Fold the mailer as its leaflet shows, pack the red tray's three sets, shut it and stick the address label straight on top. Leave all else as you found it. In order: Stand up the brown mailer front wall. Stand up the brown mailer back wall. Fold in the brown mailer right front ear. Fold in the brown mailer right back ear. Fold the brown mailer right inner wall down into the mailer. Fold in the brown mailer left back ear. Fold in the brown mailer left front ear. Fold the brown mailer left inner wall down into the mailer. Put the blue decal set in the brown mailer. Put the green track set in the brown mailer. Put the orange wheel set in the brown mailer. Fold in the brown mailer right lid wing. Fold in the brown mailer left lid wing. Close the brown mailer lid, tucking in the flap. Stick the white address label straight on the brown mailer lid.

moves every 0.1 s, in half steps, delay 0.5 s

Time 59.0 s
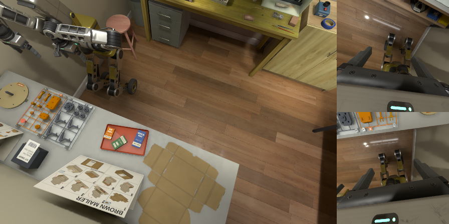C571 R303687398500600500403500526110e256651450 L359703404500600500403500526110e430662404

hold
B500500502
B500500507
B500500514
B501500522
B501500529
B501500535
B501500542
R502500501 L502500501 B501500549
R503500499 B501500554
B501500559
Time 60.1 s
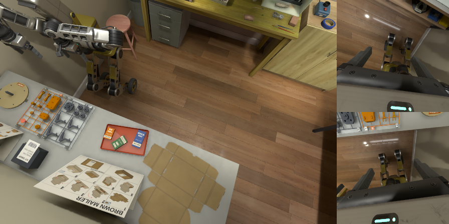C571 R306687396500600500402500521110e257651444 L362703404500600500402500521110e434662409

B501500565
B501500570
B502500574
B502500577
B502500580
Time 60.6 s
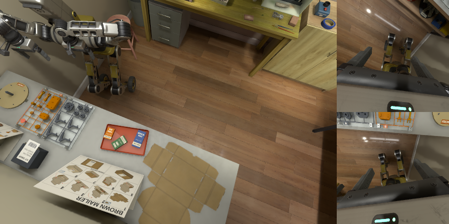C571 R320687390500600500400500504110e264651428 L374703408500600500400500504110e444662426

B501500582
B502501584
B502501585
B502500586
R500500500 B501500586
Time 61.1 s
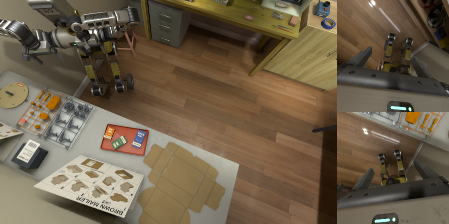C571 R343687385500600500403500477110e279651406 L390703417500600500403500477110e453662454

B502500585
B502500583
B502500581
B501500579
B501500577
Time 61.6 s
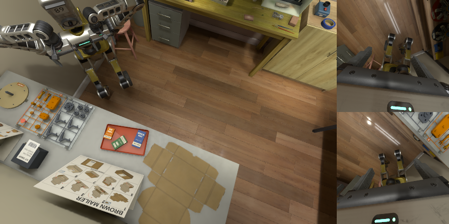C571 R370687388500600500415500448110e303651388 L405703433500600500415500448110e453662488

B502500573
B502500568
B501500563
B501500558
B501500553
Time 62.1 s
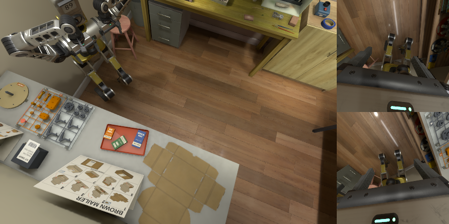C571 R394687399500600500434500425110e330651379 L414703452500600500434500424110e443662518

B501500547
B501500540
R498500499 B501500534
B501500527
B500500520
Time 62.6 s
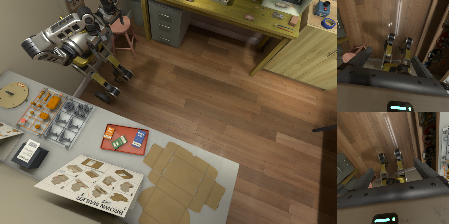C571 R410687412500600500454500411110e351651377 L416703468500600500454500411110e430662539

B500500512
L499500497 B500500506
L501500498 B503500502
B509500503
R501500498 B516500505
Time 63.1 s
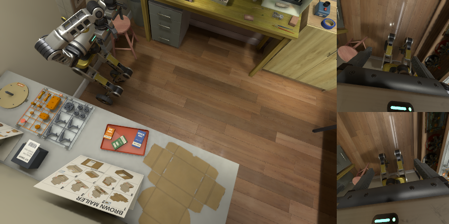C571 R417687420500600500466500406110e362651378 L416703477500600500466500406110e421662548

B523500508
B530501511
B537501513
B543501515
B548500517
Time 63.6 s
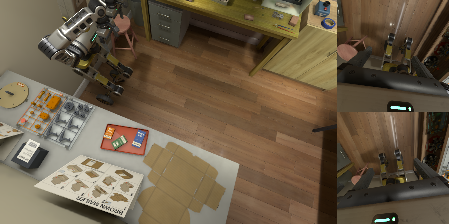C571 R420687421500600500468500405110e367651377 L418703477500600500468500405110e423662548

B553501519
B558501521
B562501522
B565501523
B568502524
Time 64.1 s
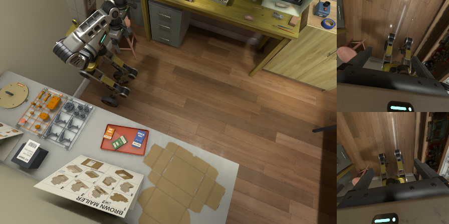C571 R440687419500600500473500404110e391651372 L436703475500600500473500404110e438662546

B571502525
B573502526
B574502526
B574502526
B574501526
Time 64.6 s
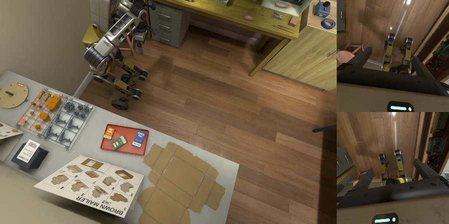C571 R475687417500600500480500402110e431651366 L466703473500600500481500402110e464662544

B573501526
B571502526
R499500502 B568502525
B565502523
B562501522
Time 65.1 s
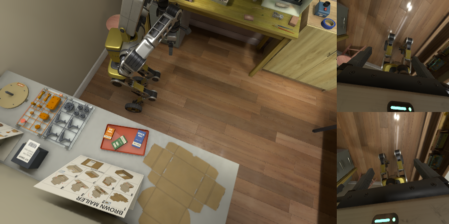C571 R517687419500600500490500401110e479651364 L503703474500600500490500400110e494662544

R500500500 B558501521
B553501519
B548501517
B542500515
B536500513
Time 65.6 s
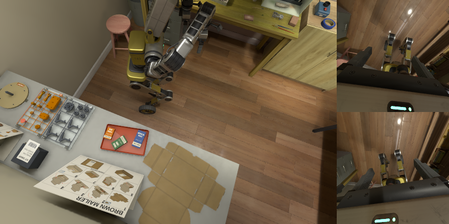C571 R556687425500600500499500400110e522651367 L537703478500600500499500400110e521662547

B530500510
B523500508
B516500506
B509500504
B504500500
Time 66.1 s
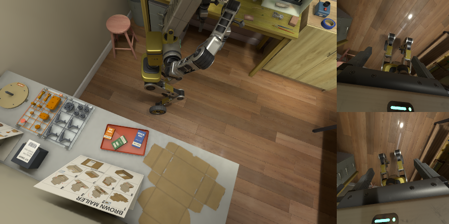C571 R584688431500600500506500400110e552651370 L561703482500600500506500400110e540662550

B503500495
B505500490
B509500484
B513500477
R501500498 L501500498 B516500471
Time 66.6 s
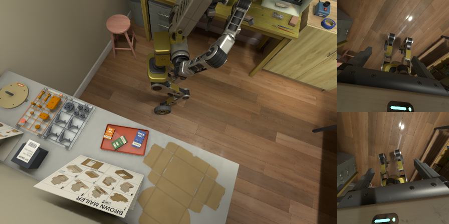C571 R594687433500600500508500400110e561651372 L570703485500600500508500400110e546662551

B519500466
B522499460
B526499454
B528499449
B531498445
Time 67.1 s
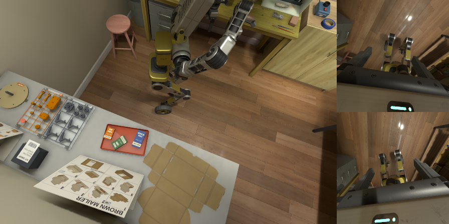C571 R597687429500600500502500400110e561651369 L576703481500600500502500400110e558662549

B533498440
R499500497 L501500498 B535498435
B537498431
B540497428
B542497425
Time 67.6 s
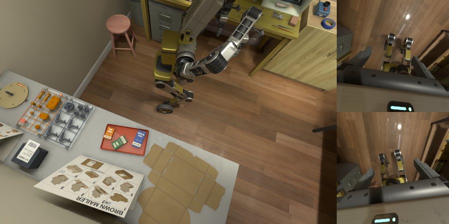C571 R606687415500600500486500401110e560651361 L593703470500600500486500401110e588662539

B543497422
B544497419
B545496417
B546496415
B547496414
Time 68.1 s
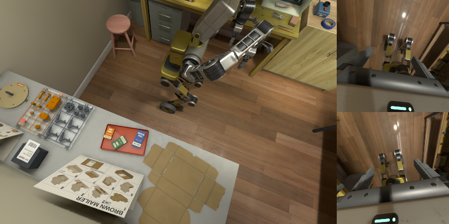C571 R614687391500600500462500408110e556651350 L616703447500600500462500408110e629662514

B547496413
B547496413
B547497413
B547497414
B547496415
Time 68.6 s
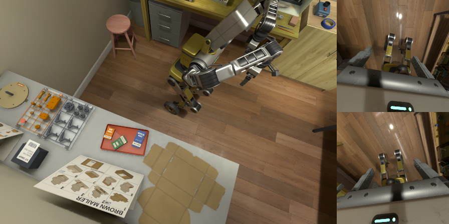C571 R615687360500600500435500424110e547651339 L635703413500600500436500424110e668662473

B546496416
L498500499 B545497417
B544497420
R500500500 B542497423
B540497426
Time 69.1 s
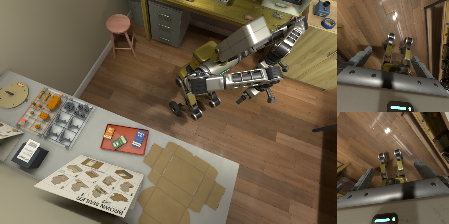C571 R607687329500600500415500448110e536651330 L642703374500600500415500448110e692662420

B539497429
B537498433
B534498438
B531498442
B529499447
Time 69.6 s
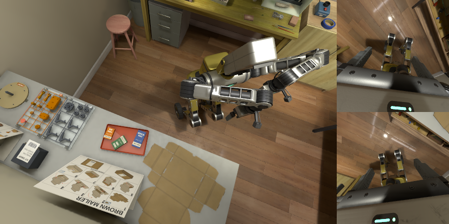C571 R591687304500600500403500476110e523651326 L637703336500600500403500476110e699662366

B527499451
L502500501 B524499457
B520499462
B517500468
R502500501 B514500474
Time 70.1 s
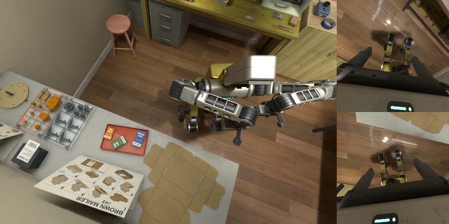C571 R573687289500600500400500499110e513651326 L626703309500600500400500499110e693662325

B511500481
B508500487
R502500501 L502500501 B504500492
hold
hold
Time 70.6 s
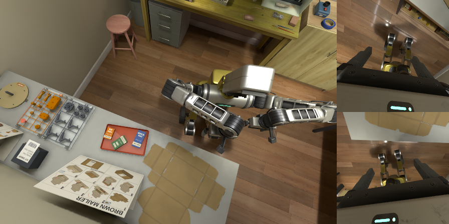C571 R561687281500600500401500514110e507651327 L616703294500600500401500513110e686662301

hold
hold
hold
R500492500e500492500 L500492500e500492500
R500476500e500476500 L500476500e500476500
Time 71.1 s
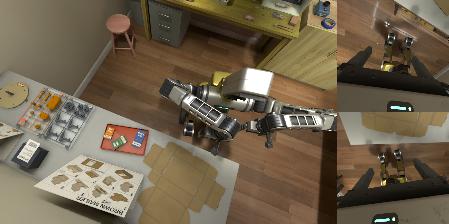C571 R558687280500600500401500517110e506651327 L613703290500600500401500517110e684662297

R500460500e500462500 L500460500e500462500
R500450500e503456499 L500450500e497456501
R500448500e503456499 L500450500e497456501
R500454500e502458501 L500454500e500456500
R500458500e500458500 L500458500e500458500
R500460500e500458500 L500460500e500458500
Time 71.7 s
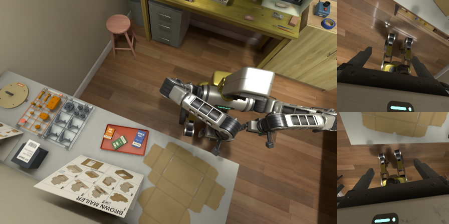C571 R558684280500600500401500517110e506647327 L613699290500600500401500517110e684658297

R500464500e497460501 L500464500e501460498
R500478500e496466500 L500476500e503466499
hold
hold
R500500500
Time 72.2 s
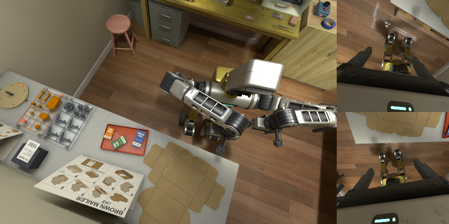C571 R558671280500600500401500517110e507635327 L613687290500600500401500517110e684646297

hold
hold
R468532489498516495500 L478524458507468508500
R434564475495530491500 L454550416516436517500
R416582466497538488500 L440564395520422519500e476520457
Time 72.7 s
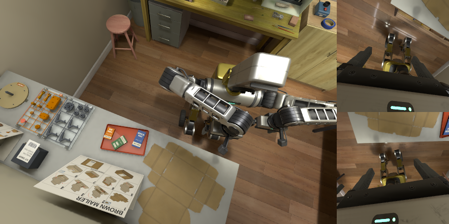C571 R558667280500600500401500517110e506631327 L613683290500600500401500517110e684642297

R422580469496538489500e424552510 L443562397520420519500e474518461
R424578474494538488500 L447560399517420519500e474520461
R421578471494538488500e429564513 L444562395517420519500e473524460
R421578471494538488500e434570512 L441562396519420520500e468526460
R421578471496538489493 L443562397519420520493e467526462
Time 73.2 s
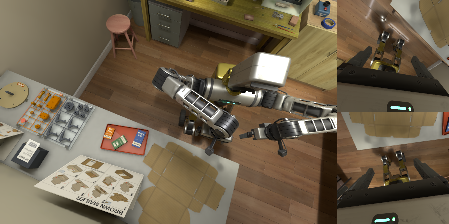C571 R547678275506600497406506534110e495637329 L606691276489599508402491480110e681645291

R421578471496536489500 L445562398517420519500e463528462
R421578471494536490492e455568520 L443562397517420519487e457530464
R421578471494538490500e459570520 L441560396519418520500e453530464
R421578471494538488493e466566519 L441560396519418520493e447530468
R422578469494538488500e472566516 L443560397516420521500
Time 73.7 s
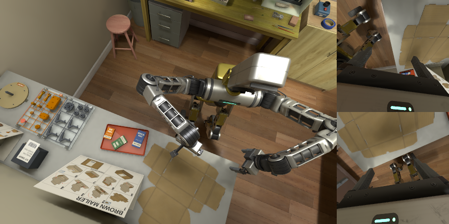C571 R526699267514598490425517564103e478653332 L591708249466594509444487418108e673651280

R421580471496538489492e476564517 L443562397517420519492
R423578471496538489500e483548516 L445560398517420519500e430548470
R428570474495534491500e489532513 L448554406515426519500e433556472
R455544483495522496500 L466534441509452513500e458542482
R481518493 L484512477504480506500e484520492
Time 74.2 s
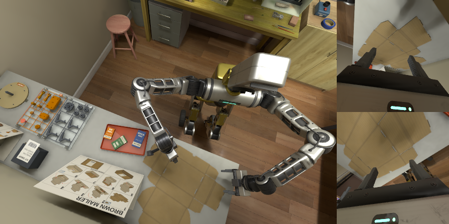C571 R505721259519596480453527584088e467671337 L577724222449586492515500401088e659659270

hold
R500498500500500500500 L499498497
hold
L500500500
hold
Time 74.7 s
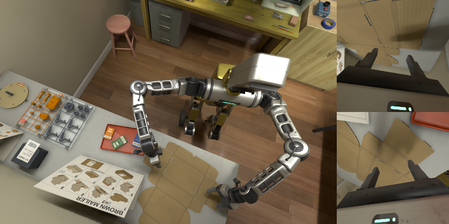C571 R491735254520594472477532592080e465679340 L567735203447581475560515421080e646670265

hold
R484512483498512504480e500510491 L495512482496498498479
R466524468497526507460 L488524465491498496460
R458532462497532507500 L485532457490496493467
R457530464495532506479 L486528455492496494477
R457528464494532508500 L488528456491496496500
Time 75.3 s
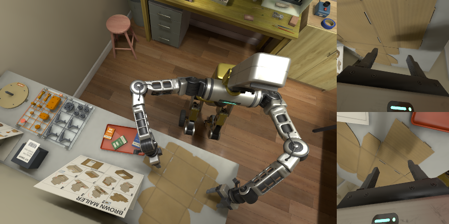C571 R491735254520594472477532592080e465679340 L567735203447581475560515421080e646670264

R457530464496532509481 L487530458491496496483
R461530466497530507500 L488528461489496495500
R466530470497526507500 L490528466492498494500
R480528481497516505500e504512482 L493528481
R495528497e499520493 L499528497
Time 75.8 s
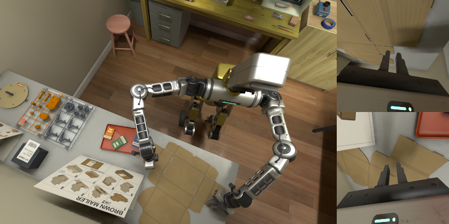C571 R480742245505594465500535594019e466681334 L563742193452581468563507422018e636679263

R505518509e496510509 L507516508
R509506513 L515506516e536482495
R513502511500500500500 L518504522e541478493
R511502505 L520504523e539476497
R511502501 L524504525e542480496
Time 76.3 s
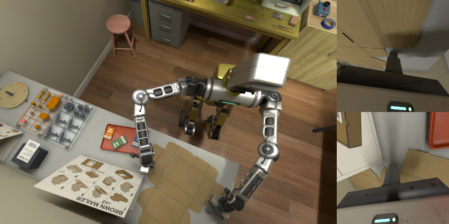C571 R474750239494593464515537592000e467683329 L561750186455581463564500423000e627689263

R512502497 L527504526e546480498
R517502497 L534504532500500500500e549472499
R520502496 L537504538e550468502
R521502494 L540504542e553470506
R521502494 L542504542e553476506
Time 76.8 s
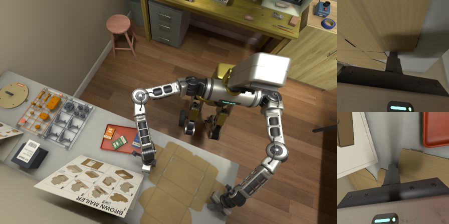C571 R476751241494593463515538591000e467683330 L566750191455581462564500423000e637683262

R521502494 L542504542e552480507
R522502495 L541504544e551482509
R522502495 L538504545e550486511
R525502494 L538504545503500499500e550490511
R525502494 L538504545e552496512
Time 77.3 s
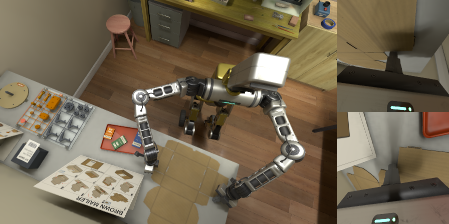C571 R480751240494593463515537591000e468682328 L575750200454580461564500423000e650676263

R522502495 L536504544e552502512
R520502496 L529504536e546510511
R515502496 L524504529e540518508
R515502496 L519504525e532516507
R513498495 L516500521e525508508
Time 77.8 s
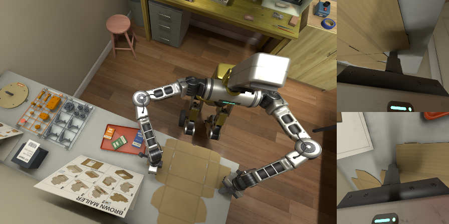C571 R486751239494593463515538591000e469681326 L585750212455580462564500424000e664672266

R512482497 L508488511e514498507
R513466504 L495474502504500500500
R539468530 L471472510513502502500
R565486558 L449486527522504504500
R581496572 L439496535528504507500
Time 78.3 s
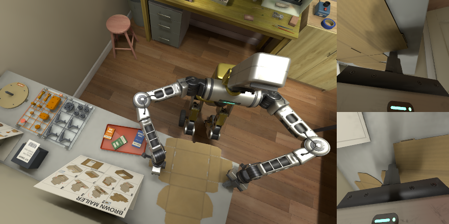C571 R490751238494593463515537592000e470681324 L591750219455581462564500423000e674675269

R581498575 L437498538528504507500
R582498573 L437496538528504507500
R584498574e504486497 L437496538530504508500
R584498574 L437498538530504506500
R581498575 L438498541530504506500
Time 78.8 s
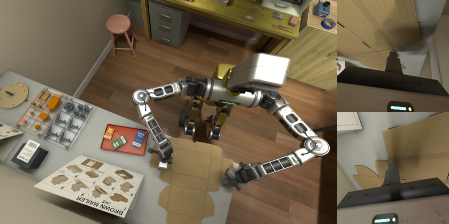C571 R502746248494593463515538591000e468679328 L582746224452584475563513423000e670675267

R578500573504502502500 L436498540528504507500
R572500568504502506500 L440500537528504507500
R559502557507500517500e555462422 L455506529522504506500
R545504549509500527500e578456407 L472512517513502504500
R537506542512502535500e595458399 L488518507
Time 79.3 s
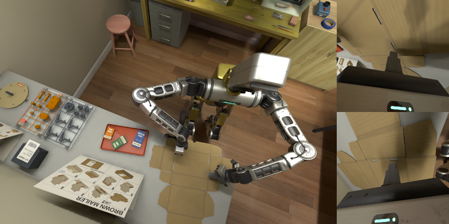C571 R524745268494593463515538591000e469676327 L565745234446584500559537428000e659682263

R532506540514502536500 L496524503
R530506539514502536500 L500526500
R529506536511502532500 L501524498500500500500
R520504523508500520500 L501520498
hold
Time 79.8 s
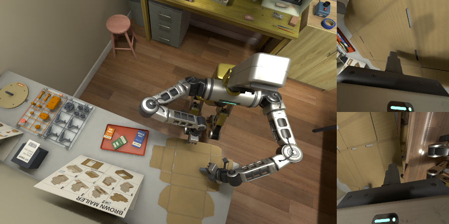C571 R539745284476592469509534593000e486667306 L555747241443581515555551434000e651688261

R500502500502500501500
hold
hold
hold
hold
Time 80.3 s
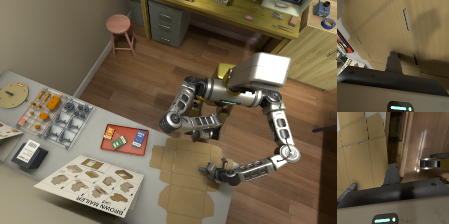C571 R545746291455586476503528596000e506665292 L554750241442580515554552434000e650690261

hold
hold
R497500496
hold
R499502497
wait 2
R495526497 L500520500
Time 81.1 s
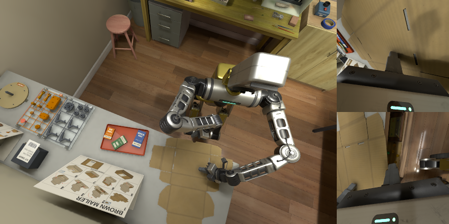C571 R545746291455586476503528596000e506665292 L554750241442580515554552434000e650690261

R490552493 L500524500
R488558488498500499500
R490546484495498497500
R492520480490496497500
R494494479490496497500
R495474482494498499500
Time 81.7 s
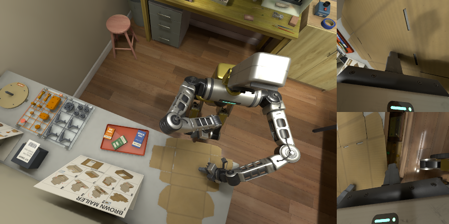C571 R544752290455586476503528596000e507669290 L554750241442580515554552434000e650690261

R496460485
R495448478498500495500
R496442467495500487500e453458546
R495448460493500477500
R494460457493498468500
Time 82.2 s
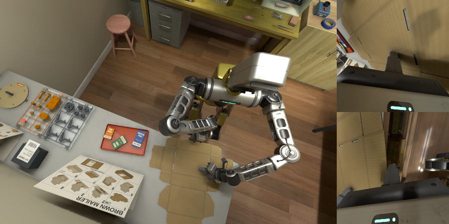C571 R542755286457585470501534594000e505671291 L554750241442580515554552434000e650690261

R493474459492498465500
R494484462492500465500
R495488460493500468500
R492490452494498475500
R489500439496500485500
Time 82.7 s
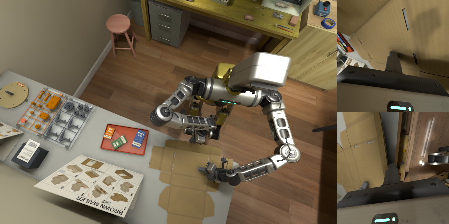C571 R541743279471590468507536593000e491664303 L554750240442580514554552434000e650690261

R488512432
R487530436e510512478
R488546447
R490552466
R493550483
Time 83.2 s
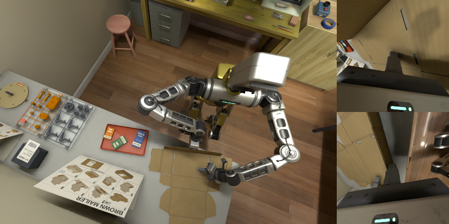C571 R539739269493593463516537591000e478670315 L554750240442580514554551434000e650690261

R494540495
hold
R495528502506500501500
hold
hold
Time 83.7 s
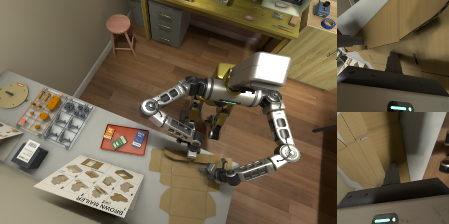C571 R538746258494592461516539591000e480673310 L554750240441580514554551433000e650690261

hold
hold
hold
hold
hold
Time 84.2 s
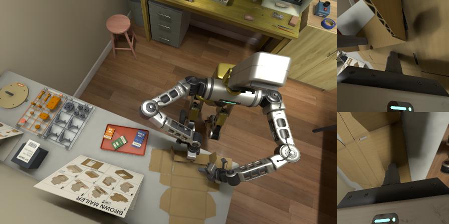C571 R537747257494592461516540590000e480674310 L554750240441580514554551434000e650690261

hold
hold
hold
hold
hold
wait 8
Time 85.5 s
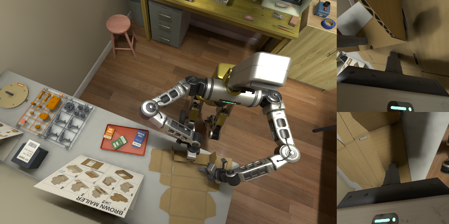C571 R537747257494592461516540590000e480674310 L554750240441580514554551434000e650690261

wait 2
R496518505
R497498512
R498478519
R500466531
R505464540
R509470546e495478520
R510474547502500501510e498478517
R513464537507500499508e503476512
R516456521514500498523
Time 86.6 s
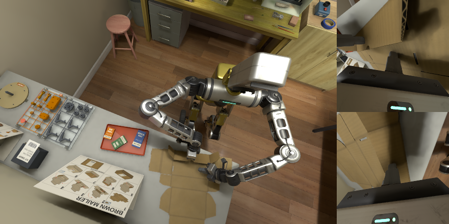C571 R537744260494592462516538591000e479672312 L554750240441580514554551434000e650690261

R519466502524500496500
R521484488531500495517
R522494482534500494500
R521496484532500493500
R512498488521500494500
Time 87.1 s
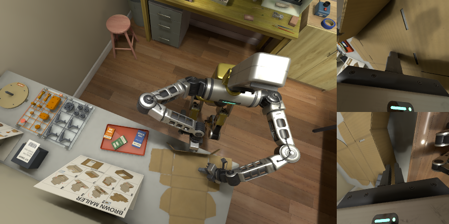C571 R540734271494594465516535592009e479666316 L554750240442580514554551434000e650690261

hold
hold
hold
hold
R496530494502498501500 L509484504
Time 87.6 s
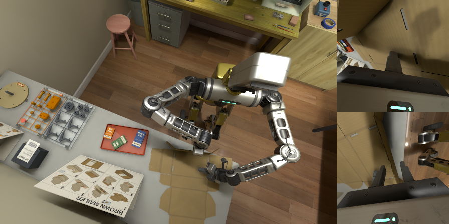C571 R546730268498600492517508598040e485665308 L554750240441580514554552434000e650690261

R493558492502494501500 L521450502503502499500
R491572491503492499500e500528487 L547436490504500511500
R493566492501494498483 L580452481507500519500
R496544494500496500500 L597466478508500524500
R497520496500498500484 L600470477508500524500e596524526
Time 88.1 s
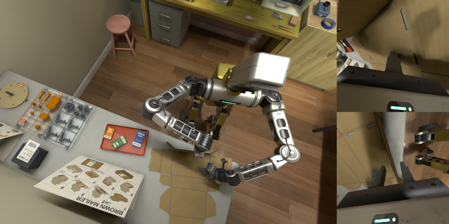C571 R546732268499600493516507598040e485666308 L555749241443581515555551434000e651689261

L597468478508500524500e587524531
R500502500500500500495 L597468478508500524500e578522536
L597472478508502524500
R504502502 L597470478507502523500
R520502505 L595470477507500523500
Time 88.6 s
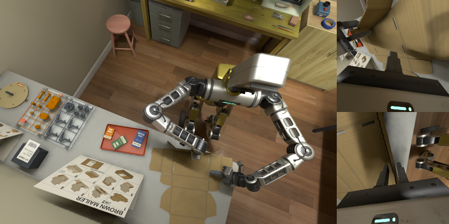C571 R544745266500600495512505599003e485672305 L575736236430569519546563437000e673691266

R540502513500502500500 L591474477508500524516
R558502517 L573488478509500527500
R565502518502504501500 L550504480510500529529
R568502520502504501500 L527518482511500532500
R568502520 L513528482512500535523
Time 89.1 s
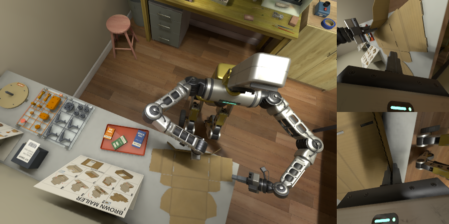C571 R545745266500600494512506599002e485672304 L601728231417551523530575441000e690697275

R568502520500502500500 L509532482512500535500
R563502517497504501500e556486472 L509532482512500535523
R547506518488502506500 L509532482510500534500
R526510519478500509500 L509530482509500531500
R512514517472500513500 L505518489506500521500
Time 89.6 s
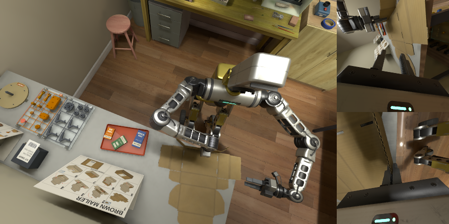C571 R562745271499600495515505599002e497670296 L613729226406524526507586449062e691706277

R505516513468500516500 L500508496503500508500
R502516510466500515500
R500514504466500515500
R499514502467500513500 L500500500
R500512500470500512500
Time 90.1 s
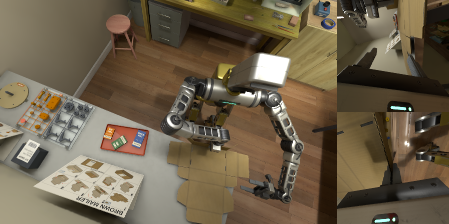C571 R573747276494598480516520596002e510665291 L616737221404494527483588456085e681718274

R500508500480500508500
hold
R498502499499500502500
hold
hold
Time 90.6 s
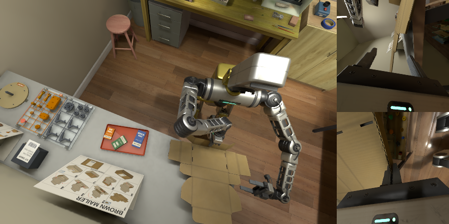C571 R573750278483586452512550586002e526662287 L616737221404494527482588456085e680719274

L470498508499506497495
L439496515498512495489
L422494520496514494500e471488482
L427494518497514492482
L434494517497516492500
L443496517497516492471
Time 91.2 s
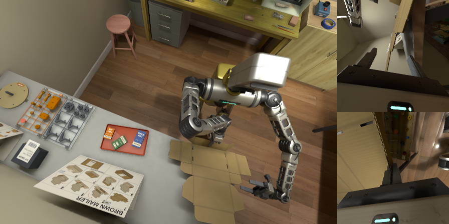C571 R573751278481584449511554584002e528662287 L615737221404494527482588456085e680719274

L458498513495516491500
L470500512495518491489
L475500510495520491500
L477500511497518492500
L486500506498510495500
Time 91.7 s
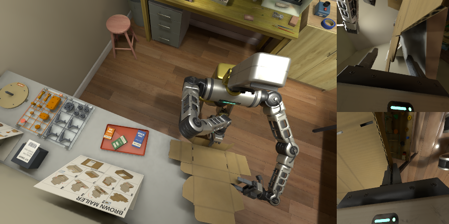C571 R573751278481584449511554584002e529662287 L596735226409501540482588457056e670716269

L495502502499504497500
hold
L500500500500500500460
L501500498500500500460
L501500498500500500470
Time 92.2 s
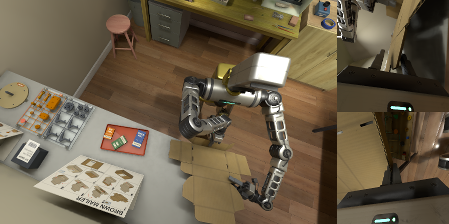C571 R573751278481584449511553584002e529662287 L589735229417509554482588457045e659713265

hold
R499502497502500501500 L500502500497498501500
R497498496512500497500 L498506499484496501500
R497494496522500491500 L495510497470496501500
R495490496528502489500 L493514497464496500500
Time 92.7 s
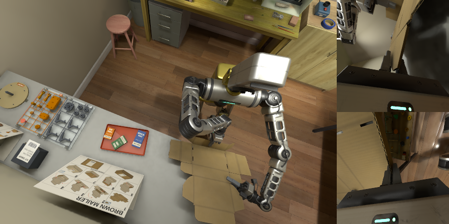C571 R573750278481584449511554584002e528662287 L589735229417510555482588457002e658713265

R495490496528500489500 L494514499462496501500
R498490495528500489500e454506513 L497516501459496502500
R498490495528500489500e458506513 L498518504457496501500
R499490493528500489500 L499520506458498500500
R497490492526500488500 L499518506458498500500
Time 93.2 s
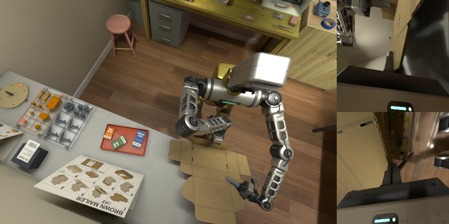C571 R573749278485590459513543589002e520662289 L588736229416517551482581445002e663712265

R495490487522500491500 L496514503459500502500
R493492479517500493500 L492510494459500502500e518490504
R486494464511502496500 L487504480460500505500
R481498451 L484500470462500506500
R480500446 L483498465462500506500
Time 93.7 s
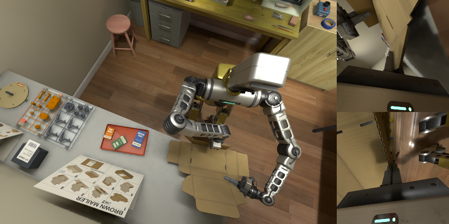C571 R572747277495599484516517597002e508665291 L587739230414532540484557419002e674711268

R479500447 L483498467462500506500
R482500458 L484502472469500505500
R488502470 L489508481479500503500
L494508490488500501500
R498502495
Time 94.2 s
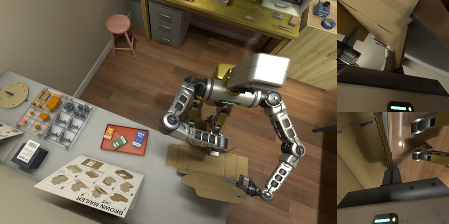C571 R569745268500600496517504599002e504669292 L585741225412541526484525404002e675709269

hold
R500502500499500502500
hold
R500502500499500502528
hold
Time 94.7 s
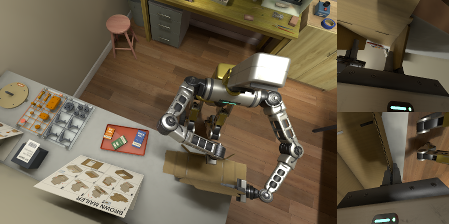C571 R566745260500600495517505598002e503671292 L582740219411543517483503401002e673710268

hold
hold
R496494498502500496500
R484462501502500479500
R470430508499498460497
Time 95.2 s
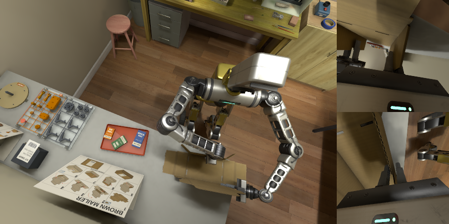C571 R566746260499600494517506598030e503671292 L582740219411543517483503401002e673710268

R460424514497498447500e387516587 L500508500500500500500
R457438519496498445492
R452464530494500444500
R448488539493500441492
R448498544491500440500
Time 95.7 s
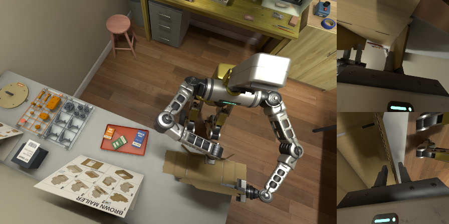C571 R563738261514599495517503599027e493671298 L582740219411542517483503401002e673710268

R448500544491500440495
R448500544491500440500
R449502542490498442495
R459516534489498448500
R473534520490500453500
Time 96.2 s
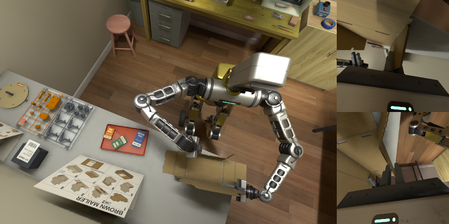C571 R550729270562578489517500599011e467686329 L582740219411542517483503401002e673710268

R487554509493500459500
R495562502494500466500
R501542498494500479500
R501516498
hold
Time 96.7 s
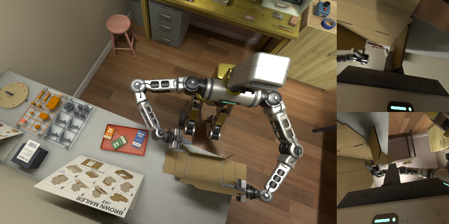C571 R538732279592537485517500599000e462696353 L582740219411542517483503401002e673710268

hold
R471498486
R446498469
R446498451e502502468
R464498436e506504447
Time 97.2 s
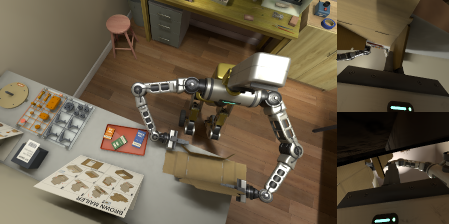C571 R538741279596521483517500599000e463700350 L582740219411542517483503401002e673710268

R487500427
R509502427
R530504430
R546504438
R559504451
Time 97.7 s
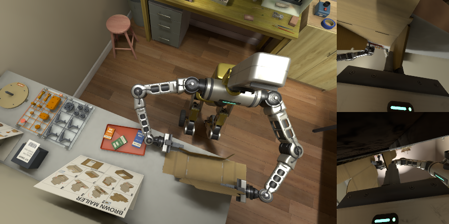C571 R528741270596521483517501599000e463700344 L582740219411542516484503401002e673710268

R567502468
R566502496e508498479
R552500516e500498500
R510500503
R464502478500500500540
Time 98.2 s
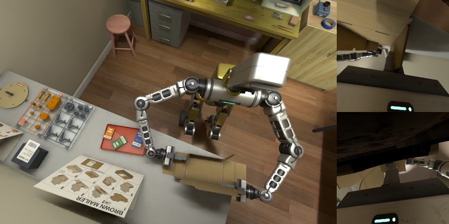C571 R536741253596521484517500599000e468704328 L582740219411542516484503401002e674710268

R436500471501500498540
R425498479501500498540
R418496487500500500530e499494497
R414496494500500500521e497490501
R412496498
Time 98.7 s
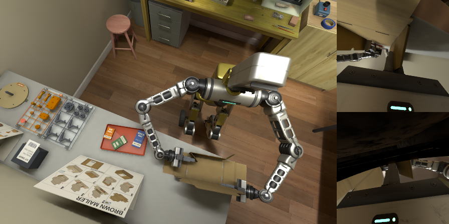C571 R543741251596521483517501599019e469704325 L582740219411542517483503401002e673710268

R419496494
R443498466
R473500436
R505502436
R524502456500500500505
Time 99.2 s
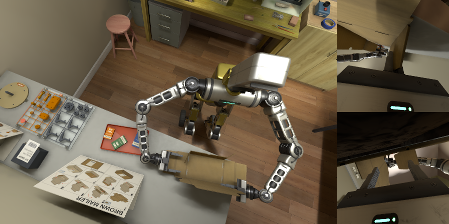C571 R521740248597520483517500599079e469703325 L582740219411543516483503401002e673710268

R536502482
R539504503499500502515
R530502530
R518500551
R515502556e469484556
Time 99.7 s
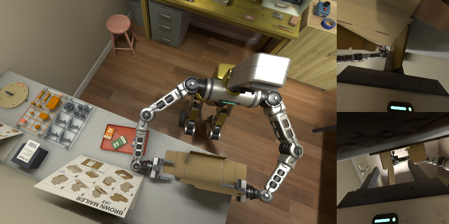C571 R515740237597520484516500599084e476706313 L582740219411542516483503401002e673710268

R523502544502500501473
R539504521
R551504500501500498469
R561504489
R564504487500500500508
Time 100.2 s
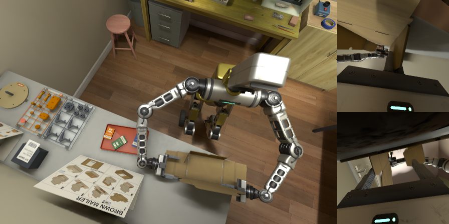C571 R522741245596521483517501599100e470704322 L582740219411543517483503402002e673710268

R565504489
R562502490500500500540
R554500490500498500539e511496477
R537500491e510496478
R521500494500500500500
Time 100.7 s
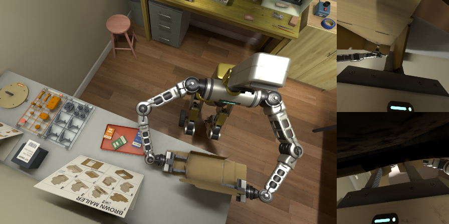C571 R536741246596521483517500599065e470705322 L582740219411542517483503401002e673710268

hold
hold
hold
hold
hold
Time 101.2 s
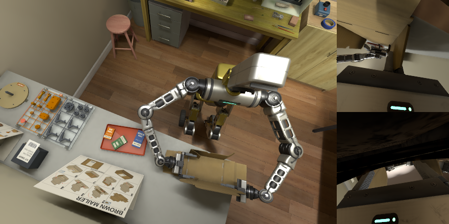C571 R547741244596521484516500599110e473705317 L582740219411543517483503402002e673710268

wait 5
R498500499500500500490
R488500501500500500490
R476500504500500500490
R462502506500500500490
R454502509500500500490
R445500509500500500490
R442498514500500500460
R463496540500500500460
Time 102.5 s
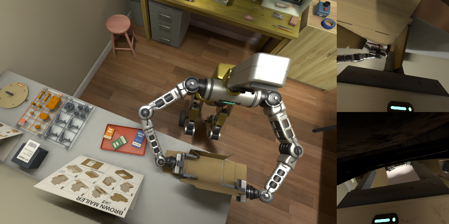C571 R546741245596521484516500599091e472705318 L582740219411542516483503401002e673710268

R488496570500500500464
R508496588
R516496595500500500487e476476577
R521494590e482478574
R528494576
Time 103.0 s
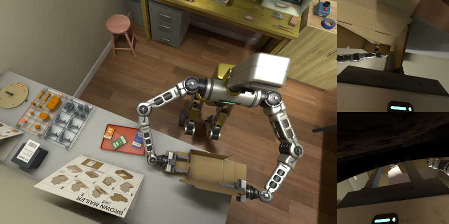C571 R533741248596521484517500599039e469704325 L582740219411542516483503401002e673710268

R543498541
R554500504
R538500476
R511500463
R496500458
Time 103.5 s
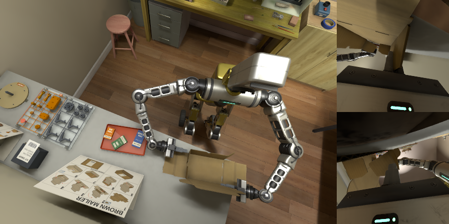C571 R536740271596521483517501599000e463700345 L582740219411542516483503401002e673710268

R492500461
R494500475
R493500492
R473502509
R449500518496500503500
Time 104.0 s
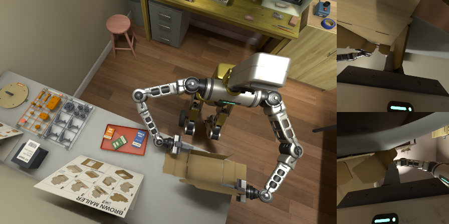C571 R544739269596521484517501599000e464701339 L582740219411542516483503401002e673710268

R437498507485494508500
R433496487471488515500
R432494476463484517500
R432492471459482520500e503492479
R433494470459482520500e505492471
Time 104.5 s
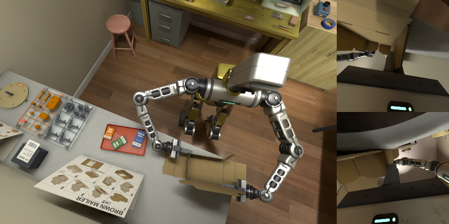C571 R539740267596521484517501599000e464701340 L582740219411542516484503401002e673710268

R432496471459482520510e505490476
R433498474459482520500e506496478
R434500477458484522522e504496482
R434502479458484522500
R435504482459484520513
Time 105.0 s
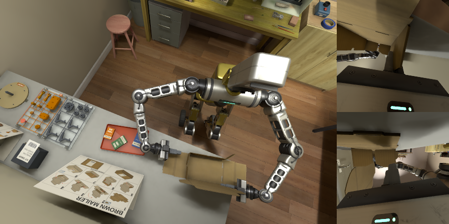C571 R521738262594531488502532595000e464699337 L582740219411542516484503401002e673710268

R437506483459482520500
R443506486462484519500
R465502490476490513500
R487502496491496505500
hold
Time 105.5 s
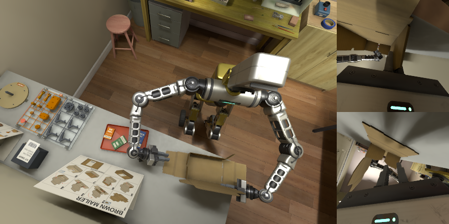C571 R503737256589544488479563575034e466699332 L582740219411542516484503401002e673710268

hold
hold
hold
hold
hold
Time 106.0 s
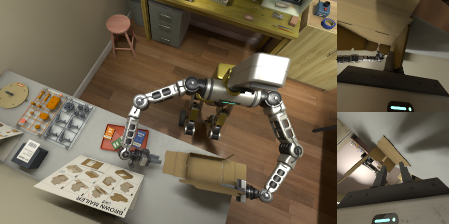C571 R493738254585550486465575556035e467699330 L582740219411542516484503401002e673710268

hold
L504500502503502508500
L506492501505502518500
R502500501 L509486500505500522500
L512482499505500522500
L512482499505500522500
R503502499 L510484498505500522500
R521504493 L507490499502500514500
R542504487500500500505
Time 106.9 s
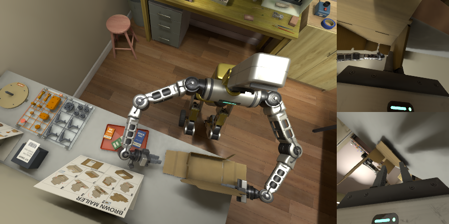C571 R493738254585550486466575557035e466699330 L583739219408536518482503402002e674713269

R548492488
R542478491500500500511 L500500500499500502500
R536464495
R536458495500500500509
R545468490
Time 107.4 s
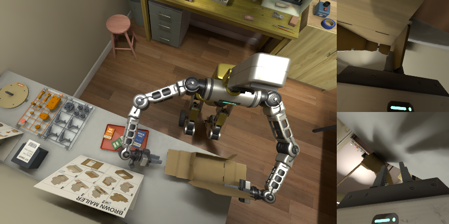C571 R496739253585550486466575557037e467699330 L585736219404521518482504402002e675716271

R556484489
R565500489e503494488
R567510490
R564518491
R560520491 L486486506
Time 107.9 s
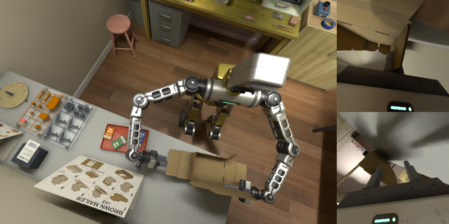C571 R507731251585550486466575557060e466697330 L585736219404521518482503402002e675716271

R543512494 L484494506501500507500
R526500497 L484506506498500495500
R519506498 L482510505497500488500
R521520497 L482510505498502486500
R526526497 L480514504496502485500
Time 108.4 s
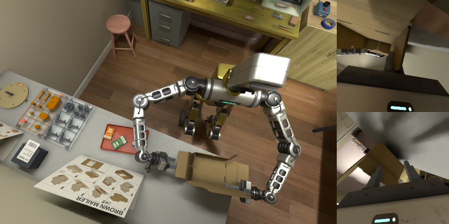C571 R522731248586549485467576556060e467697327 L586737218405526518483503402002e675715270

R531522495 L479514507496500485500
R532508493498498504500 L489510504496500489500
R538496494498496508500 L497512501499500493500
R534492494496494518500
R524494496491490527500
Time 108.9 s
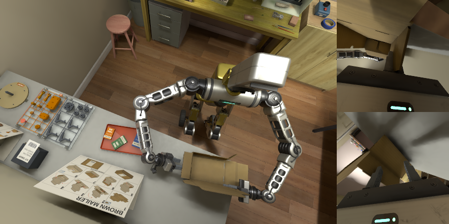C571 R527733247585550485466575557060e468698326 L584740219409536517483504402002e674712269

R519500498490488531500e508470479
R517504497490486531500e512470475
R512506497491484531500e515470474
R509508500493484532500
R506508501493484532500
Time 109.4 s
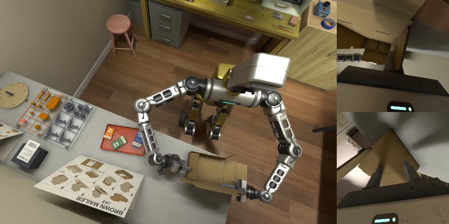C571 R536734246581557487458573553060e470695321 L582740219410539518482504402002e673712268

R506508501495484533497
R504510500495484533500
R504512500498484532500
R504512500500486533500
R503512499500486533500
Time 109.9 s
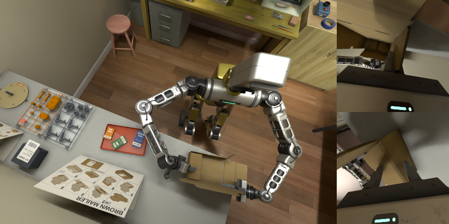C571 R539734245564576490433562540060e473688315 L582740219410539518482504402002e673712268

R503512499500486533500
R503512499500488533497
R503512499495492533497
R502514496491494533500
R500516496488494534500e529470481
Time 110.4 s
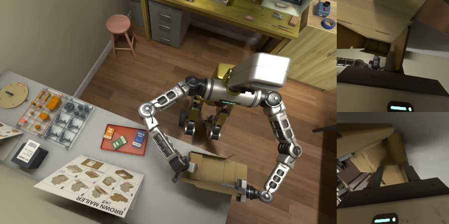C571 R540736245540591494413540528057e479682308 L582740219410539518482504402002e673712268

R498516495485496531495
R495516496480498524500
R495518496474500516493
R492518494468500511500
R492518494466500506490
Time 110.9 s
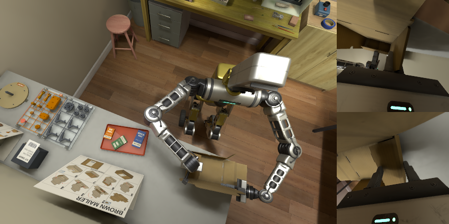C571 R541739245512599491403513518054e487675302 L582740219410539518482504402002e673712268

R487516494465500503500
R487518496467498504497
R478516496471500504500
R469512496479500503497
R464506500488500501500
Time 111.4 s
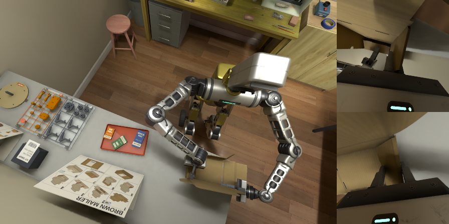C571 R539742244493595468401499517033e486672303 L582740219410539517483504402002e673712268

R460504505496502503497
R457504506
R459504507e484496523
R469504505
hold
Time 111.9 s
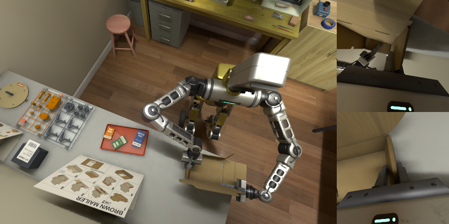C571 R535745243493583445401501515028e480676309 L581740220410540517483504401002e673712268

R481504502
hold
R484506501
R493514501
R501522498
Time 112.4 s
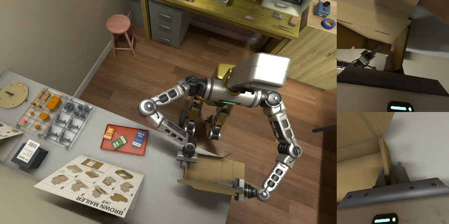C571 R530745244492582444401501515027e478675312 L579740220410540516484504401002e673712268

R500530500
R494530499
R490532502
R488534501
hold
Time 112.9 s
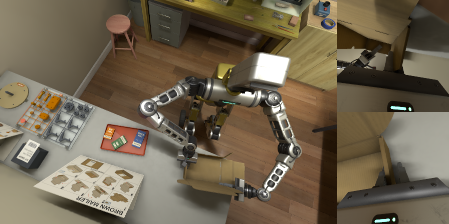C571 R531746243492582444401500515026e479676311 L580740220410540516484504401002e673712268

R488532501
hold
R487530500499502502500
hold
R489524499498502504495
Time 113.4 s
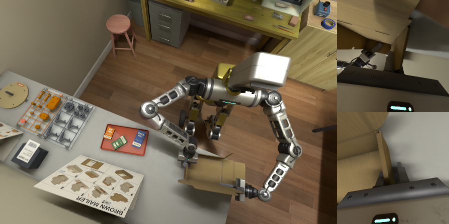C571 R531749243492583445401501515026e479677310 L580740220410540516484503401002e673712268

R497508496
R504492495496504503490
R514490494
R515496492495502502487
R512504494496500500500
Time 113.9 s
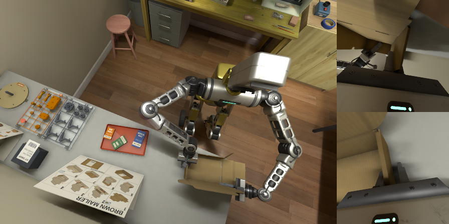C571 R532749244493584446401501515022e479677310 L580740220410540516484503401002e673712268

R504508495
R502510496
hold
hold
L501502498500500500500
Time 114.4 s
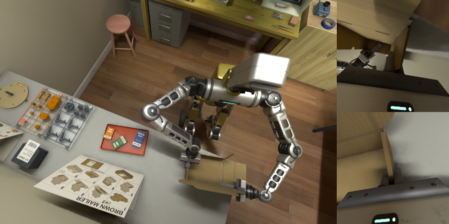C571 R535748243491584446401500516009e482677307 L582740219410540516483503401002e673711268

hold
hold
hold
L498502499500500500538
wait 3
L500500500
L528502498500502504500
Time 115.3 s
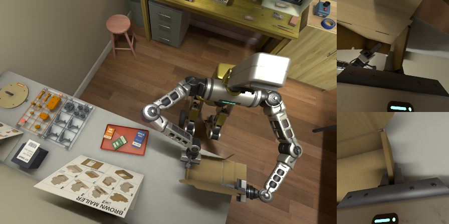C571 R535748243491584446401500516009e482677307 L582740219410540516484503401005e673712268

L564500496500500518500
L588498494500498527500
L587496495501498530500
L560498518500500522500
L527506549
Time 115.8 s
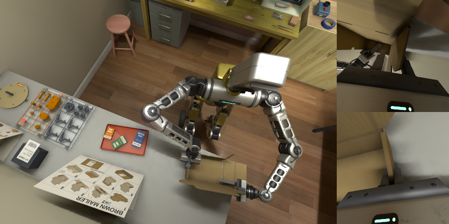C571 R535748243491584446401500516009e482677307 L584740219410539517483503401040e674712269

L495508566501500503500
L473506569
L453506560e519500516
L441506549
L432504525
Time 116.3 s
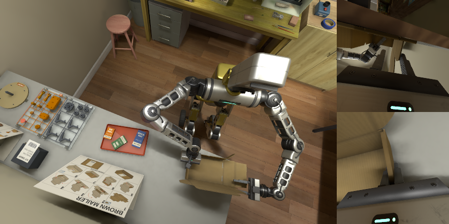C571 R535748243492584446401500515009e482677307 L601740223403521516484499401040e687718278

L430502502
L447500490
L476500490500500500510
L519500498
L557500506500500500518
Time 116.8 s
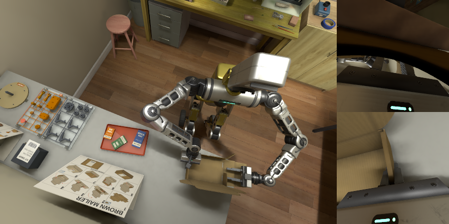C571 R535748243492584446401500515009e482677307 L589741237403521515484500401040e690720281

L584500510
L590496510500500500511
L588496525
L583496545
L563498564e559468557
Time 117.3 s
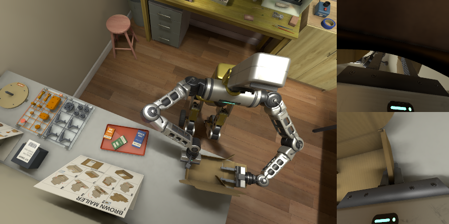C571 R535748243491584446401500516009e482677307 L588741236403521516484500401068e689720281

L538498574
L512500572
L496502563
L476502540
L461504517500500500505
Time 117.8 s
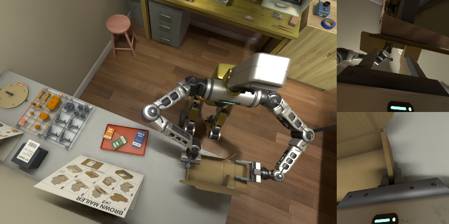C571 R535748243491584446401500516009e482677307 L609740246403521515485500401079e705714294

L467504486
L487502458500500500507
L503500439
L507500435500500500512
L503498435
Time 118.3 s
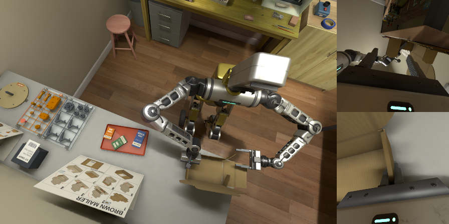C571 R535748243491584446401500516009e482677307 L607740259403521515484500401081e709712300

L496500436500500500496
L485500444
L475502455500500500476
L464502474
L450504493501498498490e476502477
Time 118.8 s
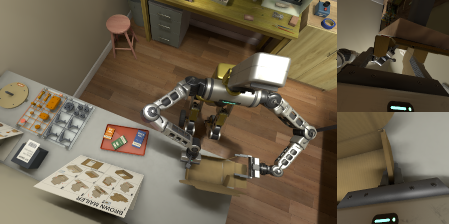C571 R535748243491583446401500516009e482677306 L606740245403521515484500401100e703716292

L441504507e478502481
L437504512500500500510e476506482
L437504512
L437502512500500500540
L445502509500500500538
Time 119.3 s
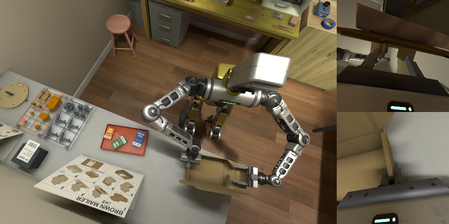C571 R535748243491583446401500516009e482677306 L598741236403521516484500401062e694718284

L457502506
L474502503
L488500501
hold
hold
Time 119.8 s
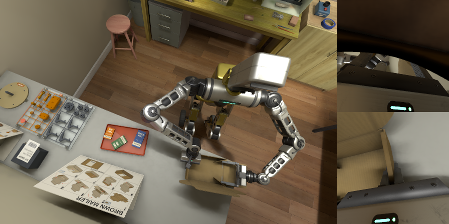C571 R535748243491583446401500516009e482677307 L583741238403521516484500401110e687721279

hold
hold
hold
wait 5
L501500498500500500490
L510500498500500500490
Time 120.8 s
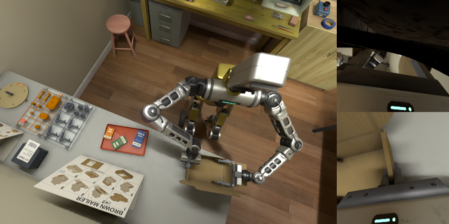C571 R535748243491583446401500516009e482677307 L579741239403521516484500401110e685721278

L524500496500500500490
L538502494500500500460
L546502491500500500460
L556500489500500500490
L563498488496500498494
L563494488483506498500
L561492489470512497500
L561490489460516496500
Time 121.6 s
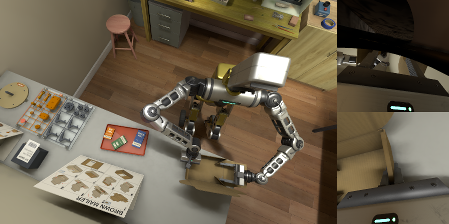C571 R535748243491583445401500516009e482677307 L585741238403521516484500401051e689720281

L561488489454518493500e519474507
L559490489454518493500
L559494489453518495497
L559498489453518495500
L561502489453516495497
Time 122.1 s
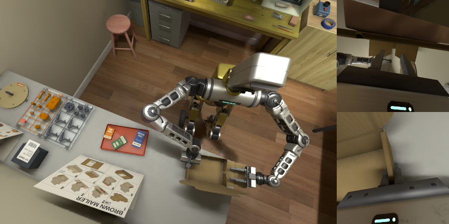C571 R535748242491583445401500516009e482677307 L602740235405525517479485403045e695717285

L561510489454516493500
L561516489454518493496
L559518489454518493500
L555518491458516495500
L537512493472510498500
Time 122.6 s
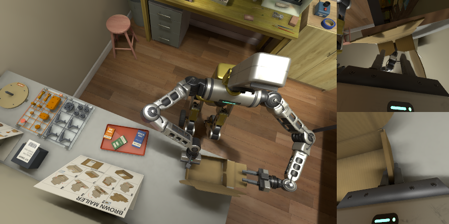C571 R535748242491583445401500516009e482677307 L618738233409538519462448423039e700712287

L513504495489504499500
hold
L498500499
hold
hold
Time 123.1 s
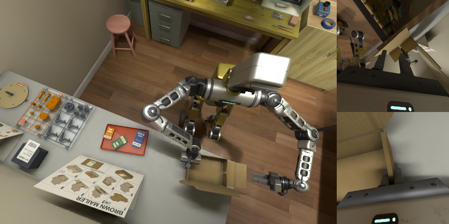C571 R535748242491583445401500516009e482677307 L633742230414549514450426455035e703711291

R497510501497500492500
R497510501497500483500
R497510501494502479500
R497510501494502479500
R499510502495500478500
R497510501494500479500 L496502500
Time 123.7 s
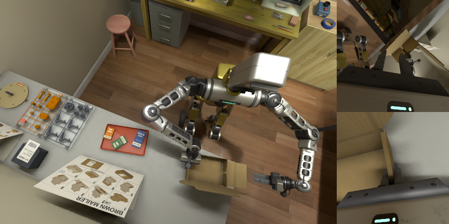C571 R535748242492583445401501516009e481677307 L634742230414550514450425457035e703711291

R497510501497500488500 L477504502
R500510500 L457504506498500499505
R500510500498500499500 L453492506
L459476507500500500512
L464464505e496486489
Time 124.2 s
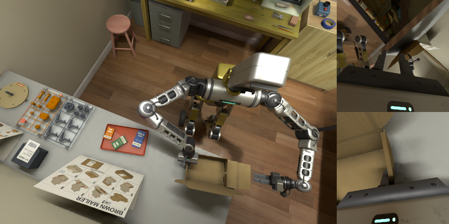C571 R535748243507582443403519516009e475681315 L634742230414550514450425457035e703711291

L462460504500500500508
L453472506
L445486509
L434502512
L428514516
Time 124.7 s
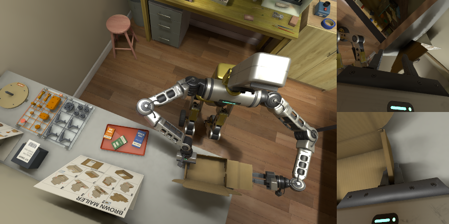C571 R535748243510581442404523516009e474682316 L624739232415550513449425458052e702711289

L430526515
R512510497497498488500 L438522512
R509510500499498502500 L461504508
R507510499501500512500 L480490504
R507510499503500517500 L483492503
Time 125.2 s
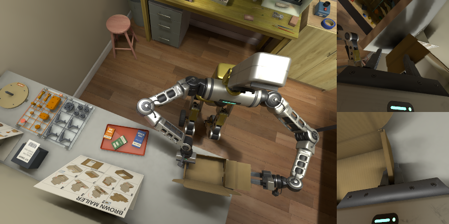C571 R533748243504582443403517517009e475681314 L612732233414549512451424457060e699711286

R509510500501498521500 L472504507
R510512498501498521500 L467514508
R512512497502498514500 L463522511
R512510497499496506500 L452512512500504496500e478496481
R503510499499500502500 L454496507495504491500
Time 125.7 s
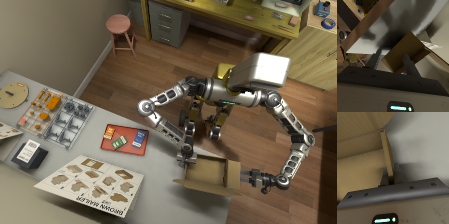C571 R534748243503582443403515517009e477680312 L602733235414549512450424457060e696712283

R503510499 L467492504490506484500
L476496504484510479500
L482502505482514473500
L483502503480514473500
L488506501480514473500
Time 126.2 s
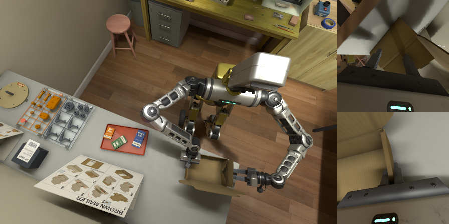C571 R535748243491583445401500516009e481678307 L594734236415551513449425458060e691711279

L493508501483516472500
L493508501485516471500
L493510501485516471497
L495510502485516471500
L497512501485516471500
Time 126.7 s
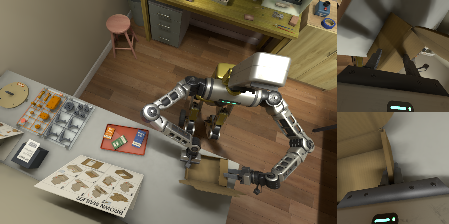C571 R535748243491583445401500517009e482677307 L589733237428569511431432475060e685704273

L497512501488514470500
L496512500488514470500
L496512500489514468500
L498512499489512468500
L498512499485508471500
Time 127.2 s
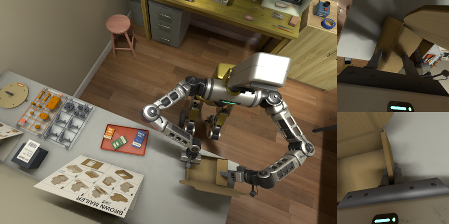C571 R535748243491583445401500516009e482677307 L587735237450586508414450495057e676698267

L497514496482506473497
L497514496479504474500
L498514495476504475496
L500516496475502483500
L501518494470502492493
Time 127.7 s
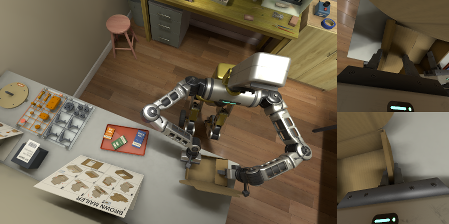C571 R535748243491583445401500516009e482677307 L586737237476597502403476510057e665691263

L503520493469500500500
L503520493467500504492
L507520490466500506500e524496505
L508520493468500507494e518502504
L517518488471500506500
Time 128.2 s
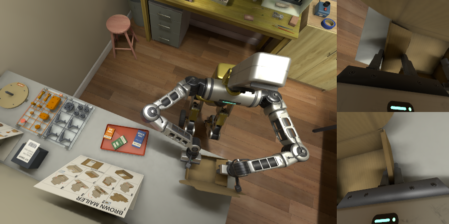C571 R535748243491583445401500517009e482677307 L587740236496598481401499515044e659687262

L524520487475500506497
L530512488485500504500
L534506490
L536502491498498499497
L533500492
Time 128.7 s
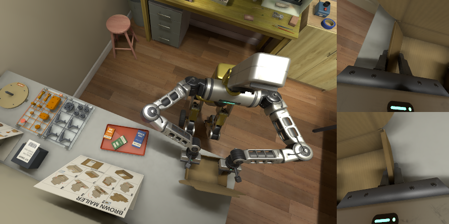C571 R535748243491583445401500516009e481678307 L588744235493588453401501516030e664688263

L529500492
hold
hold
L508504493
L498510495
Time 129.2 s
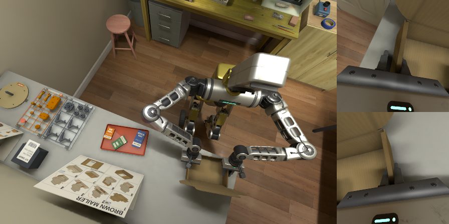C571 R537748242492583445401501516009e482678306 L594746233490583445401499517026e671689265

L500516496
L504524495
L509530495
L511536496
L511534496
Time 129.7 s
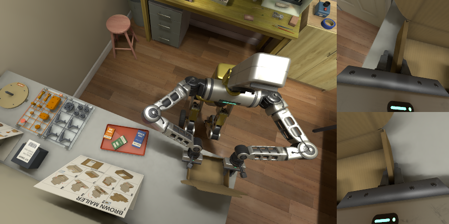C571 R537748242491583445401500516009e482678306 L595747233491583444401500516026e670689265

hold
hold
hold
L504508495497498496495
L497492496497498496487
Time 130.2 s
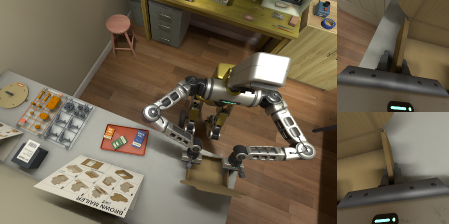C571 R536748243491583445401500517009e482678306 L594749233490583445401499516025e670691265

L489490495494498499500
L487496496495498502487
L488506497
L495510496
L499510497
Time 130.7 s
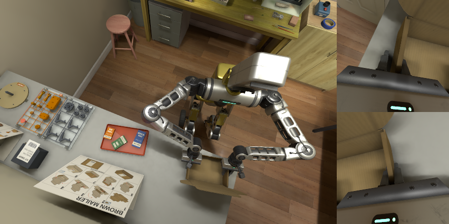C571 R537748242491583445401500516009e482678306 L593748234491584447401500517014e668690264

hold
hold
R500506500500498500510
R499498502500498500517
R501480507
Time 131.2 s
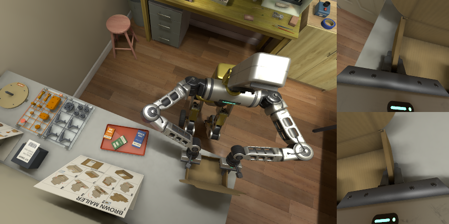C571 R535748242491583445401500517009e482678306 L591748233491584446401500516009e667690264

R502458514e498474514 L499510497
R505434527
R500420538
R472434544510502498500
R438460546520504496500
R408484547528506493500
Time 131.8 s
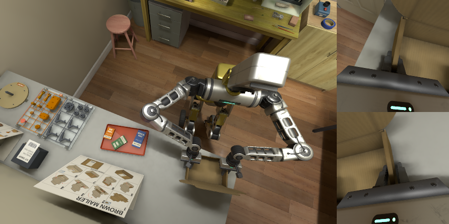C571 R535744244491583445401500516026e481675308 L591748233491584446401500516009e667690264

R393496546530508492500
R388502548532508493500e463526580
R388502548532506493500
R387502550532506493500
R385504549534508494500
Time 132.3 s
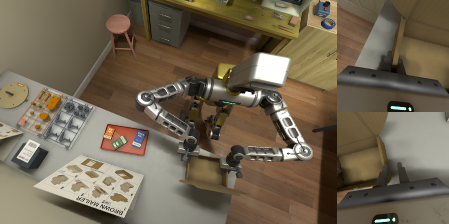C571 R524730256492589455402501518026e472671324 L591748233491584446401500516009e667690264

R385504549532508493500
R388508548529508494519
R392520550521508497500
R393532551513508500536
R398544551508508502500
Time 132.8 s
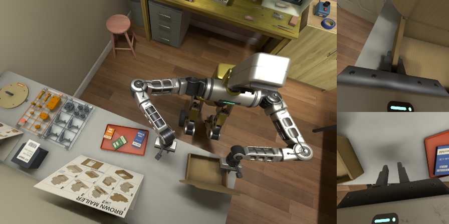C571 R494730269497598483403501525026e464680343 L591748233491584446401500516009e667690264

R408546547504506502500
R443532530502504501500
R477514511
hold
hold
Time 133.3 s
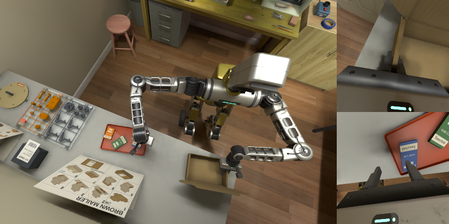C571 R466736282500600500405501532067e462688354 L591748233491584446401500516009e667690264

hold
hold
R500518500
R498536499
R500538500
R501530498
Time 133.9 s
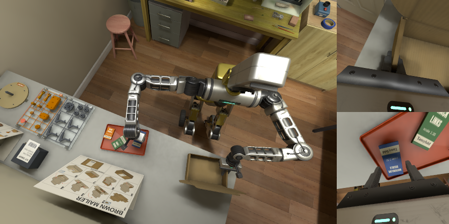C571 R458740286500600500406500533067e462691358 L591748233491584446401500516009e667690264

R500524500
R500522500
R500516500
hold
hold
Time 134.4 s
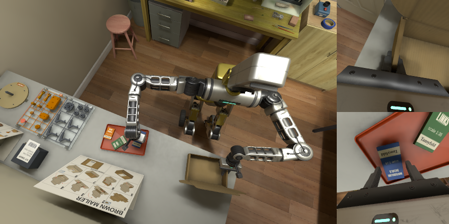C571 R458747286500600500406500533067e462691358 L591748233491584446401500516009e667690264

R499500497500500500497
R499500497500500500496
R500500500
R500500500500500500497
hold
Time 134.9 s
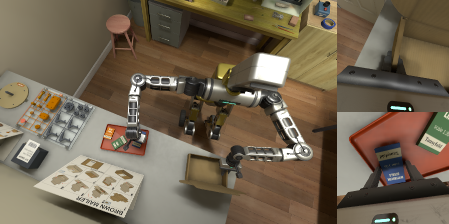C571 R458750286500600500406500533067e462692358 L591748233491584446401500516009e667690264

R501500498500500500497
hold
R500500500500500500497
hold
hold
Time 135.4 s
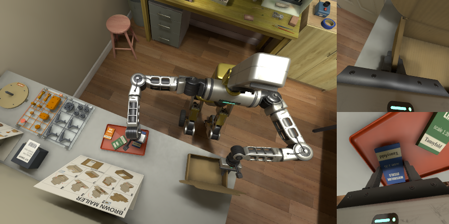C571 R458750286500600500406500533060e462692358 L591748233491584446401500515009e667690264

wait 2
R501486498
R501468498
R511448492
R526434484500498500500
R557432465500494500500e502468463
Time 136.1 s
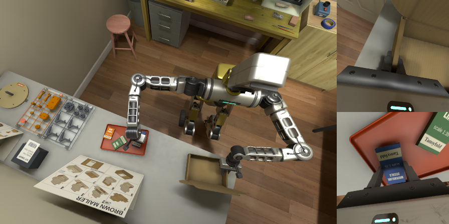C571 R458750286500600500406500533055e462692358 L591748233491584446401500515009e667690264

R584438450500492500500e504454446
R600450440500490500500e509448431
R606464438500490500500
R609478435500490500500
R612488434501492498500
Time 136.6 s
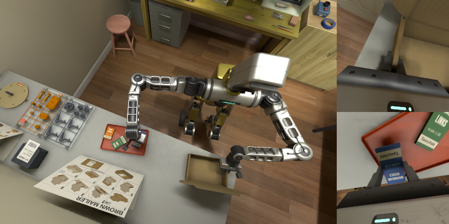C571 R462738284500600500405500532055e462688354 L591748233491584446401500515009e667690264

R613494432501492498500e538462407
R613494432500492500500e547462407
R614496435500492500500e555468409
R615496438498492499500e562474412
R618500448e566480419
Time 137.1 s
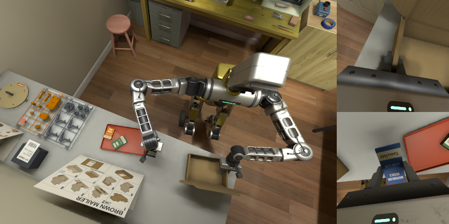C571 R490728268499600500403499524055e467676333 L591748233491584446401500515009e666690264

R623500457e570484425
R625504463e577488428
R624506464e583494434
R613514468e582500442
R595526473
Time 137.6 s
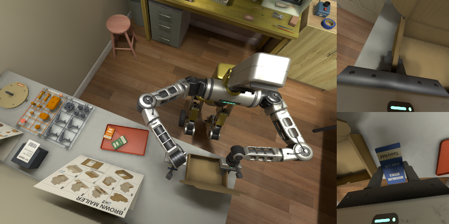C571 R520726251499600500401499517055e483668309 L591748233491584446401500515009e666690264

R558552481
R521576493
R501584498
R498578499
R500558500
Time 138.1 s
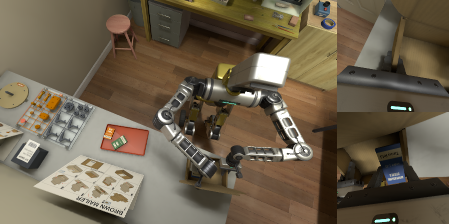C571 R552729243499600500401499517055e504667293 L591748233491584446401500515009e666690264

R500538500
R498518499
hold
hold
R500502500500500500514
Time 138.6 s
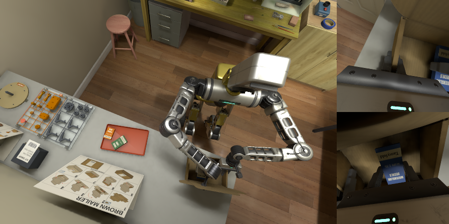C571 R557747241500600500401500517055e506676288 L591748233491584446401500515009e667690264

hold
hold
hold
R498474499e500482504
R498432499e499462511
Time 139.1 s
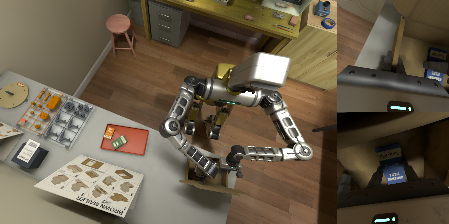C571 R557751241500600500401500517056e506677288 L591748233491584446401500515009e667690264

R497402501e497452516
R494396504e496454518
R469418514e475462528
R428452530e441478545
R396480541503504499500e418492560
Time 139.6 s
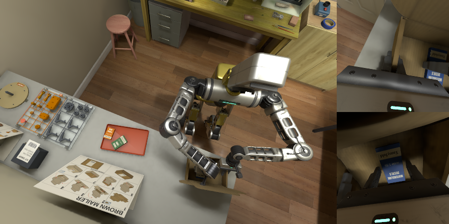C571 R557744241500600499401500517069e506673289 L591748233491584446401500515009e667690264

R382496543503508499500
R379502539500514500500
R376504536500520500500
R377506534502522501500e437516574
R378508532502524501500e446516574
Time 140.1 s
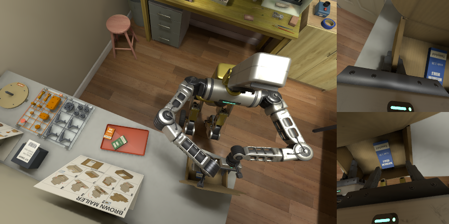C571 R544726247500600500402500518069e494665299 L591748233491584446401500515009e667690264

R378506532501524503500e452522572
R375506533501524503500e458528569
R375506533500522500500e465526568
R375506533500522500500
R375506533502522501500
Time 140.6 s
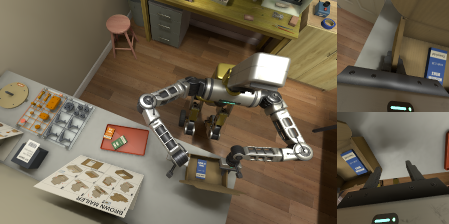C571 R511727256501600500406501535069e475670319 L591748233491583446401500516009e667690264

R377506534502524501500
R378508532499524502500
R378512532499524502500
R381522536502524501500e495512524
R383532535502526501500
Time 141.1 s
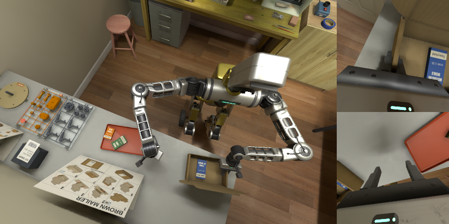C571 R478729265501600500416501554069e466677336 L591748233491584446401500516009e667690264

R386538534499528502497
R388544535499528502500
R413534529499522502500
R454518513501512503500
hold
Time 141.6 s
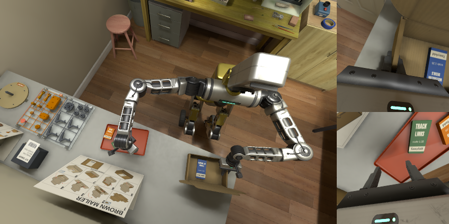C571 R445733274501600500430500571069e464682344 L591748233491583446401500516009e667690264

hold
R502500496500500500500
hold
hold
R500520500
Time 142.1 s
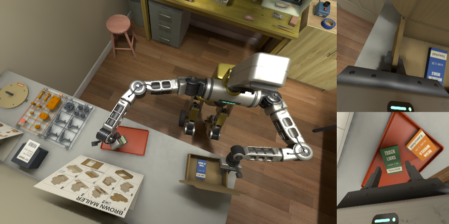C571 R427740280500600500442500582066e464684343 L591748233491583446401500516009e667690264

R498536499
R498538499
R501528498
R500526500
R500524500
R500514500
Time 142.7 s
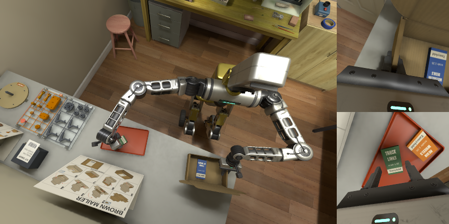C571 R427743280500600500442500582066e464685342 L591748233491583446401500515009e667690264

hold
hold
R500502500500500500497
R500502500500500500496
hold
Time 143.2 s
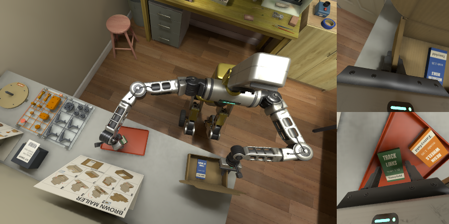C571 R427750280500600500442500582066e463687342 L591748233491583446401500516009e667690264

R501500498500500500497
hold
R501500498500500500497
hold
R498500499500500500497
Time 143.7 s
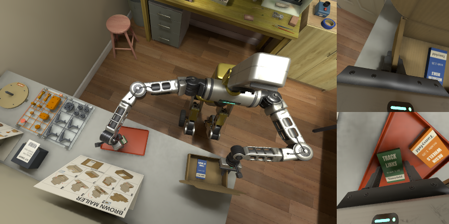C571 R427750280500600500442500582062e463687342 L591748233491583446401500515009e667690264

hold
R500500500500500500497
hold
hold
hold
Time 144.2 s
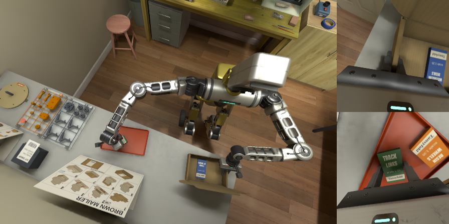C571 R427750280500600500442500582053e463687342 L591748233491583446401500515009e667690264

R501488498
R501472498
R509452495500498500500
R524438492500492500500
R559438480500482500500
R593448469500474500500
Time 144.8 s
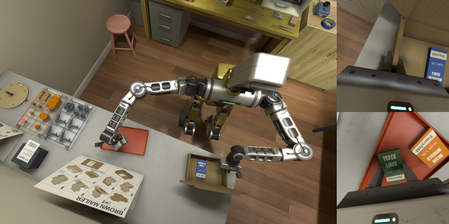C571 R427750280500600500442500582051e463687342 L591748233491583445401500515009e667690264

R611456463500470500500
R613460464503468499500
R616470463503468499500
R619482460501470498500
R621492461501472498500e512476461
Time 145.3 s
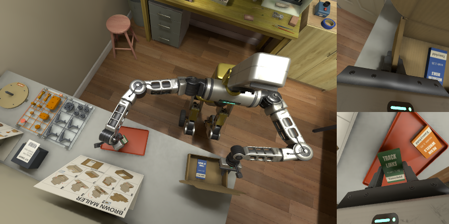C571 R436736277500600499435500576051e463684344 L591748233491583445401500515009e667690264

R619494460500472500500e516474454
R619494460498472499500e519472451
R621496461499472497500
R621496461501472498500
R621498461501472498500
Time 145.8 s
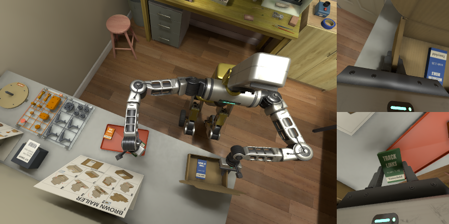C571 R467728268500600500416500555051e465680338 L591748233491583445401500515009e667690264

R619496460500472500500
R619496460500476500500e551478427
R621500461499484497500e560478427
R622502464499492497500
R621504465
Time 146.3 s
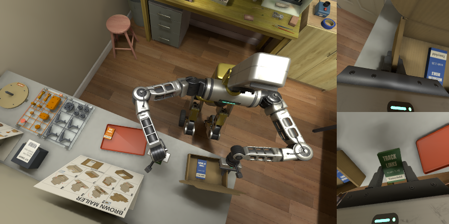C571 R499727258500600500405500532051e473673322 L591748233491583445401500515009e666690264

R621504465
R618508468
R605518471e578498449
R568542479
R529568490
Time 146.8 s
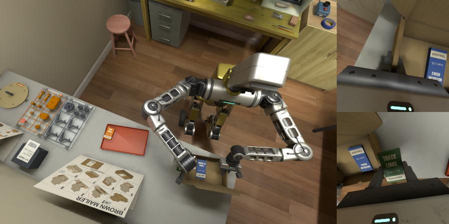C571 R532727248500600500401500516051e489669302 L591748233491583445401500515009e667690264

R506578496
R500572500
R498554499
R498536499
R500516500
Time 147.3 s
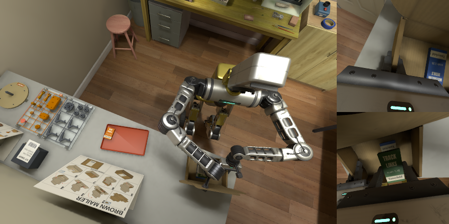C571 R557733241500600500401500517051e505671290 L591748233491583445401500515009e667690264

hold
hold
L500510500498500499500
R498502499500500500515
hold
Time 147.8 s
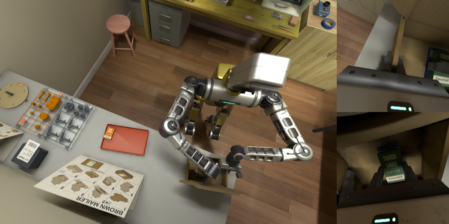C571 R557748241500600500401500517051e505677289 L591748233491583445401500515009e667690264

hold
hold
R501492498
R501454498
R498414499
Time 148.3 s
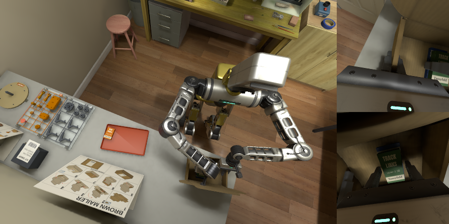C571 R557748241500600500401500516066e505677289 L591748233492583445401500516009e666690264

R486402506e490450522
R465418517
R428450530502502501500
R395480542502508501500
R379498548500518500500
R378502545500530500500e417506580
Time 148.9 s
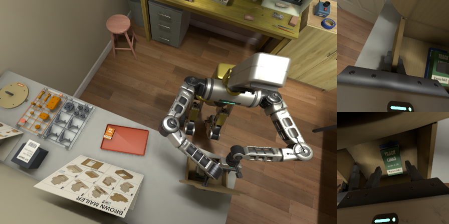C571 R556733242500600500401500517066e504671291 L591748233492583445401500516009e666690264

R377504543502538501500e428508581
R375506542502542501500e436514582
R375506542502542501500
R375506542500542500500
R376506540500542500500
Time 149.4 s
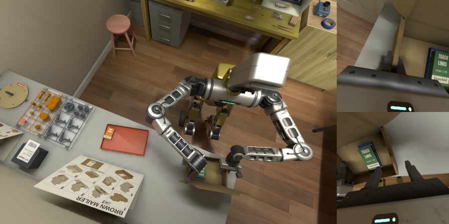C571 R530727252500600499404501529066e484669308 L591748233492583445401500516009e666690264

R376506540502542501500
R375504542501542503500e475524570
R375504542501542503500
R378504541500542500500
R378506541502542501500
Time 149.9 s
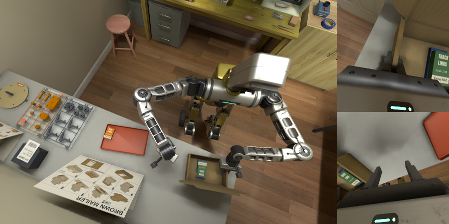C571 R497728263501600499422501563066e469675330 L591748233492583445401500516009e666690264

R375506542502542501500
R375506542500542500504
R377512543499544502500
R380520542501546503510
R382530543501550503500e499500497
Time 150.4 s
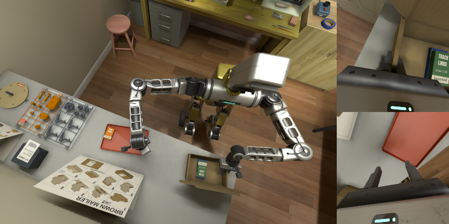C571 R464729274501600500452500588066e463683346 L591748233492583445401500516009e666690264

R383536544499552502507e499496488
R387536541499552502500
R395534538501548503500
R431522522501532503500
R471510506
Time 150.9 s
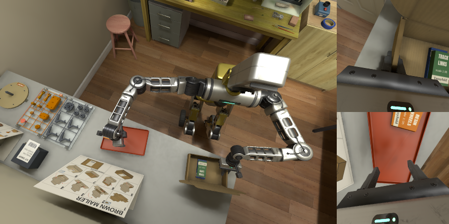C571 R431733286501600500493500600078e463686350 L591748233491583445401500516009e666690264

R493502497499502502500
hold
hold
hold
hold
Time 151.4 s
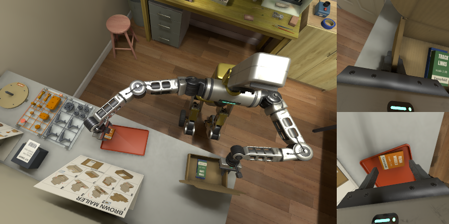C571 R410740295500600500527500596085e463686343 L591748233491583445401500516009e666690264

R501500498
R501508498
R500526500
R497538501
R498534499
R500526500
R501524498
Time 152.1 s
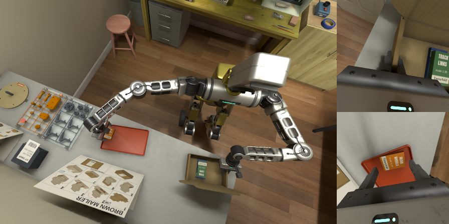C571 R410741294500600500527500596085e463686343 L591748233491583445401500516009e666690264

R500520500
R500510500
hold
hold
R501502498500500500497
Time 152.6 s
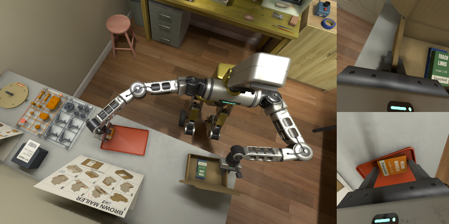C571 R410749294500600500527500596085e463688343 L591748233491583445401500516009e666690264

R501502498500500500496
R498500499
R498500499500500500497
hold
R501500498500500500497
hold
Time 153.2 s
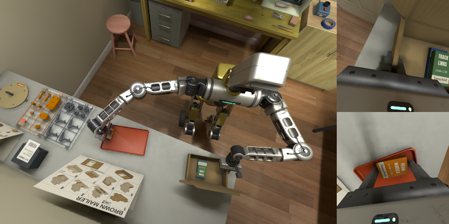C571 R410750294500600500527500596081e463689343 L591748233491583445401500516009e666690264

R500500500500500500497
hold
hold
R500488500
R501472498
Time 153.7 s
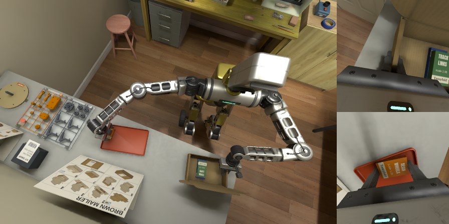C571 R410750294500600500527500596075e463689342 L591748233491583445401500516009e666690264

R509452495
R525440490
R561444476501498498500
R593454460
R609460453502496501500
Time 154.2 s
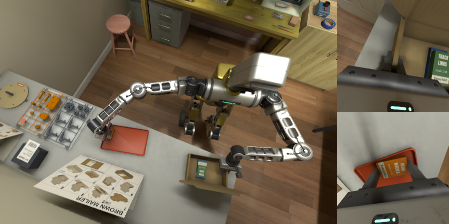C571 R410749294500600499527501596072e463688343 L591748233491583445401500516009e666690264

R614462453
R616468454501496498500e502488501
R616476454e503482493
R617486450501496498500
R620494449
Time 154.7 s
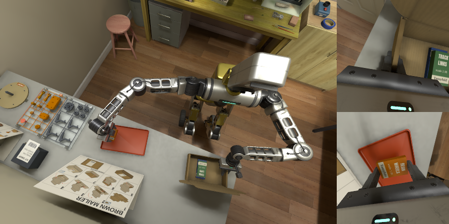C571 R424735289500600500525500597072e463686350 L591748233491583445401500516009e666690264

R619498451501496498500
R619498451
R619498451499498497500e515468450
R619498451498496499500
R619496451
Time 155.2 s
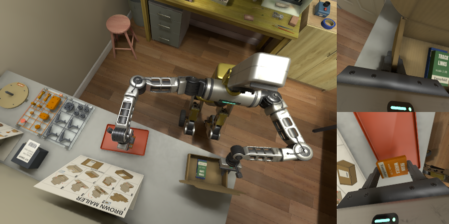C571 R455728276499600500522500598072e463682346 L591748233491583445401500516009e666690264

R619496451501498498500
R617496452501498498500
R617498452500496500500e548470423
R617498455e554472424
R620500458e561478425
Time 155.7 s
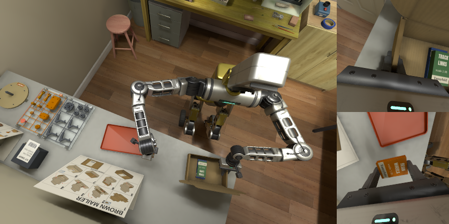C571 R487727264499600500519500598072e468675331 L591748233491583445401500516009e666690264

R622502464499498497500e565482429
R623504466
R622504468
R617510470
R592526476
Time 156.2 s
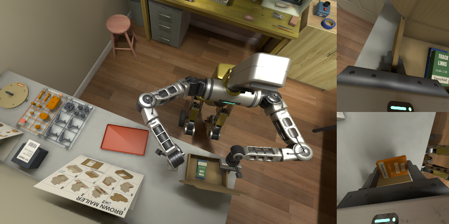C571 R518726252499600500517500599072e482668310 L591748233492583445401500516009e666690264

R559548484
R527562491
R509566495
R500554500e502518492
R499536502500500500500
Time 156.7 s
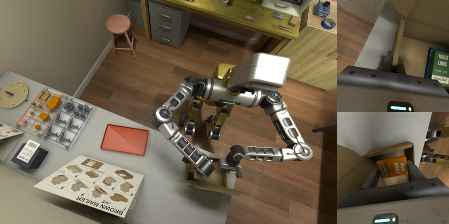C571 R550728244500600500516500599072e502667294 L591748233492583445401500516009e666690264

R498516499
hold
hold
hold
hold
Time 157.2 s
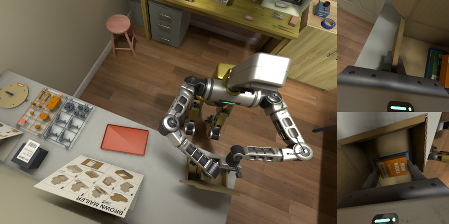C571 R556743242500600500516500599072e504672290 L591748233491583445401500516009e666690264

R500500500500500500515
hold
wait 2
R500494500
R501458498
R498420499501498498500
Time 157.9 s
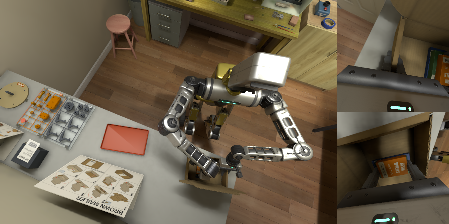C571 R556744242500600500516500599087e504673290 L591748233491583445401500516009e666690264

R488414501497490492500
R475432506497478483500
R462456510495464473500
R452472512493454468500
R447480512493452463500
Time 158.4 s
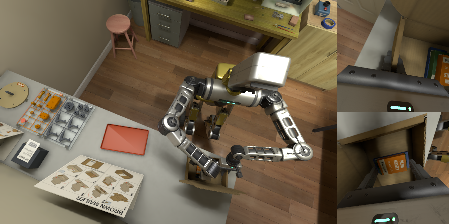C571 R556735242501600500516500599087e504669292 L591748233491583445401500516009e666690264

R449482513493450463500
R447480512493450463500
R448480511493452463500
R450482507495462464500e475524524
R453484502500474464488e484522515
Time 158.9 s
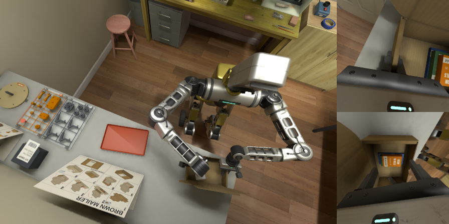C571 R546723245525597499484505599087e487672302 L591748233491583445401500516009e666690264

R457484493504494464500
R459486484510512465485
R461488479515528465500
R464490474519540465488
R464490469524546465500
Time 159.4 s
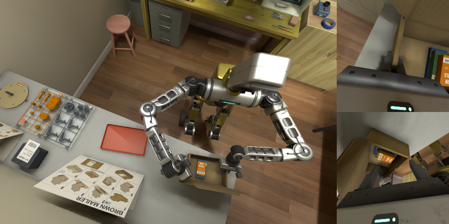C571 R532718247555583509453521586079e478681310 L591748233491583445401500516009e666690264

R465490467524546465488
R466490470523546467500
R467490473522542468500
R478494481514526480500
R493500492506510492500
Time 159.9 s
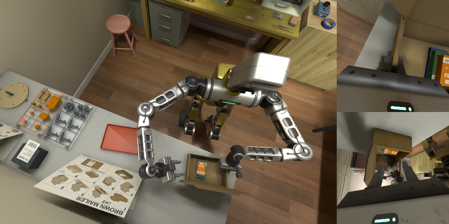C571 R522714242580560501485519597052e475688313 L591748233491583445401500516009e666690264

hold
hold
hold
R497500474499500502482
R495500451500500500467
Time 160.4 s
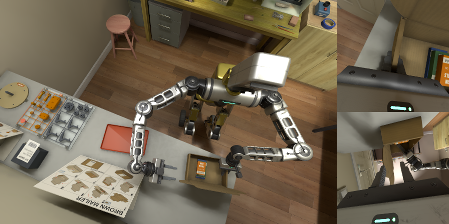C571 R515712236589542484516503599040e472692317 L591748233491583445401500516009e666690264

R496500440
R499500446500498500495
R517498460
R537500478500500500508
R544500497
R542502509500502500526e479496525
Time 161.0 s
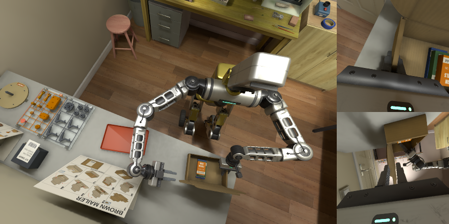C571 R514712230589542484516503599003e478692308 L591748233491583445401500516009e666690264

R535502524e469492536
R534502534500500500515
R543502530
R557502516
R564502502
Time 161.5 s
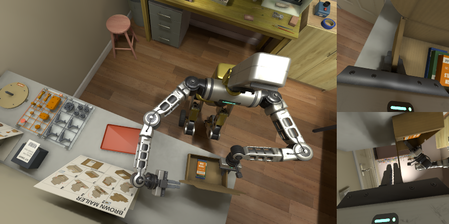C571 R522712223589542484516503599021e482692304 L591748233491583445401500516009e666690264

R562502492500500500476
R553502481
R542502474500500500465
R523502480
R510504494500500500487
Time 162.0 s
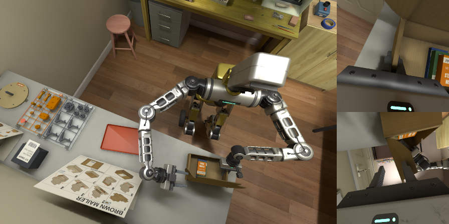C571 R533712229589542484516504599047e477691310 L591748233491583445401499516009e667691264

R500506500
R500506500
hold
hold
hold
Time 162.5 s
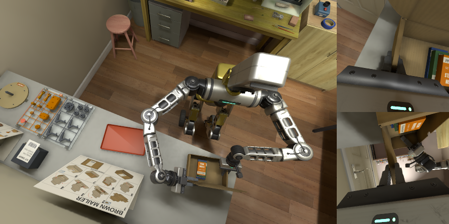C571 R543712226589543485515504599007e481691305 L591748233492583445401500515009e667690264

L500504500499498502510
L500496500499498502517
L501474507498500499500
L503450517498500499500
L505424531
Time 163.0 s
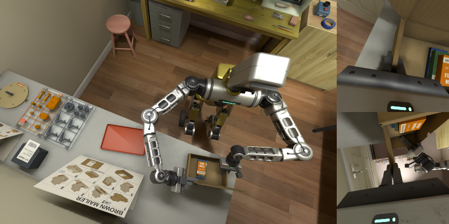C571 R542712226590542485514504599005e480692305 L591748233491583445401500516009e667690264

L510410534503500504495
L519420511513500515500
L528438484525500526493
L534448466533502534500
L537450460534502539495
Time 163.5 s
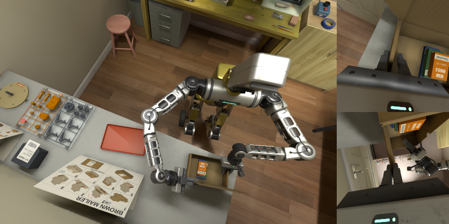C571 R543713226589542484515504599005e480692306 L591739237491583445401500516026e668685265

L538452458534502541500
L536454457534502539493
L536454457534502539500
L534456457534502536500
L519466443536500531500
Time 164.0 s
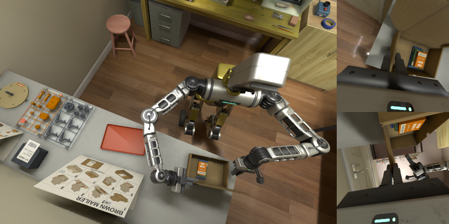C571 R543713226589542484516504599005e480692306 L599721234470588464405473514007e684683272

L497480428539500521500
L479492428538500514500
L469498436533500509500
L454500467522500506500
L439500502
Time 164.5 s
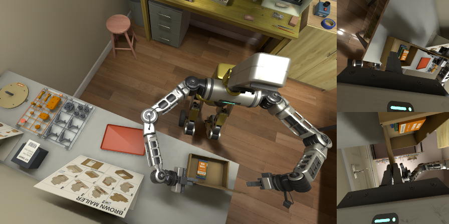C571 R543713226589542484516504599005e480692306 L608709221441580492420440501000e689688274

L457502530e507500503
L486504547e540500513
L503502553
L500502555
L487504554
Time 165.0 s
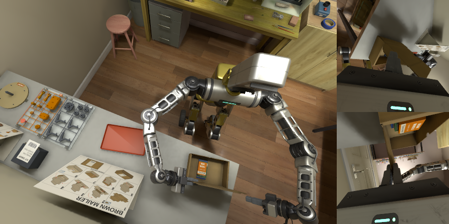C571 R543713226589542484516504599005e480692306 L598708210434574511425435486000e668687264

L476502550
L461502539
L452502530
R500504500490510502500 L462506528
R503506512476508504500 L483512530
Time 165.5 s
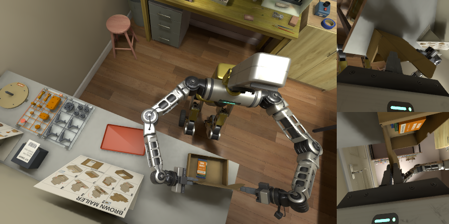C571 R543713227590542487513504599005e481692305 L595708223434574510425435486000e678688268

R505508522466504506500 L500518533
R506510525462502506500 L503522530
R507512526462502506500 L504526529
R506514525462502506500 L503526526
R506516525462500504500 L502528523
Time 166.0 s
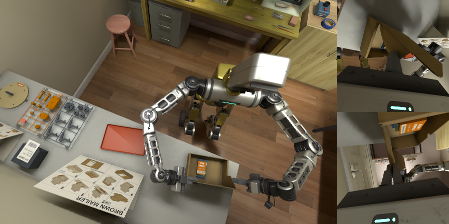C571 R543713228589542482515512598005e478692309 L587710231434574510425435486000e678689268

R506518525462500504500e481512540 L503530521
R506520525464498505500e484514539 L503532521
R507520523464498505500 L502530519
R505516518474498503500 L518522509
L545508495
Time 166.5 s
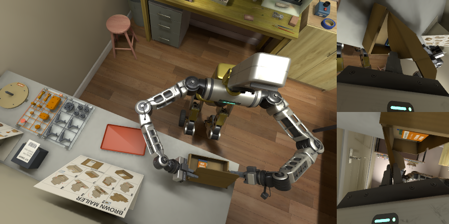C571 R544715235586538466514546588005e470696321 L588716239434574510425435486000e684692271

R503506504498498499500 L545476490495498497500
R503504504498498499500e500502500 L521442494487496496500e514466511
R501504503 L498418499480492495500e503452504
R501504503 L488410501478492494500e492448498
R502504501500500500500 L473418505477492493500
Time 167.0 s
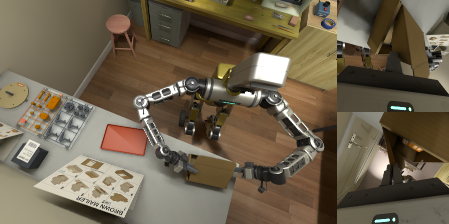C571 R544718239585532457512567573005e467699328 L593722242434574510425435486000e689695275

R501506503498500499500 L455438510478492491500
L433464514478492491500
L415486519478492490500
R502504501500500500500 L406496519478492490500
R501504503 L405498521479492488500
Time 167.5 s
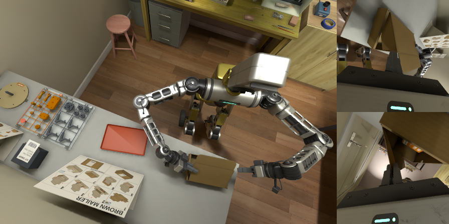C571 R545719240585531457511569572005e467699328 L593702242438578493423437492000e689684275

R501504503499500497500 L405498521481492489500
R499504502499500497500 L405496521480492490500e397450492
L406498519478492490500e394450502
R502504501500500500500 L409498518478492490500
L436498513486496493500
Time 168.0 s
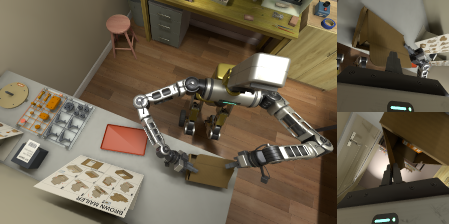C571 R545719240585531457511570571005e467699329 L572697247447580473417445498000e670672268

L471498506495498497500
L496500500
L500500500500500500500
hold
hold
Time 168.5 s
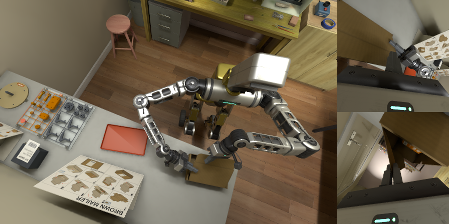C571 R545719240585530456511571570005e467700329 L549697252457579456412453502000e644661268

R501506503496500498500 L504516515
R502510505491500500500 L506532529
R501510507488500501500 L506540534
R502510505488500501500 L505540531
R500510504489500499500 L504542529
R500508504492500498500 L502548523
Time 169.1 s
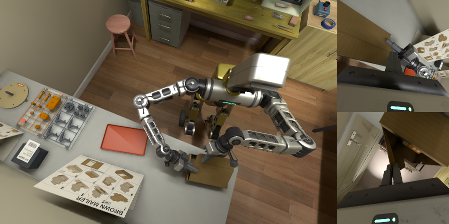C571 R545719240584531456511571570005e467700330 L548697252457579456412453501000e643661269

R501508503492502498500 L503554517
R501506503492502498500 L502558510
R501506503494500499500 L499560502
R500504504494500499500 L498558495
R502506505492500498500 L496556485
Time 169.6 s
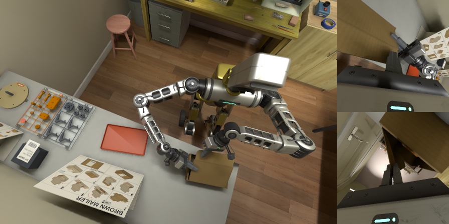C571 R545722242584527453508579560005e466703332 L549707260457578455412453502000e643663267

R504506506493500497500 L497554479
R503506508490498497500 L497546483
R505508509487498498500 L499540493
R506514512482496500500 L499528497
R506516512482496500500 L500526500
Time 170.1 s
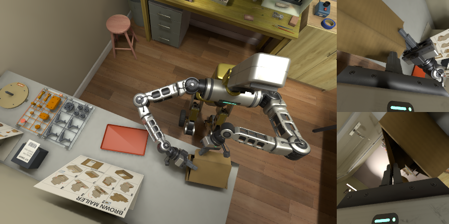C571 R545724243583523450507586551005e466705335 L549719261457578455412452502000e642669265

R504518511481498502500 L500524500
R504516511483498503500 L501522498
R505512509490498502500e504522511 L502514496
R504506506
hold
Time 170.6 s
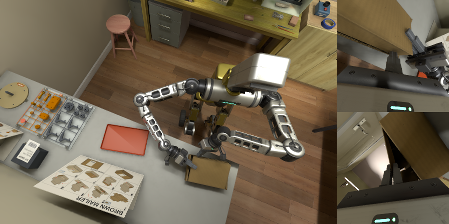C571 R545726244583517446506592538005e466710337 L549729260457579456412453502000e641674264

hold
L517484506
L538470518
R501504503501498498500 L557468516498502495500
L570476503498504490500e557470510
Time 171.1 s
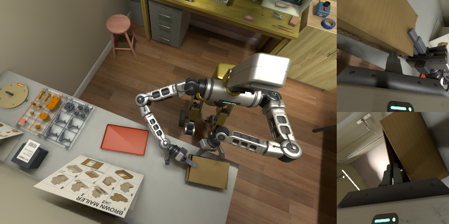C571 R545728245582513445504596528005e467714339 L549733261457579457412453502000e640675263

L583484489496506485500
L595490479496506480500
L599492475497506479500
L600492473497506479500
L600492473497508479500
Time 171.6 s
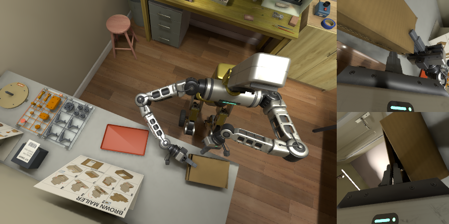C571 R545728246583513446504596528005e467714339 L558728264459580456411455503000e650670265

L594492470498508477500
L567500457499508475500
L536508440500508473500e503494504
L504518422503510470500e462494486
L486524418503510470500
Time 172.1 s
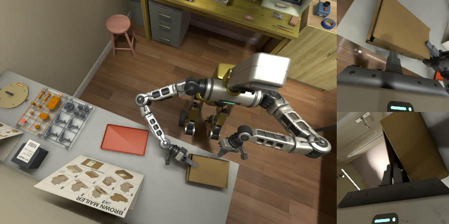C571 R546728246583513446504596528005e467714339 L584725258470584455405471509000e673668271

L486530442502506481500
L493532474
L498534495498500499500
R500504500501500498510 L498532499
R500502500501500498508 L499522502
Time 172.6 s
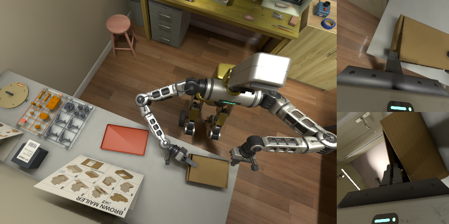C571 R546728246583513446504596528005e467714339 L595727243487590458402494518000e672668270

R497500501
R482498509501500498497 L502516501
R465496521e494500535
R456496526e493496543
R456496527e493492541
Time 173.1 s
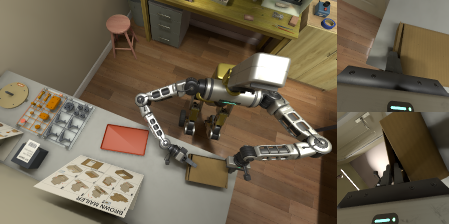C571 R546729246583513446504596528015e467714339 L594733238491590458402500520000e669670268

R456494527e493486543 L504516500
R464494525e495490538
R478496514500500500503e498496521
R491500505e500502509
R498500499
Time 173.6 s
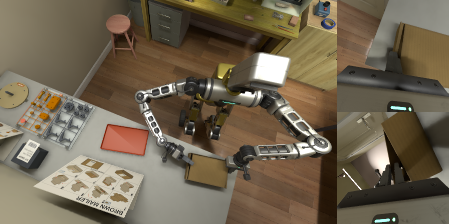C571 R539728250583512446505596529010e465713347 L593733238490590457402499520000e669670268

hold
hold
hold
hold
hold
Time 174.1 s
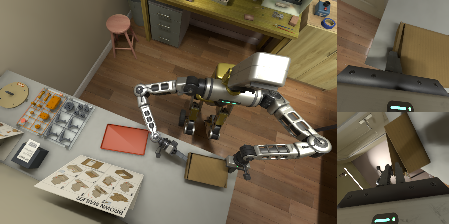C571 R532727255583512445505596529013e464712353 L593733238491590457402499520000e669671268

hold
hold
R499500497
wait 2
R501502498
R501500498503502499500 L504510502
R495490497519512502500 L498478504
R489478499535524506500 L494440508
R488470503539530508500 L480424515
R487474505537528507500 L467438522502500501500
R488478503536526504497 L459452525503498504500
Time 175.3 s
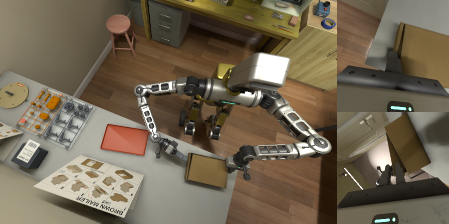C571 R532727254583512445505596529013e464712353 L593733238491590457402499520000e669670268

R488482501538528505500 L448472519503496512500e469480500
R487482500539528506500 L438492514506492521500
R485484499541532507500 L429504508509490527500
R480488499546536507500 L420510508510490529500
R479488501548538507496 L426518511508490529500
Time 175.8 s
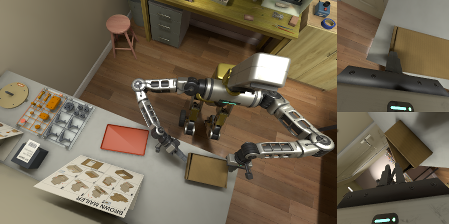C571 R529721255569534436509584554013e462699356 L588720242491591459402499519000e664663270

R479490503548538507500 L447528512506494521500
R479494503549538508495 L473538514503496512500
R481496502549538508500e514490420 L492546516
R486496502541530507500 L500546513
R492496503522516504500 L504542511
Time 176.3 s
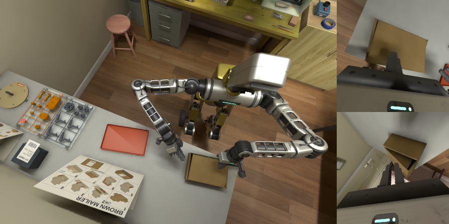C571 R525716255547562438523560577003e463699348 L570719245475590463403478511000e655666267

R496500503 L502534505
L502528505
R500502500 L501522503
hold
hold
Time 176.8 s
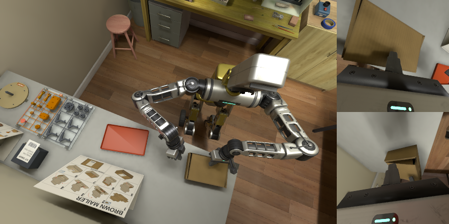C571 R521714255526586456545529584000e466697331 L565729248469588464405470508000e654671265

hold
hold
L501480498e501484503
L506456496502498501500e512472508
L532450489500482509500
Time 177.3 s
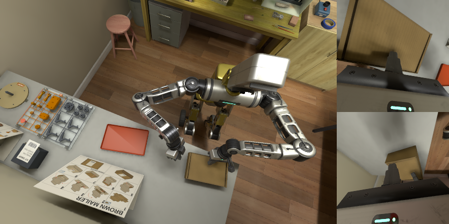C571 R520714256525587457546529584000e466697331 L566734249469588464405470508000e653673264

L567464481499464515500
L588470474498452519500
L595474473498448519500
L598476472498446521500
L598478472498446521500
L598478472498446521500e577504539
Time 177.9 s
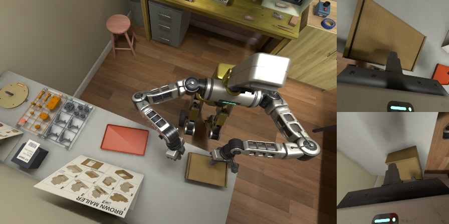C571 R520715256525587457546529584000e466697331 L570726248469587462406466499000e661669267

L601480471499446520510
L606484469499446520509
L611490469499448520505
L614494466498448519500
L616496467498448519509
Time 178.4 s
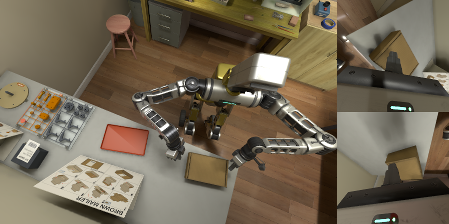C571 R520714256525587457546529584000e466697331 L596720241475581447425449458000e684670275

L617496465497446521500e555528556
L619494466498446521508e548524557
L618494468499448520500e541522553
L616496467499448520508
L614496466498448519500
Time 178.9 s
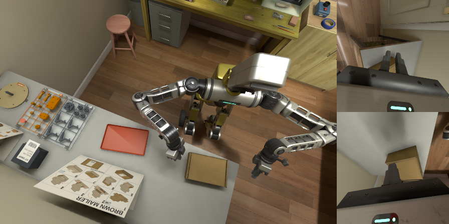C571 R520715256525587457546529584000e466697331 L625716232489576436464437431024e702677289

L606496469498452519500
L569498482499470511500
L526498493500488504500
hold
L498500499
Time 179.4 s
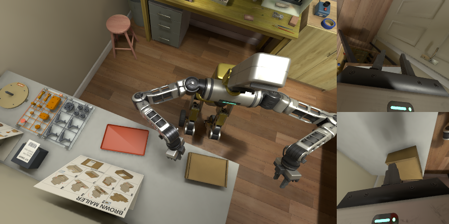C571 R520714256525587457546529584000e466696331 L657715224506575434512434426040e712684302

hold
hold
hold
B500500497
B500500491
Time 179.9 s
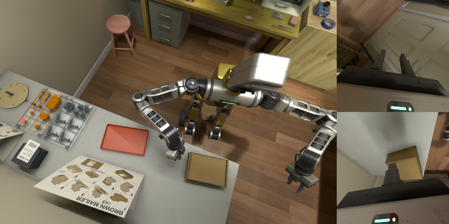C571 R520715256525587457546529584000e466696331 L669714220513575435531435430040e714685304

B500500484
B500500477
B500500471
L498500499 B500500465
R499500502 B500500459
B500500453
B500500447
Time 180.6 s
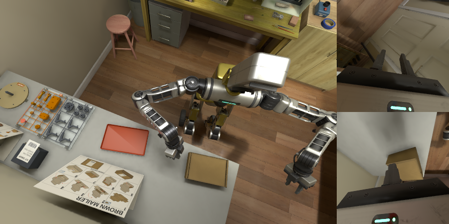C571 R517715258524587456548529583000e465696337 L664714218511575435528435429040e711685299

B500500442
B500500438
R497500501 L498498499 B500500434
B500500429
B500500425
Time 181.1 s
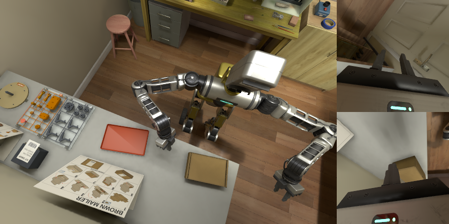C571 R503714271517587453560529575000e463696358 L642715209501575434517435426040e700685281

L499500502 B500500422
B500500420
B500500417
B500500415
B500500414
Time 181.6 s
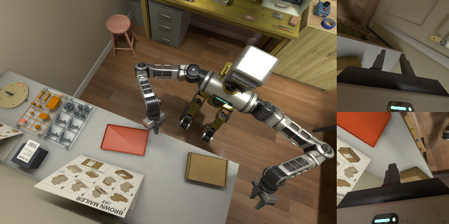C571 R485714295505587450576529558000e468696391 L605714202485575436499435424040e678685257

L500500500 B500500414
B500500414
B500500414
B500500414
B500500416
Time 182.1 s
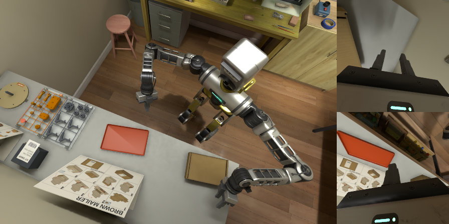C571 R471714331490587451590529532000e484696427 L557714206466575443476435428040e643685236

B500500418
B500500420
B500500423
B500500426
B500500430
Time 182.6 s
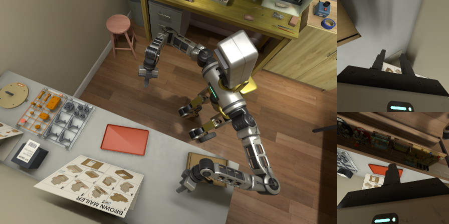C571 R469714371475587457596529502000e511696458 L511714225450575457454435439040e602685226

B500500434
B500500439
L501500498 B500500444
B500500449
B500500455
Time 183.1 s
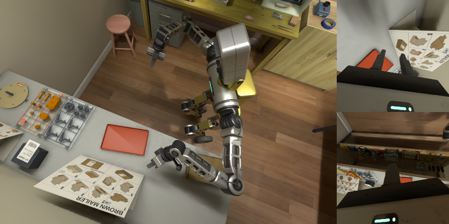C571 R478714406464587466592529474000e543696477 L477714254440575473439435455040e565685229

R499500497 B500500461
L501500498 B500500467
B500500472
B500500479
B500500486
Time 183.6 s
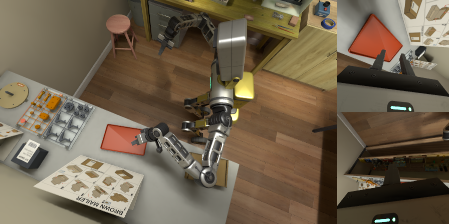C571 R491714429457587474585529456000e568696485 L458714281436575486431435469040e540685238

R498500499 L501500498 B500500493
B502500497
B509500499
B519500498
B529500496
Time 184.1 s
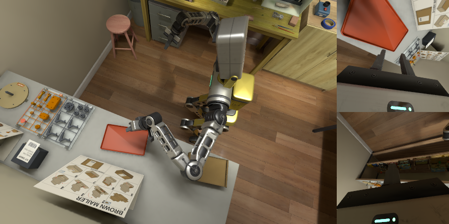C571 R499714440455587479580529447000e580696487 L450714295435575493428435476040e529685243

B538500494
B546500493
B554499492
B560499492
B564499491
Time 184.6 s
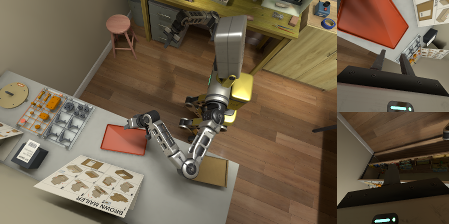C571 R495714442454587480579529446000e575696489 L445714298434575494428435477040e522685245

B567500490
B569500490
B570500490
B569499491
B566499491
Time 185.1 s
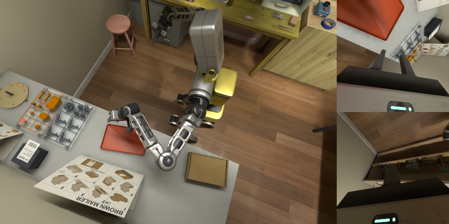C571 R471714453454587481577529444000e550696498 L417714310434575496427435479040e490685256

B562499491
B556500492
B549500493
B542500494
B534500495
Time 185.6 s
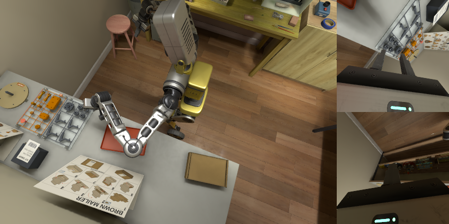C571 R439715467453587482575529441000e520696509 L380714327434575498426435482040e452685270

B524500496
B514500498
hold
hold
hold
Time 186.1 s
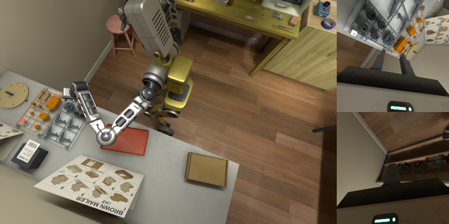C571 R416715479453587484574528439000e500696518 L353714341434575500426435484040e425685281

hold
hold
L473500478503474499500
L446500456505450498500
L433502445505440498500
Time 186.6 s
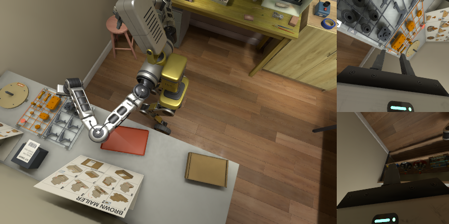C571 R412714481453587484574529439000e497696519 L348714343434575500426435484040e422685282

L434504444504440500500
L430506437497444505500
L424512432489450513500
L419520425481456517500e462496546
L415526419473462520500e462498551
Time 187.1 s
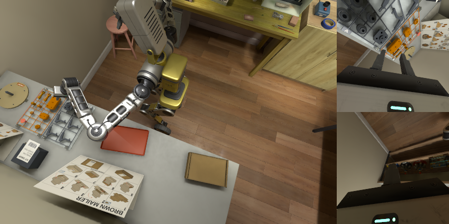C571 R412715481453587484573529438000e497696519 L341714337436576487431436466040e416683287

L417526415469466523500e460510554
L424530414470470521500
L449534413473480518500
L474536416475492515500
L490524442484498510500
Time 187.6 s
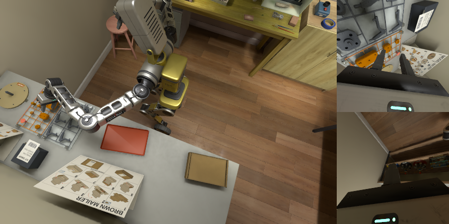C571 R412714481453587484573529438000e497696519 L321718319444568453459428444040e405682299

L496510476
L499502497497502501500
hold
hold
hold
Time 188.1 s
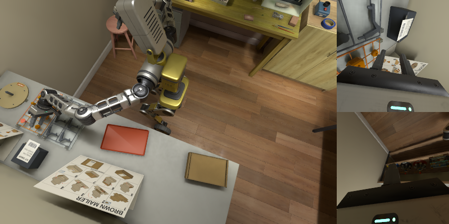C571 R412714481453587484573529439000e497696519 L307726297446545428482411458040e401688305

L500504482497498501500
L500510462
L501516452495498502500
L500514453495498502500
L499514455495498502500
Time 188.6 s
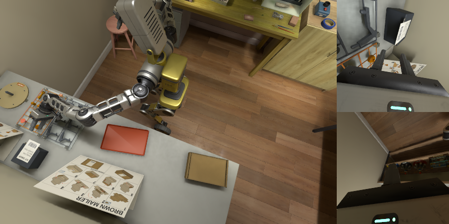C571 R412715481453587484573529438000e497696519 L307727295445543428482410460040e401688305

L499512457495498502500
L497510461496498503500
L492506465
L489504468
L489502472
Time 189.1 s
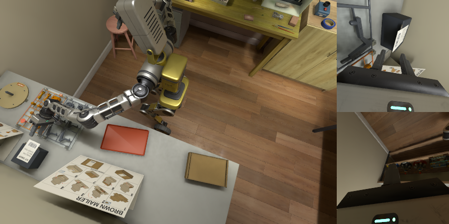C571 R412714481453587484573529438000e497696519 L307730286446539425484408463040e402690302

L492500485
hold
hold
L502500501500500500460
hold
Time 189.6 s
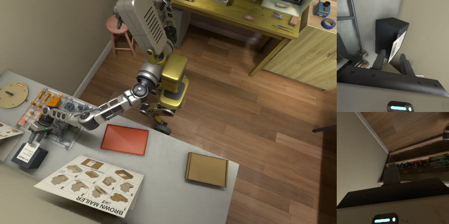C571 R412714481453587484573529439000e497696519 L305732275446537424486407465040e403692302

hold
hold
L501504503
L503492508
L505476513
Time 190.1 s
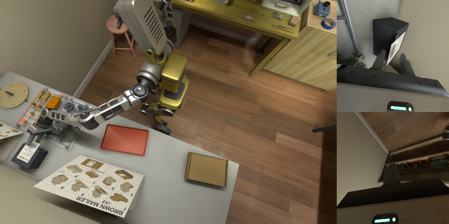C571 R412714481453587484573529438000e497696519 L305732274446537424486407465016e403692302

L506454516505498498500
L507444517509498495500
L507438517512500494500
L506440514513500495500
L503458508511500496500
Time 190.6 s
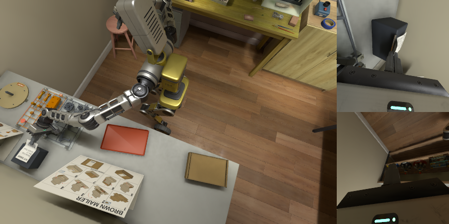C571 R412715481453587484573529439000e497696519 L305730275446537424486407465000e403691301

hold
L500498500
hold
hold
hold
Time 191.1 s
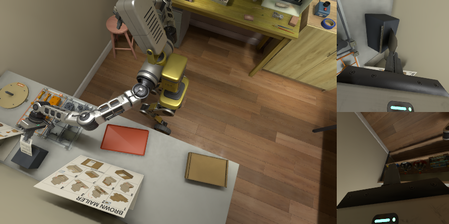C571 R412714481453587484573529438000e497696519 L307715279448545428483411457000e405685299

R482502487497506501500 L519498538500516500500
R463504475493510501500 L540496577501532498500e544494446
R453504468490512502500 L551494596501542498500e550496442
R450504469490514502500 L553496601502544496500e546502451
R449504467492514503500 L556496605502546496500e542508458
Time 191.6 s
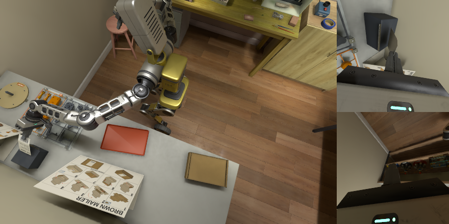C571 R412714481453587484573529439000e497696519 L307714279448546428482412456000e405685299

R448504466492514503500 L555494607502546496500e536508466
R449504467490516502500 L555496607502546496500
R449504467490516502500 L554496608501546498500
R449506467490514502500 L554498608501546498500
R449504467490514502500 L554502608502548496500
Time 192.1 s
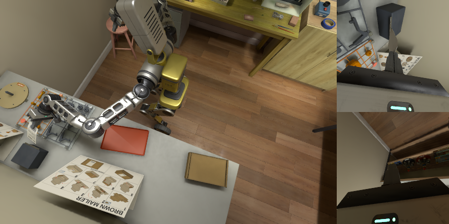C571 R402716474450585483567525430000e485698517 L318713301429548448468413464000e416685286

R449506467492514503500 L554504608502548496500
R449504467492514503500 L554504608502548496500
R449504467490514502500 L551504609502548496500
R449504467490514502500 L551504609502546496500e492488507
R449506468490514502500 L552504608502546496500
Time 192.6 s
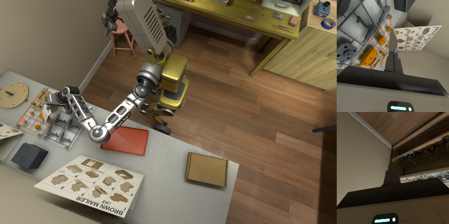C571 R388717465447583482556519419000e471699511 L333712329415550482454414480000e422687281

R449504468492514503500 L555504607502546496500
R449504467492514503500 L558506606502546496500
R450504465490514502500 L559504604502546496500
R449504467490516502500 L559504602502546496500e474482525
R451504468492514503500 L559504599502544496500e471478533
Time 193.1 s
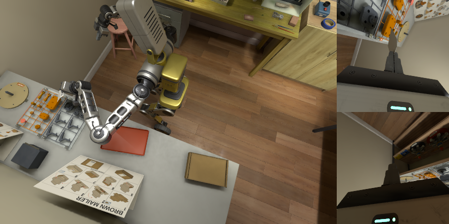C571 R375718456444581483545512411000e459700504 L346713358417552519447415500000e421686282

R467502477494510504500 L542502569501532498500
R485500490 L520502532
L505500507
R500500500500500500500
hold
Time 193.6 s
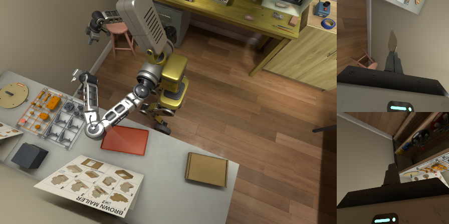C571 R361719447440579484532505405000e449701493 L362714386433554552449417522000e414682288

hold
R500500500
hold
hold
R503500499
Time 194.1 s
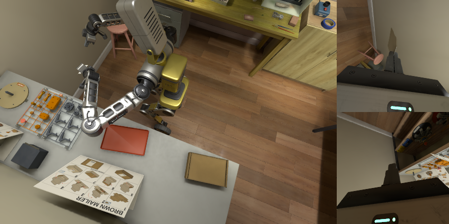C571 R358720445439578484529503404000e448701492 L366714393439554558451417526000e413681290

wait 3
B497500500
B487500500
B474500500
B464500500
B465500500
B477500500
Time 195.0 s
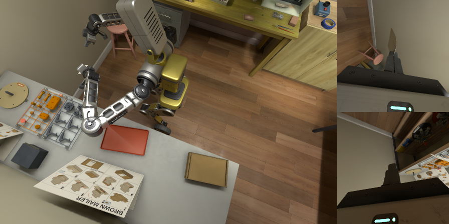C571 R358720445439578484529503404000e448701492 L366714393439554558451417526000e413681290

B493500501
B501500505
B503500510
B501500516
B500500521
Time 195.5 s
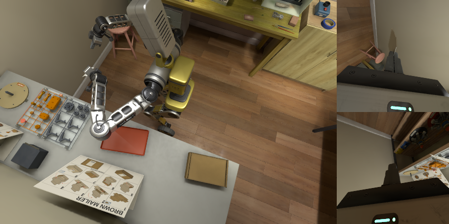C571 R372719439439577484529504404000e462701487 L380714387439554558451417526000e427681284

R498500499 B500500526
B500500532
B500500537
R501500498 B499500542
L501500498 B499500547
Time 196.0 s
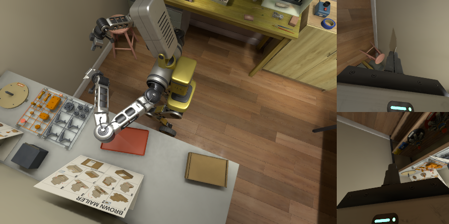C571 R370720435439578482532503405000e457701485 L380714383437554556450417525000e431681281

B500500551
B500500555
R498500499 B500500560
B500500564
B500500568
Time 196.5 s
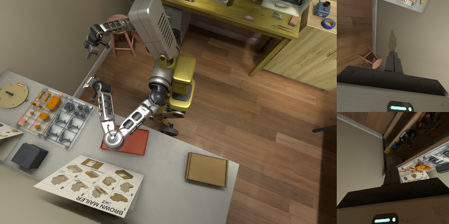C571 R365720415442578474545503411000e444701476 L381714365430554547447417518000e447681271

R500500500 L498500499 B500500571
B500500574
L501500498 B500500576
B500500579
B500500582
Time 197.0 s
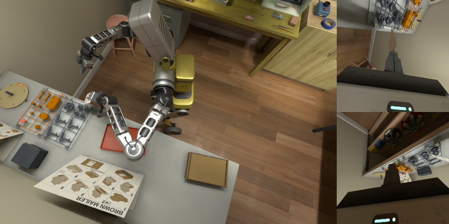C571 R361719382449578462563503423000e424701458 L388714337422554531445417506000e474682259

B500500584
B500500585
B500500586
B500500587
B500500588
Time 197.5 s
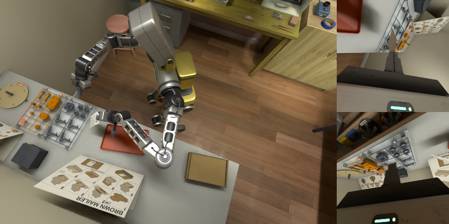C571 R368719340462578450582503443000e407701430 L406714304416554508445417490000e512682254

B500500588
B500500588
B500500587
B500500587
B500500586
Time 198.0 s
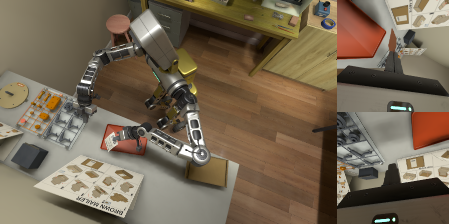C571 R389720297480578440596503472000e398701395 L437714275418554481451417473000e553682261

B500500584
B500500582
B500500580
B500500577
B500500574
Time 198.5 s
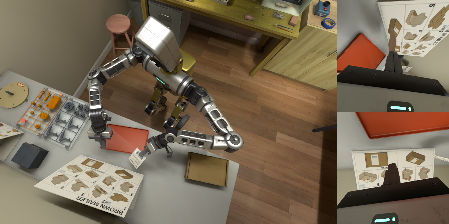C571 R423720263500578437600503504000e400701358 L476714257429554456462417459000e590682281

B500500572
B500500569
B500500565
B500500560
L498500499 B500500556
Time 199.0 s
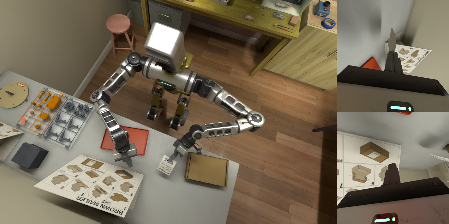C571 R463719242519578440594503534000e412701327 L514714252445554437476417450000e617682308

B500500552
B500500548
B500500543
R498500499 B500500538
B500500533
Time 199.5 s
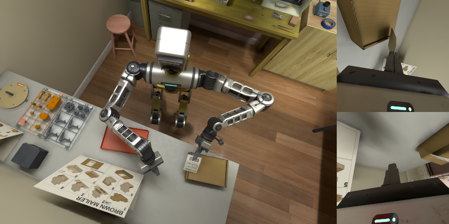C571 R498719235533578446583504555000e429701305 L546714257462554425489417446000e631682335

L498500499 B500500528
B500500523
R497500501 B500500517
L498500499 B500500512
B500500506
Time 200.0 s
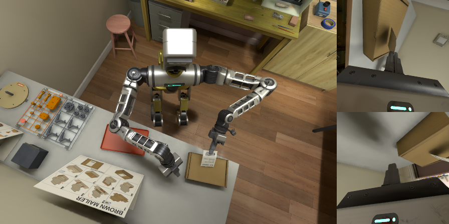C571 R523719234541578452573504568000e442701293 L566714264475554420498417445000e638682354

hold
hold
R520502496 L476500471491512500500
R540504491501502498500 L453498442482524500500
R551504487501504498500 L444500428479530501500
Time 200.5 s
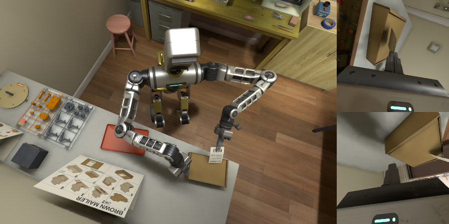C571 R532719236544578455568504573000e447701289 L574714268480554418502417445000e639681361

R550504489 L448504433481528502500
R549502490501502498500 L464522456486520502500
R549504490501502498500 L480542477491510500500
R549502490499502497500 L493548492
R549502490499504497500 L499544497
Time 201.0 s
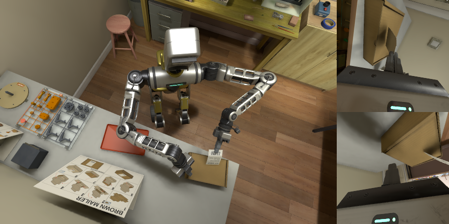C571 R538720234544578455569503573000e453700289 L568714260471548417496413451000e636682353

R548504488 L500542500
R545510489501502498500 L500538500
R528536493 L500524500
R510562498 L500508500
R500564500
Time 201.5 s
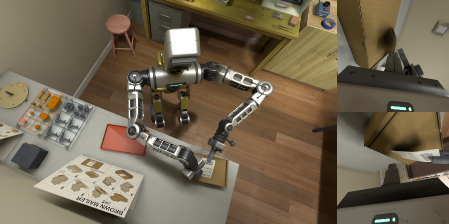C571 R551721232545577454570501571000e467699289 L561722252461540417491409460000e634689346

R500548500 L500500500500500500516
R500526500
hold
hold
L502502501502500501500
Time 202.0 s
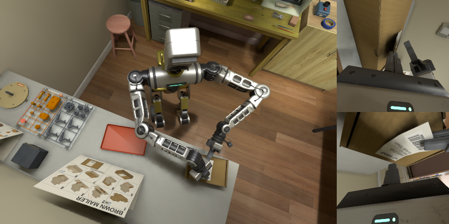C571 R559730230545577454572500570000e473703290 L561729252461540417491409460000e634693346

L504498511510500498500
L506494525520500496500
L506492529522500495500
L507494528522500495500
L503498517
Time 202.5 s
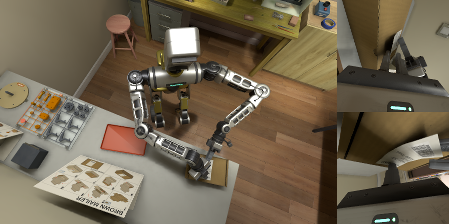C571 R559732230546576453571500570000e472704290 L561729252461540417491409460016e634693346

L502500505505500498500
hold
hold
hold
hold
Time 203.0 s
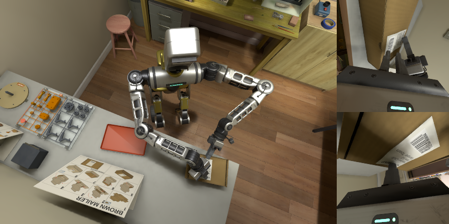C571 R559732230546575453571500570000e472704290 L562727259462554425489416446016e635684348

hold
L502502496
hold
L502502496
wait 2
R496506498 L520494492512502497500
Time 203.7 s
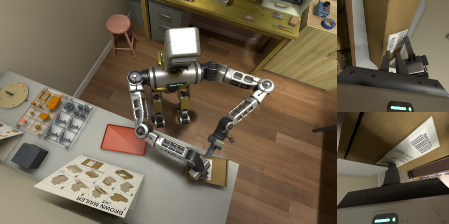C571 R559732230546575453571500570000e472704290 L562727259463555425488417446016e635684348

R496494498 L538484485523506493500
R500488513 L548472483529508492500
R509488542 L552472485531508491500e492478494
R509504546 L560472482530510492510
R506524525 L567476477525516494500
R500528504 L576478472518520495517
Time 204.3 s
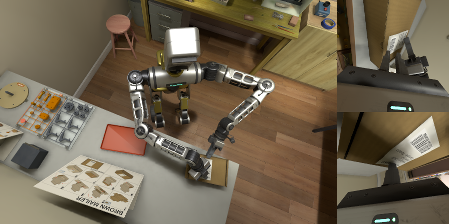C571 R559732230545576454571500570000e472703290 L565726257463559429487420441016e634679349

R498518499 L585482466511524496500
R497510501 L592484462505526498517
R497494501 L591486459504526497500
R501486512 L574488467504520497500
R509484537 L539494483
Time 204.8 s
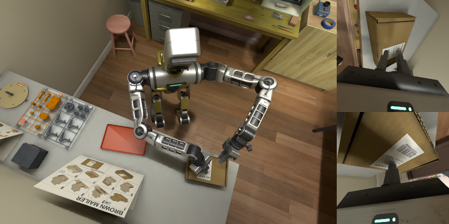C571 R560733237545576453572500570000e470705290 L581719252461577450474438425040e632676345

R510500547
R506524529
R501532507 L501500498
hold
R498510499502500501500
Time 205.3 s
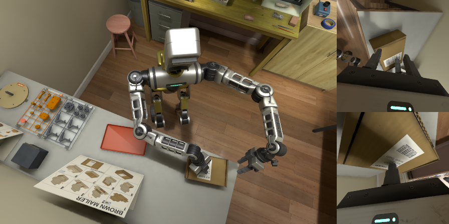C571 R560731239545577454572500570000e470704290 L602715244453580463459443429060e626679336

R498494499
R501484512
R509484537
R510500547
R505524527
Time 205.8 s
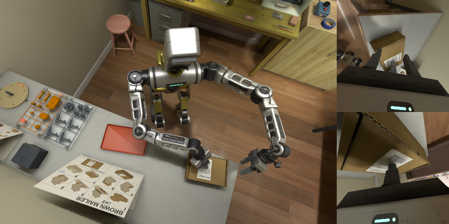C571 R562733244546576453571500570000e469706290 L603714244454580463458443429060e626679336

R500532504
R500522500
R500510500
R500492500
R484472501504500502510
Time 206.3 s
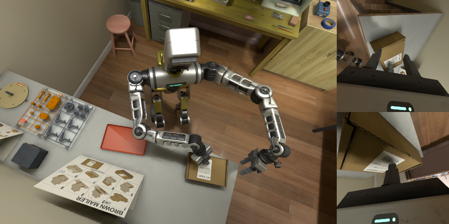C571 R563732251545576454571500570000e469706290 L603714244454580463458443429060e626679336

R453450502500500500509
R423450503500500500525
R409458505
R405466507500500500532
R403470508
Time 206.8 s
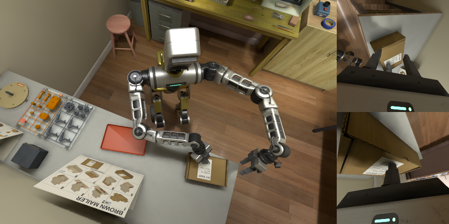C571 R563732251545576454572500570000e468705290 L603715243454580463458443429060e626679336

R403470508502500501518
R405470507
R424476505
R460488505
R488498501
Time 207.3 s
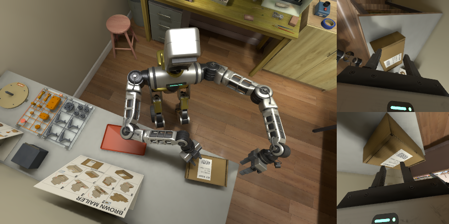C571 R541721252545576453572500570042e447702290 L603715244454580463458443429060e626679336

hold
hold
R500500500
hold
hold
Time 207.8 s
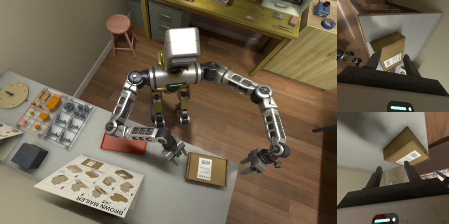C571 R523715254545576454572500570060e433701293 L603715244454580463458443429060e626679336

hold
L499500502
hold
L501500503
hold
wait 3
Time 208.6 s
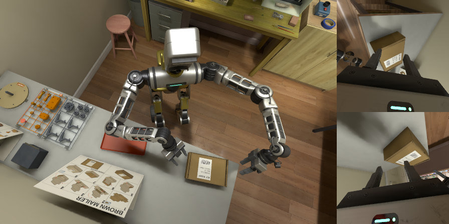C571 R523715254545577454572500570060e433701293 L603715244454580463458443429060e626679336

hold
hold
hold
hold
hold
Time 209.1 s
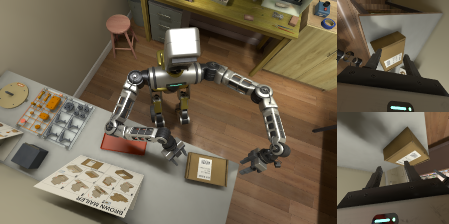C571 R523715254545577454572500570060e433701293 L603715244454580463458443429060e627679336

hold
hold
hold
hold
hold
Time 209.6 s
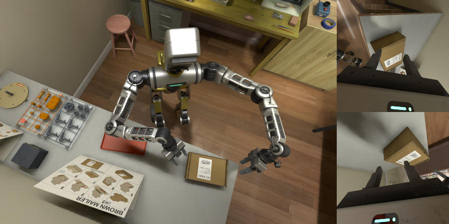C571 R523715254545577454572500570060e433701293 L603715244454580463458443429060e627679336

done
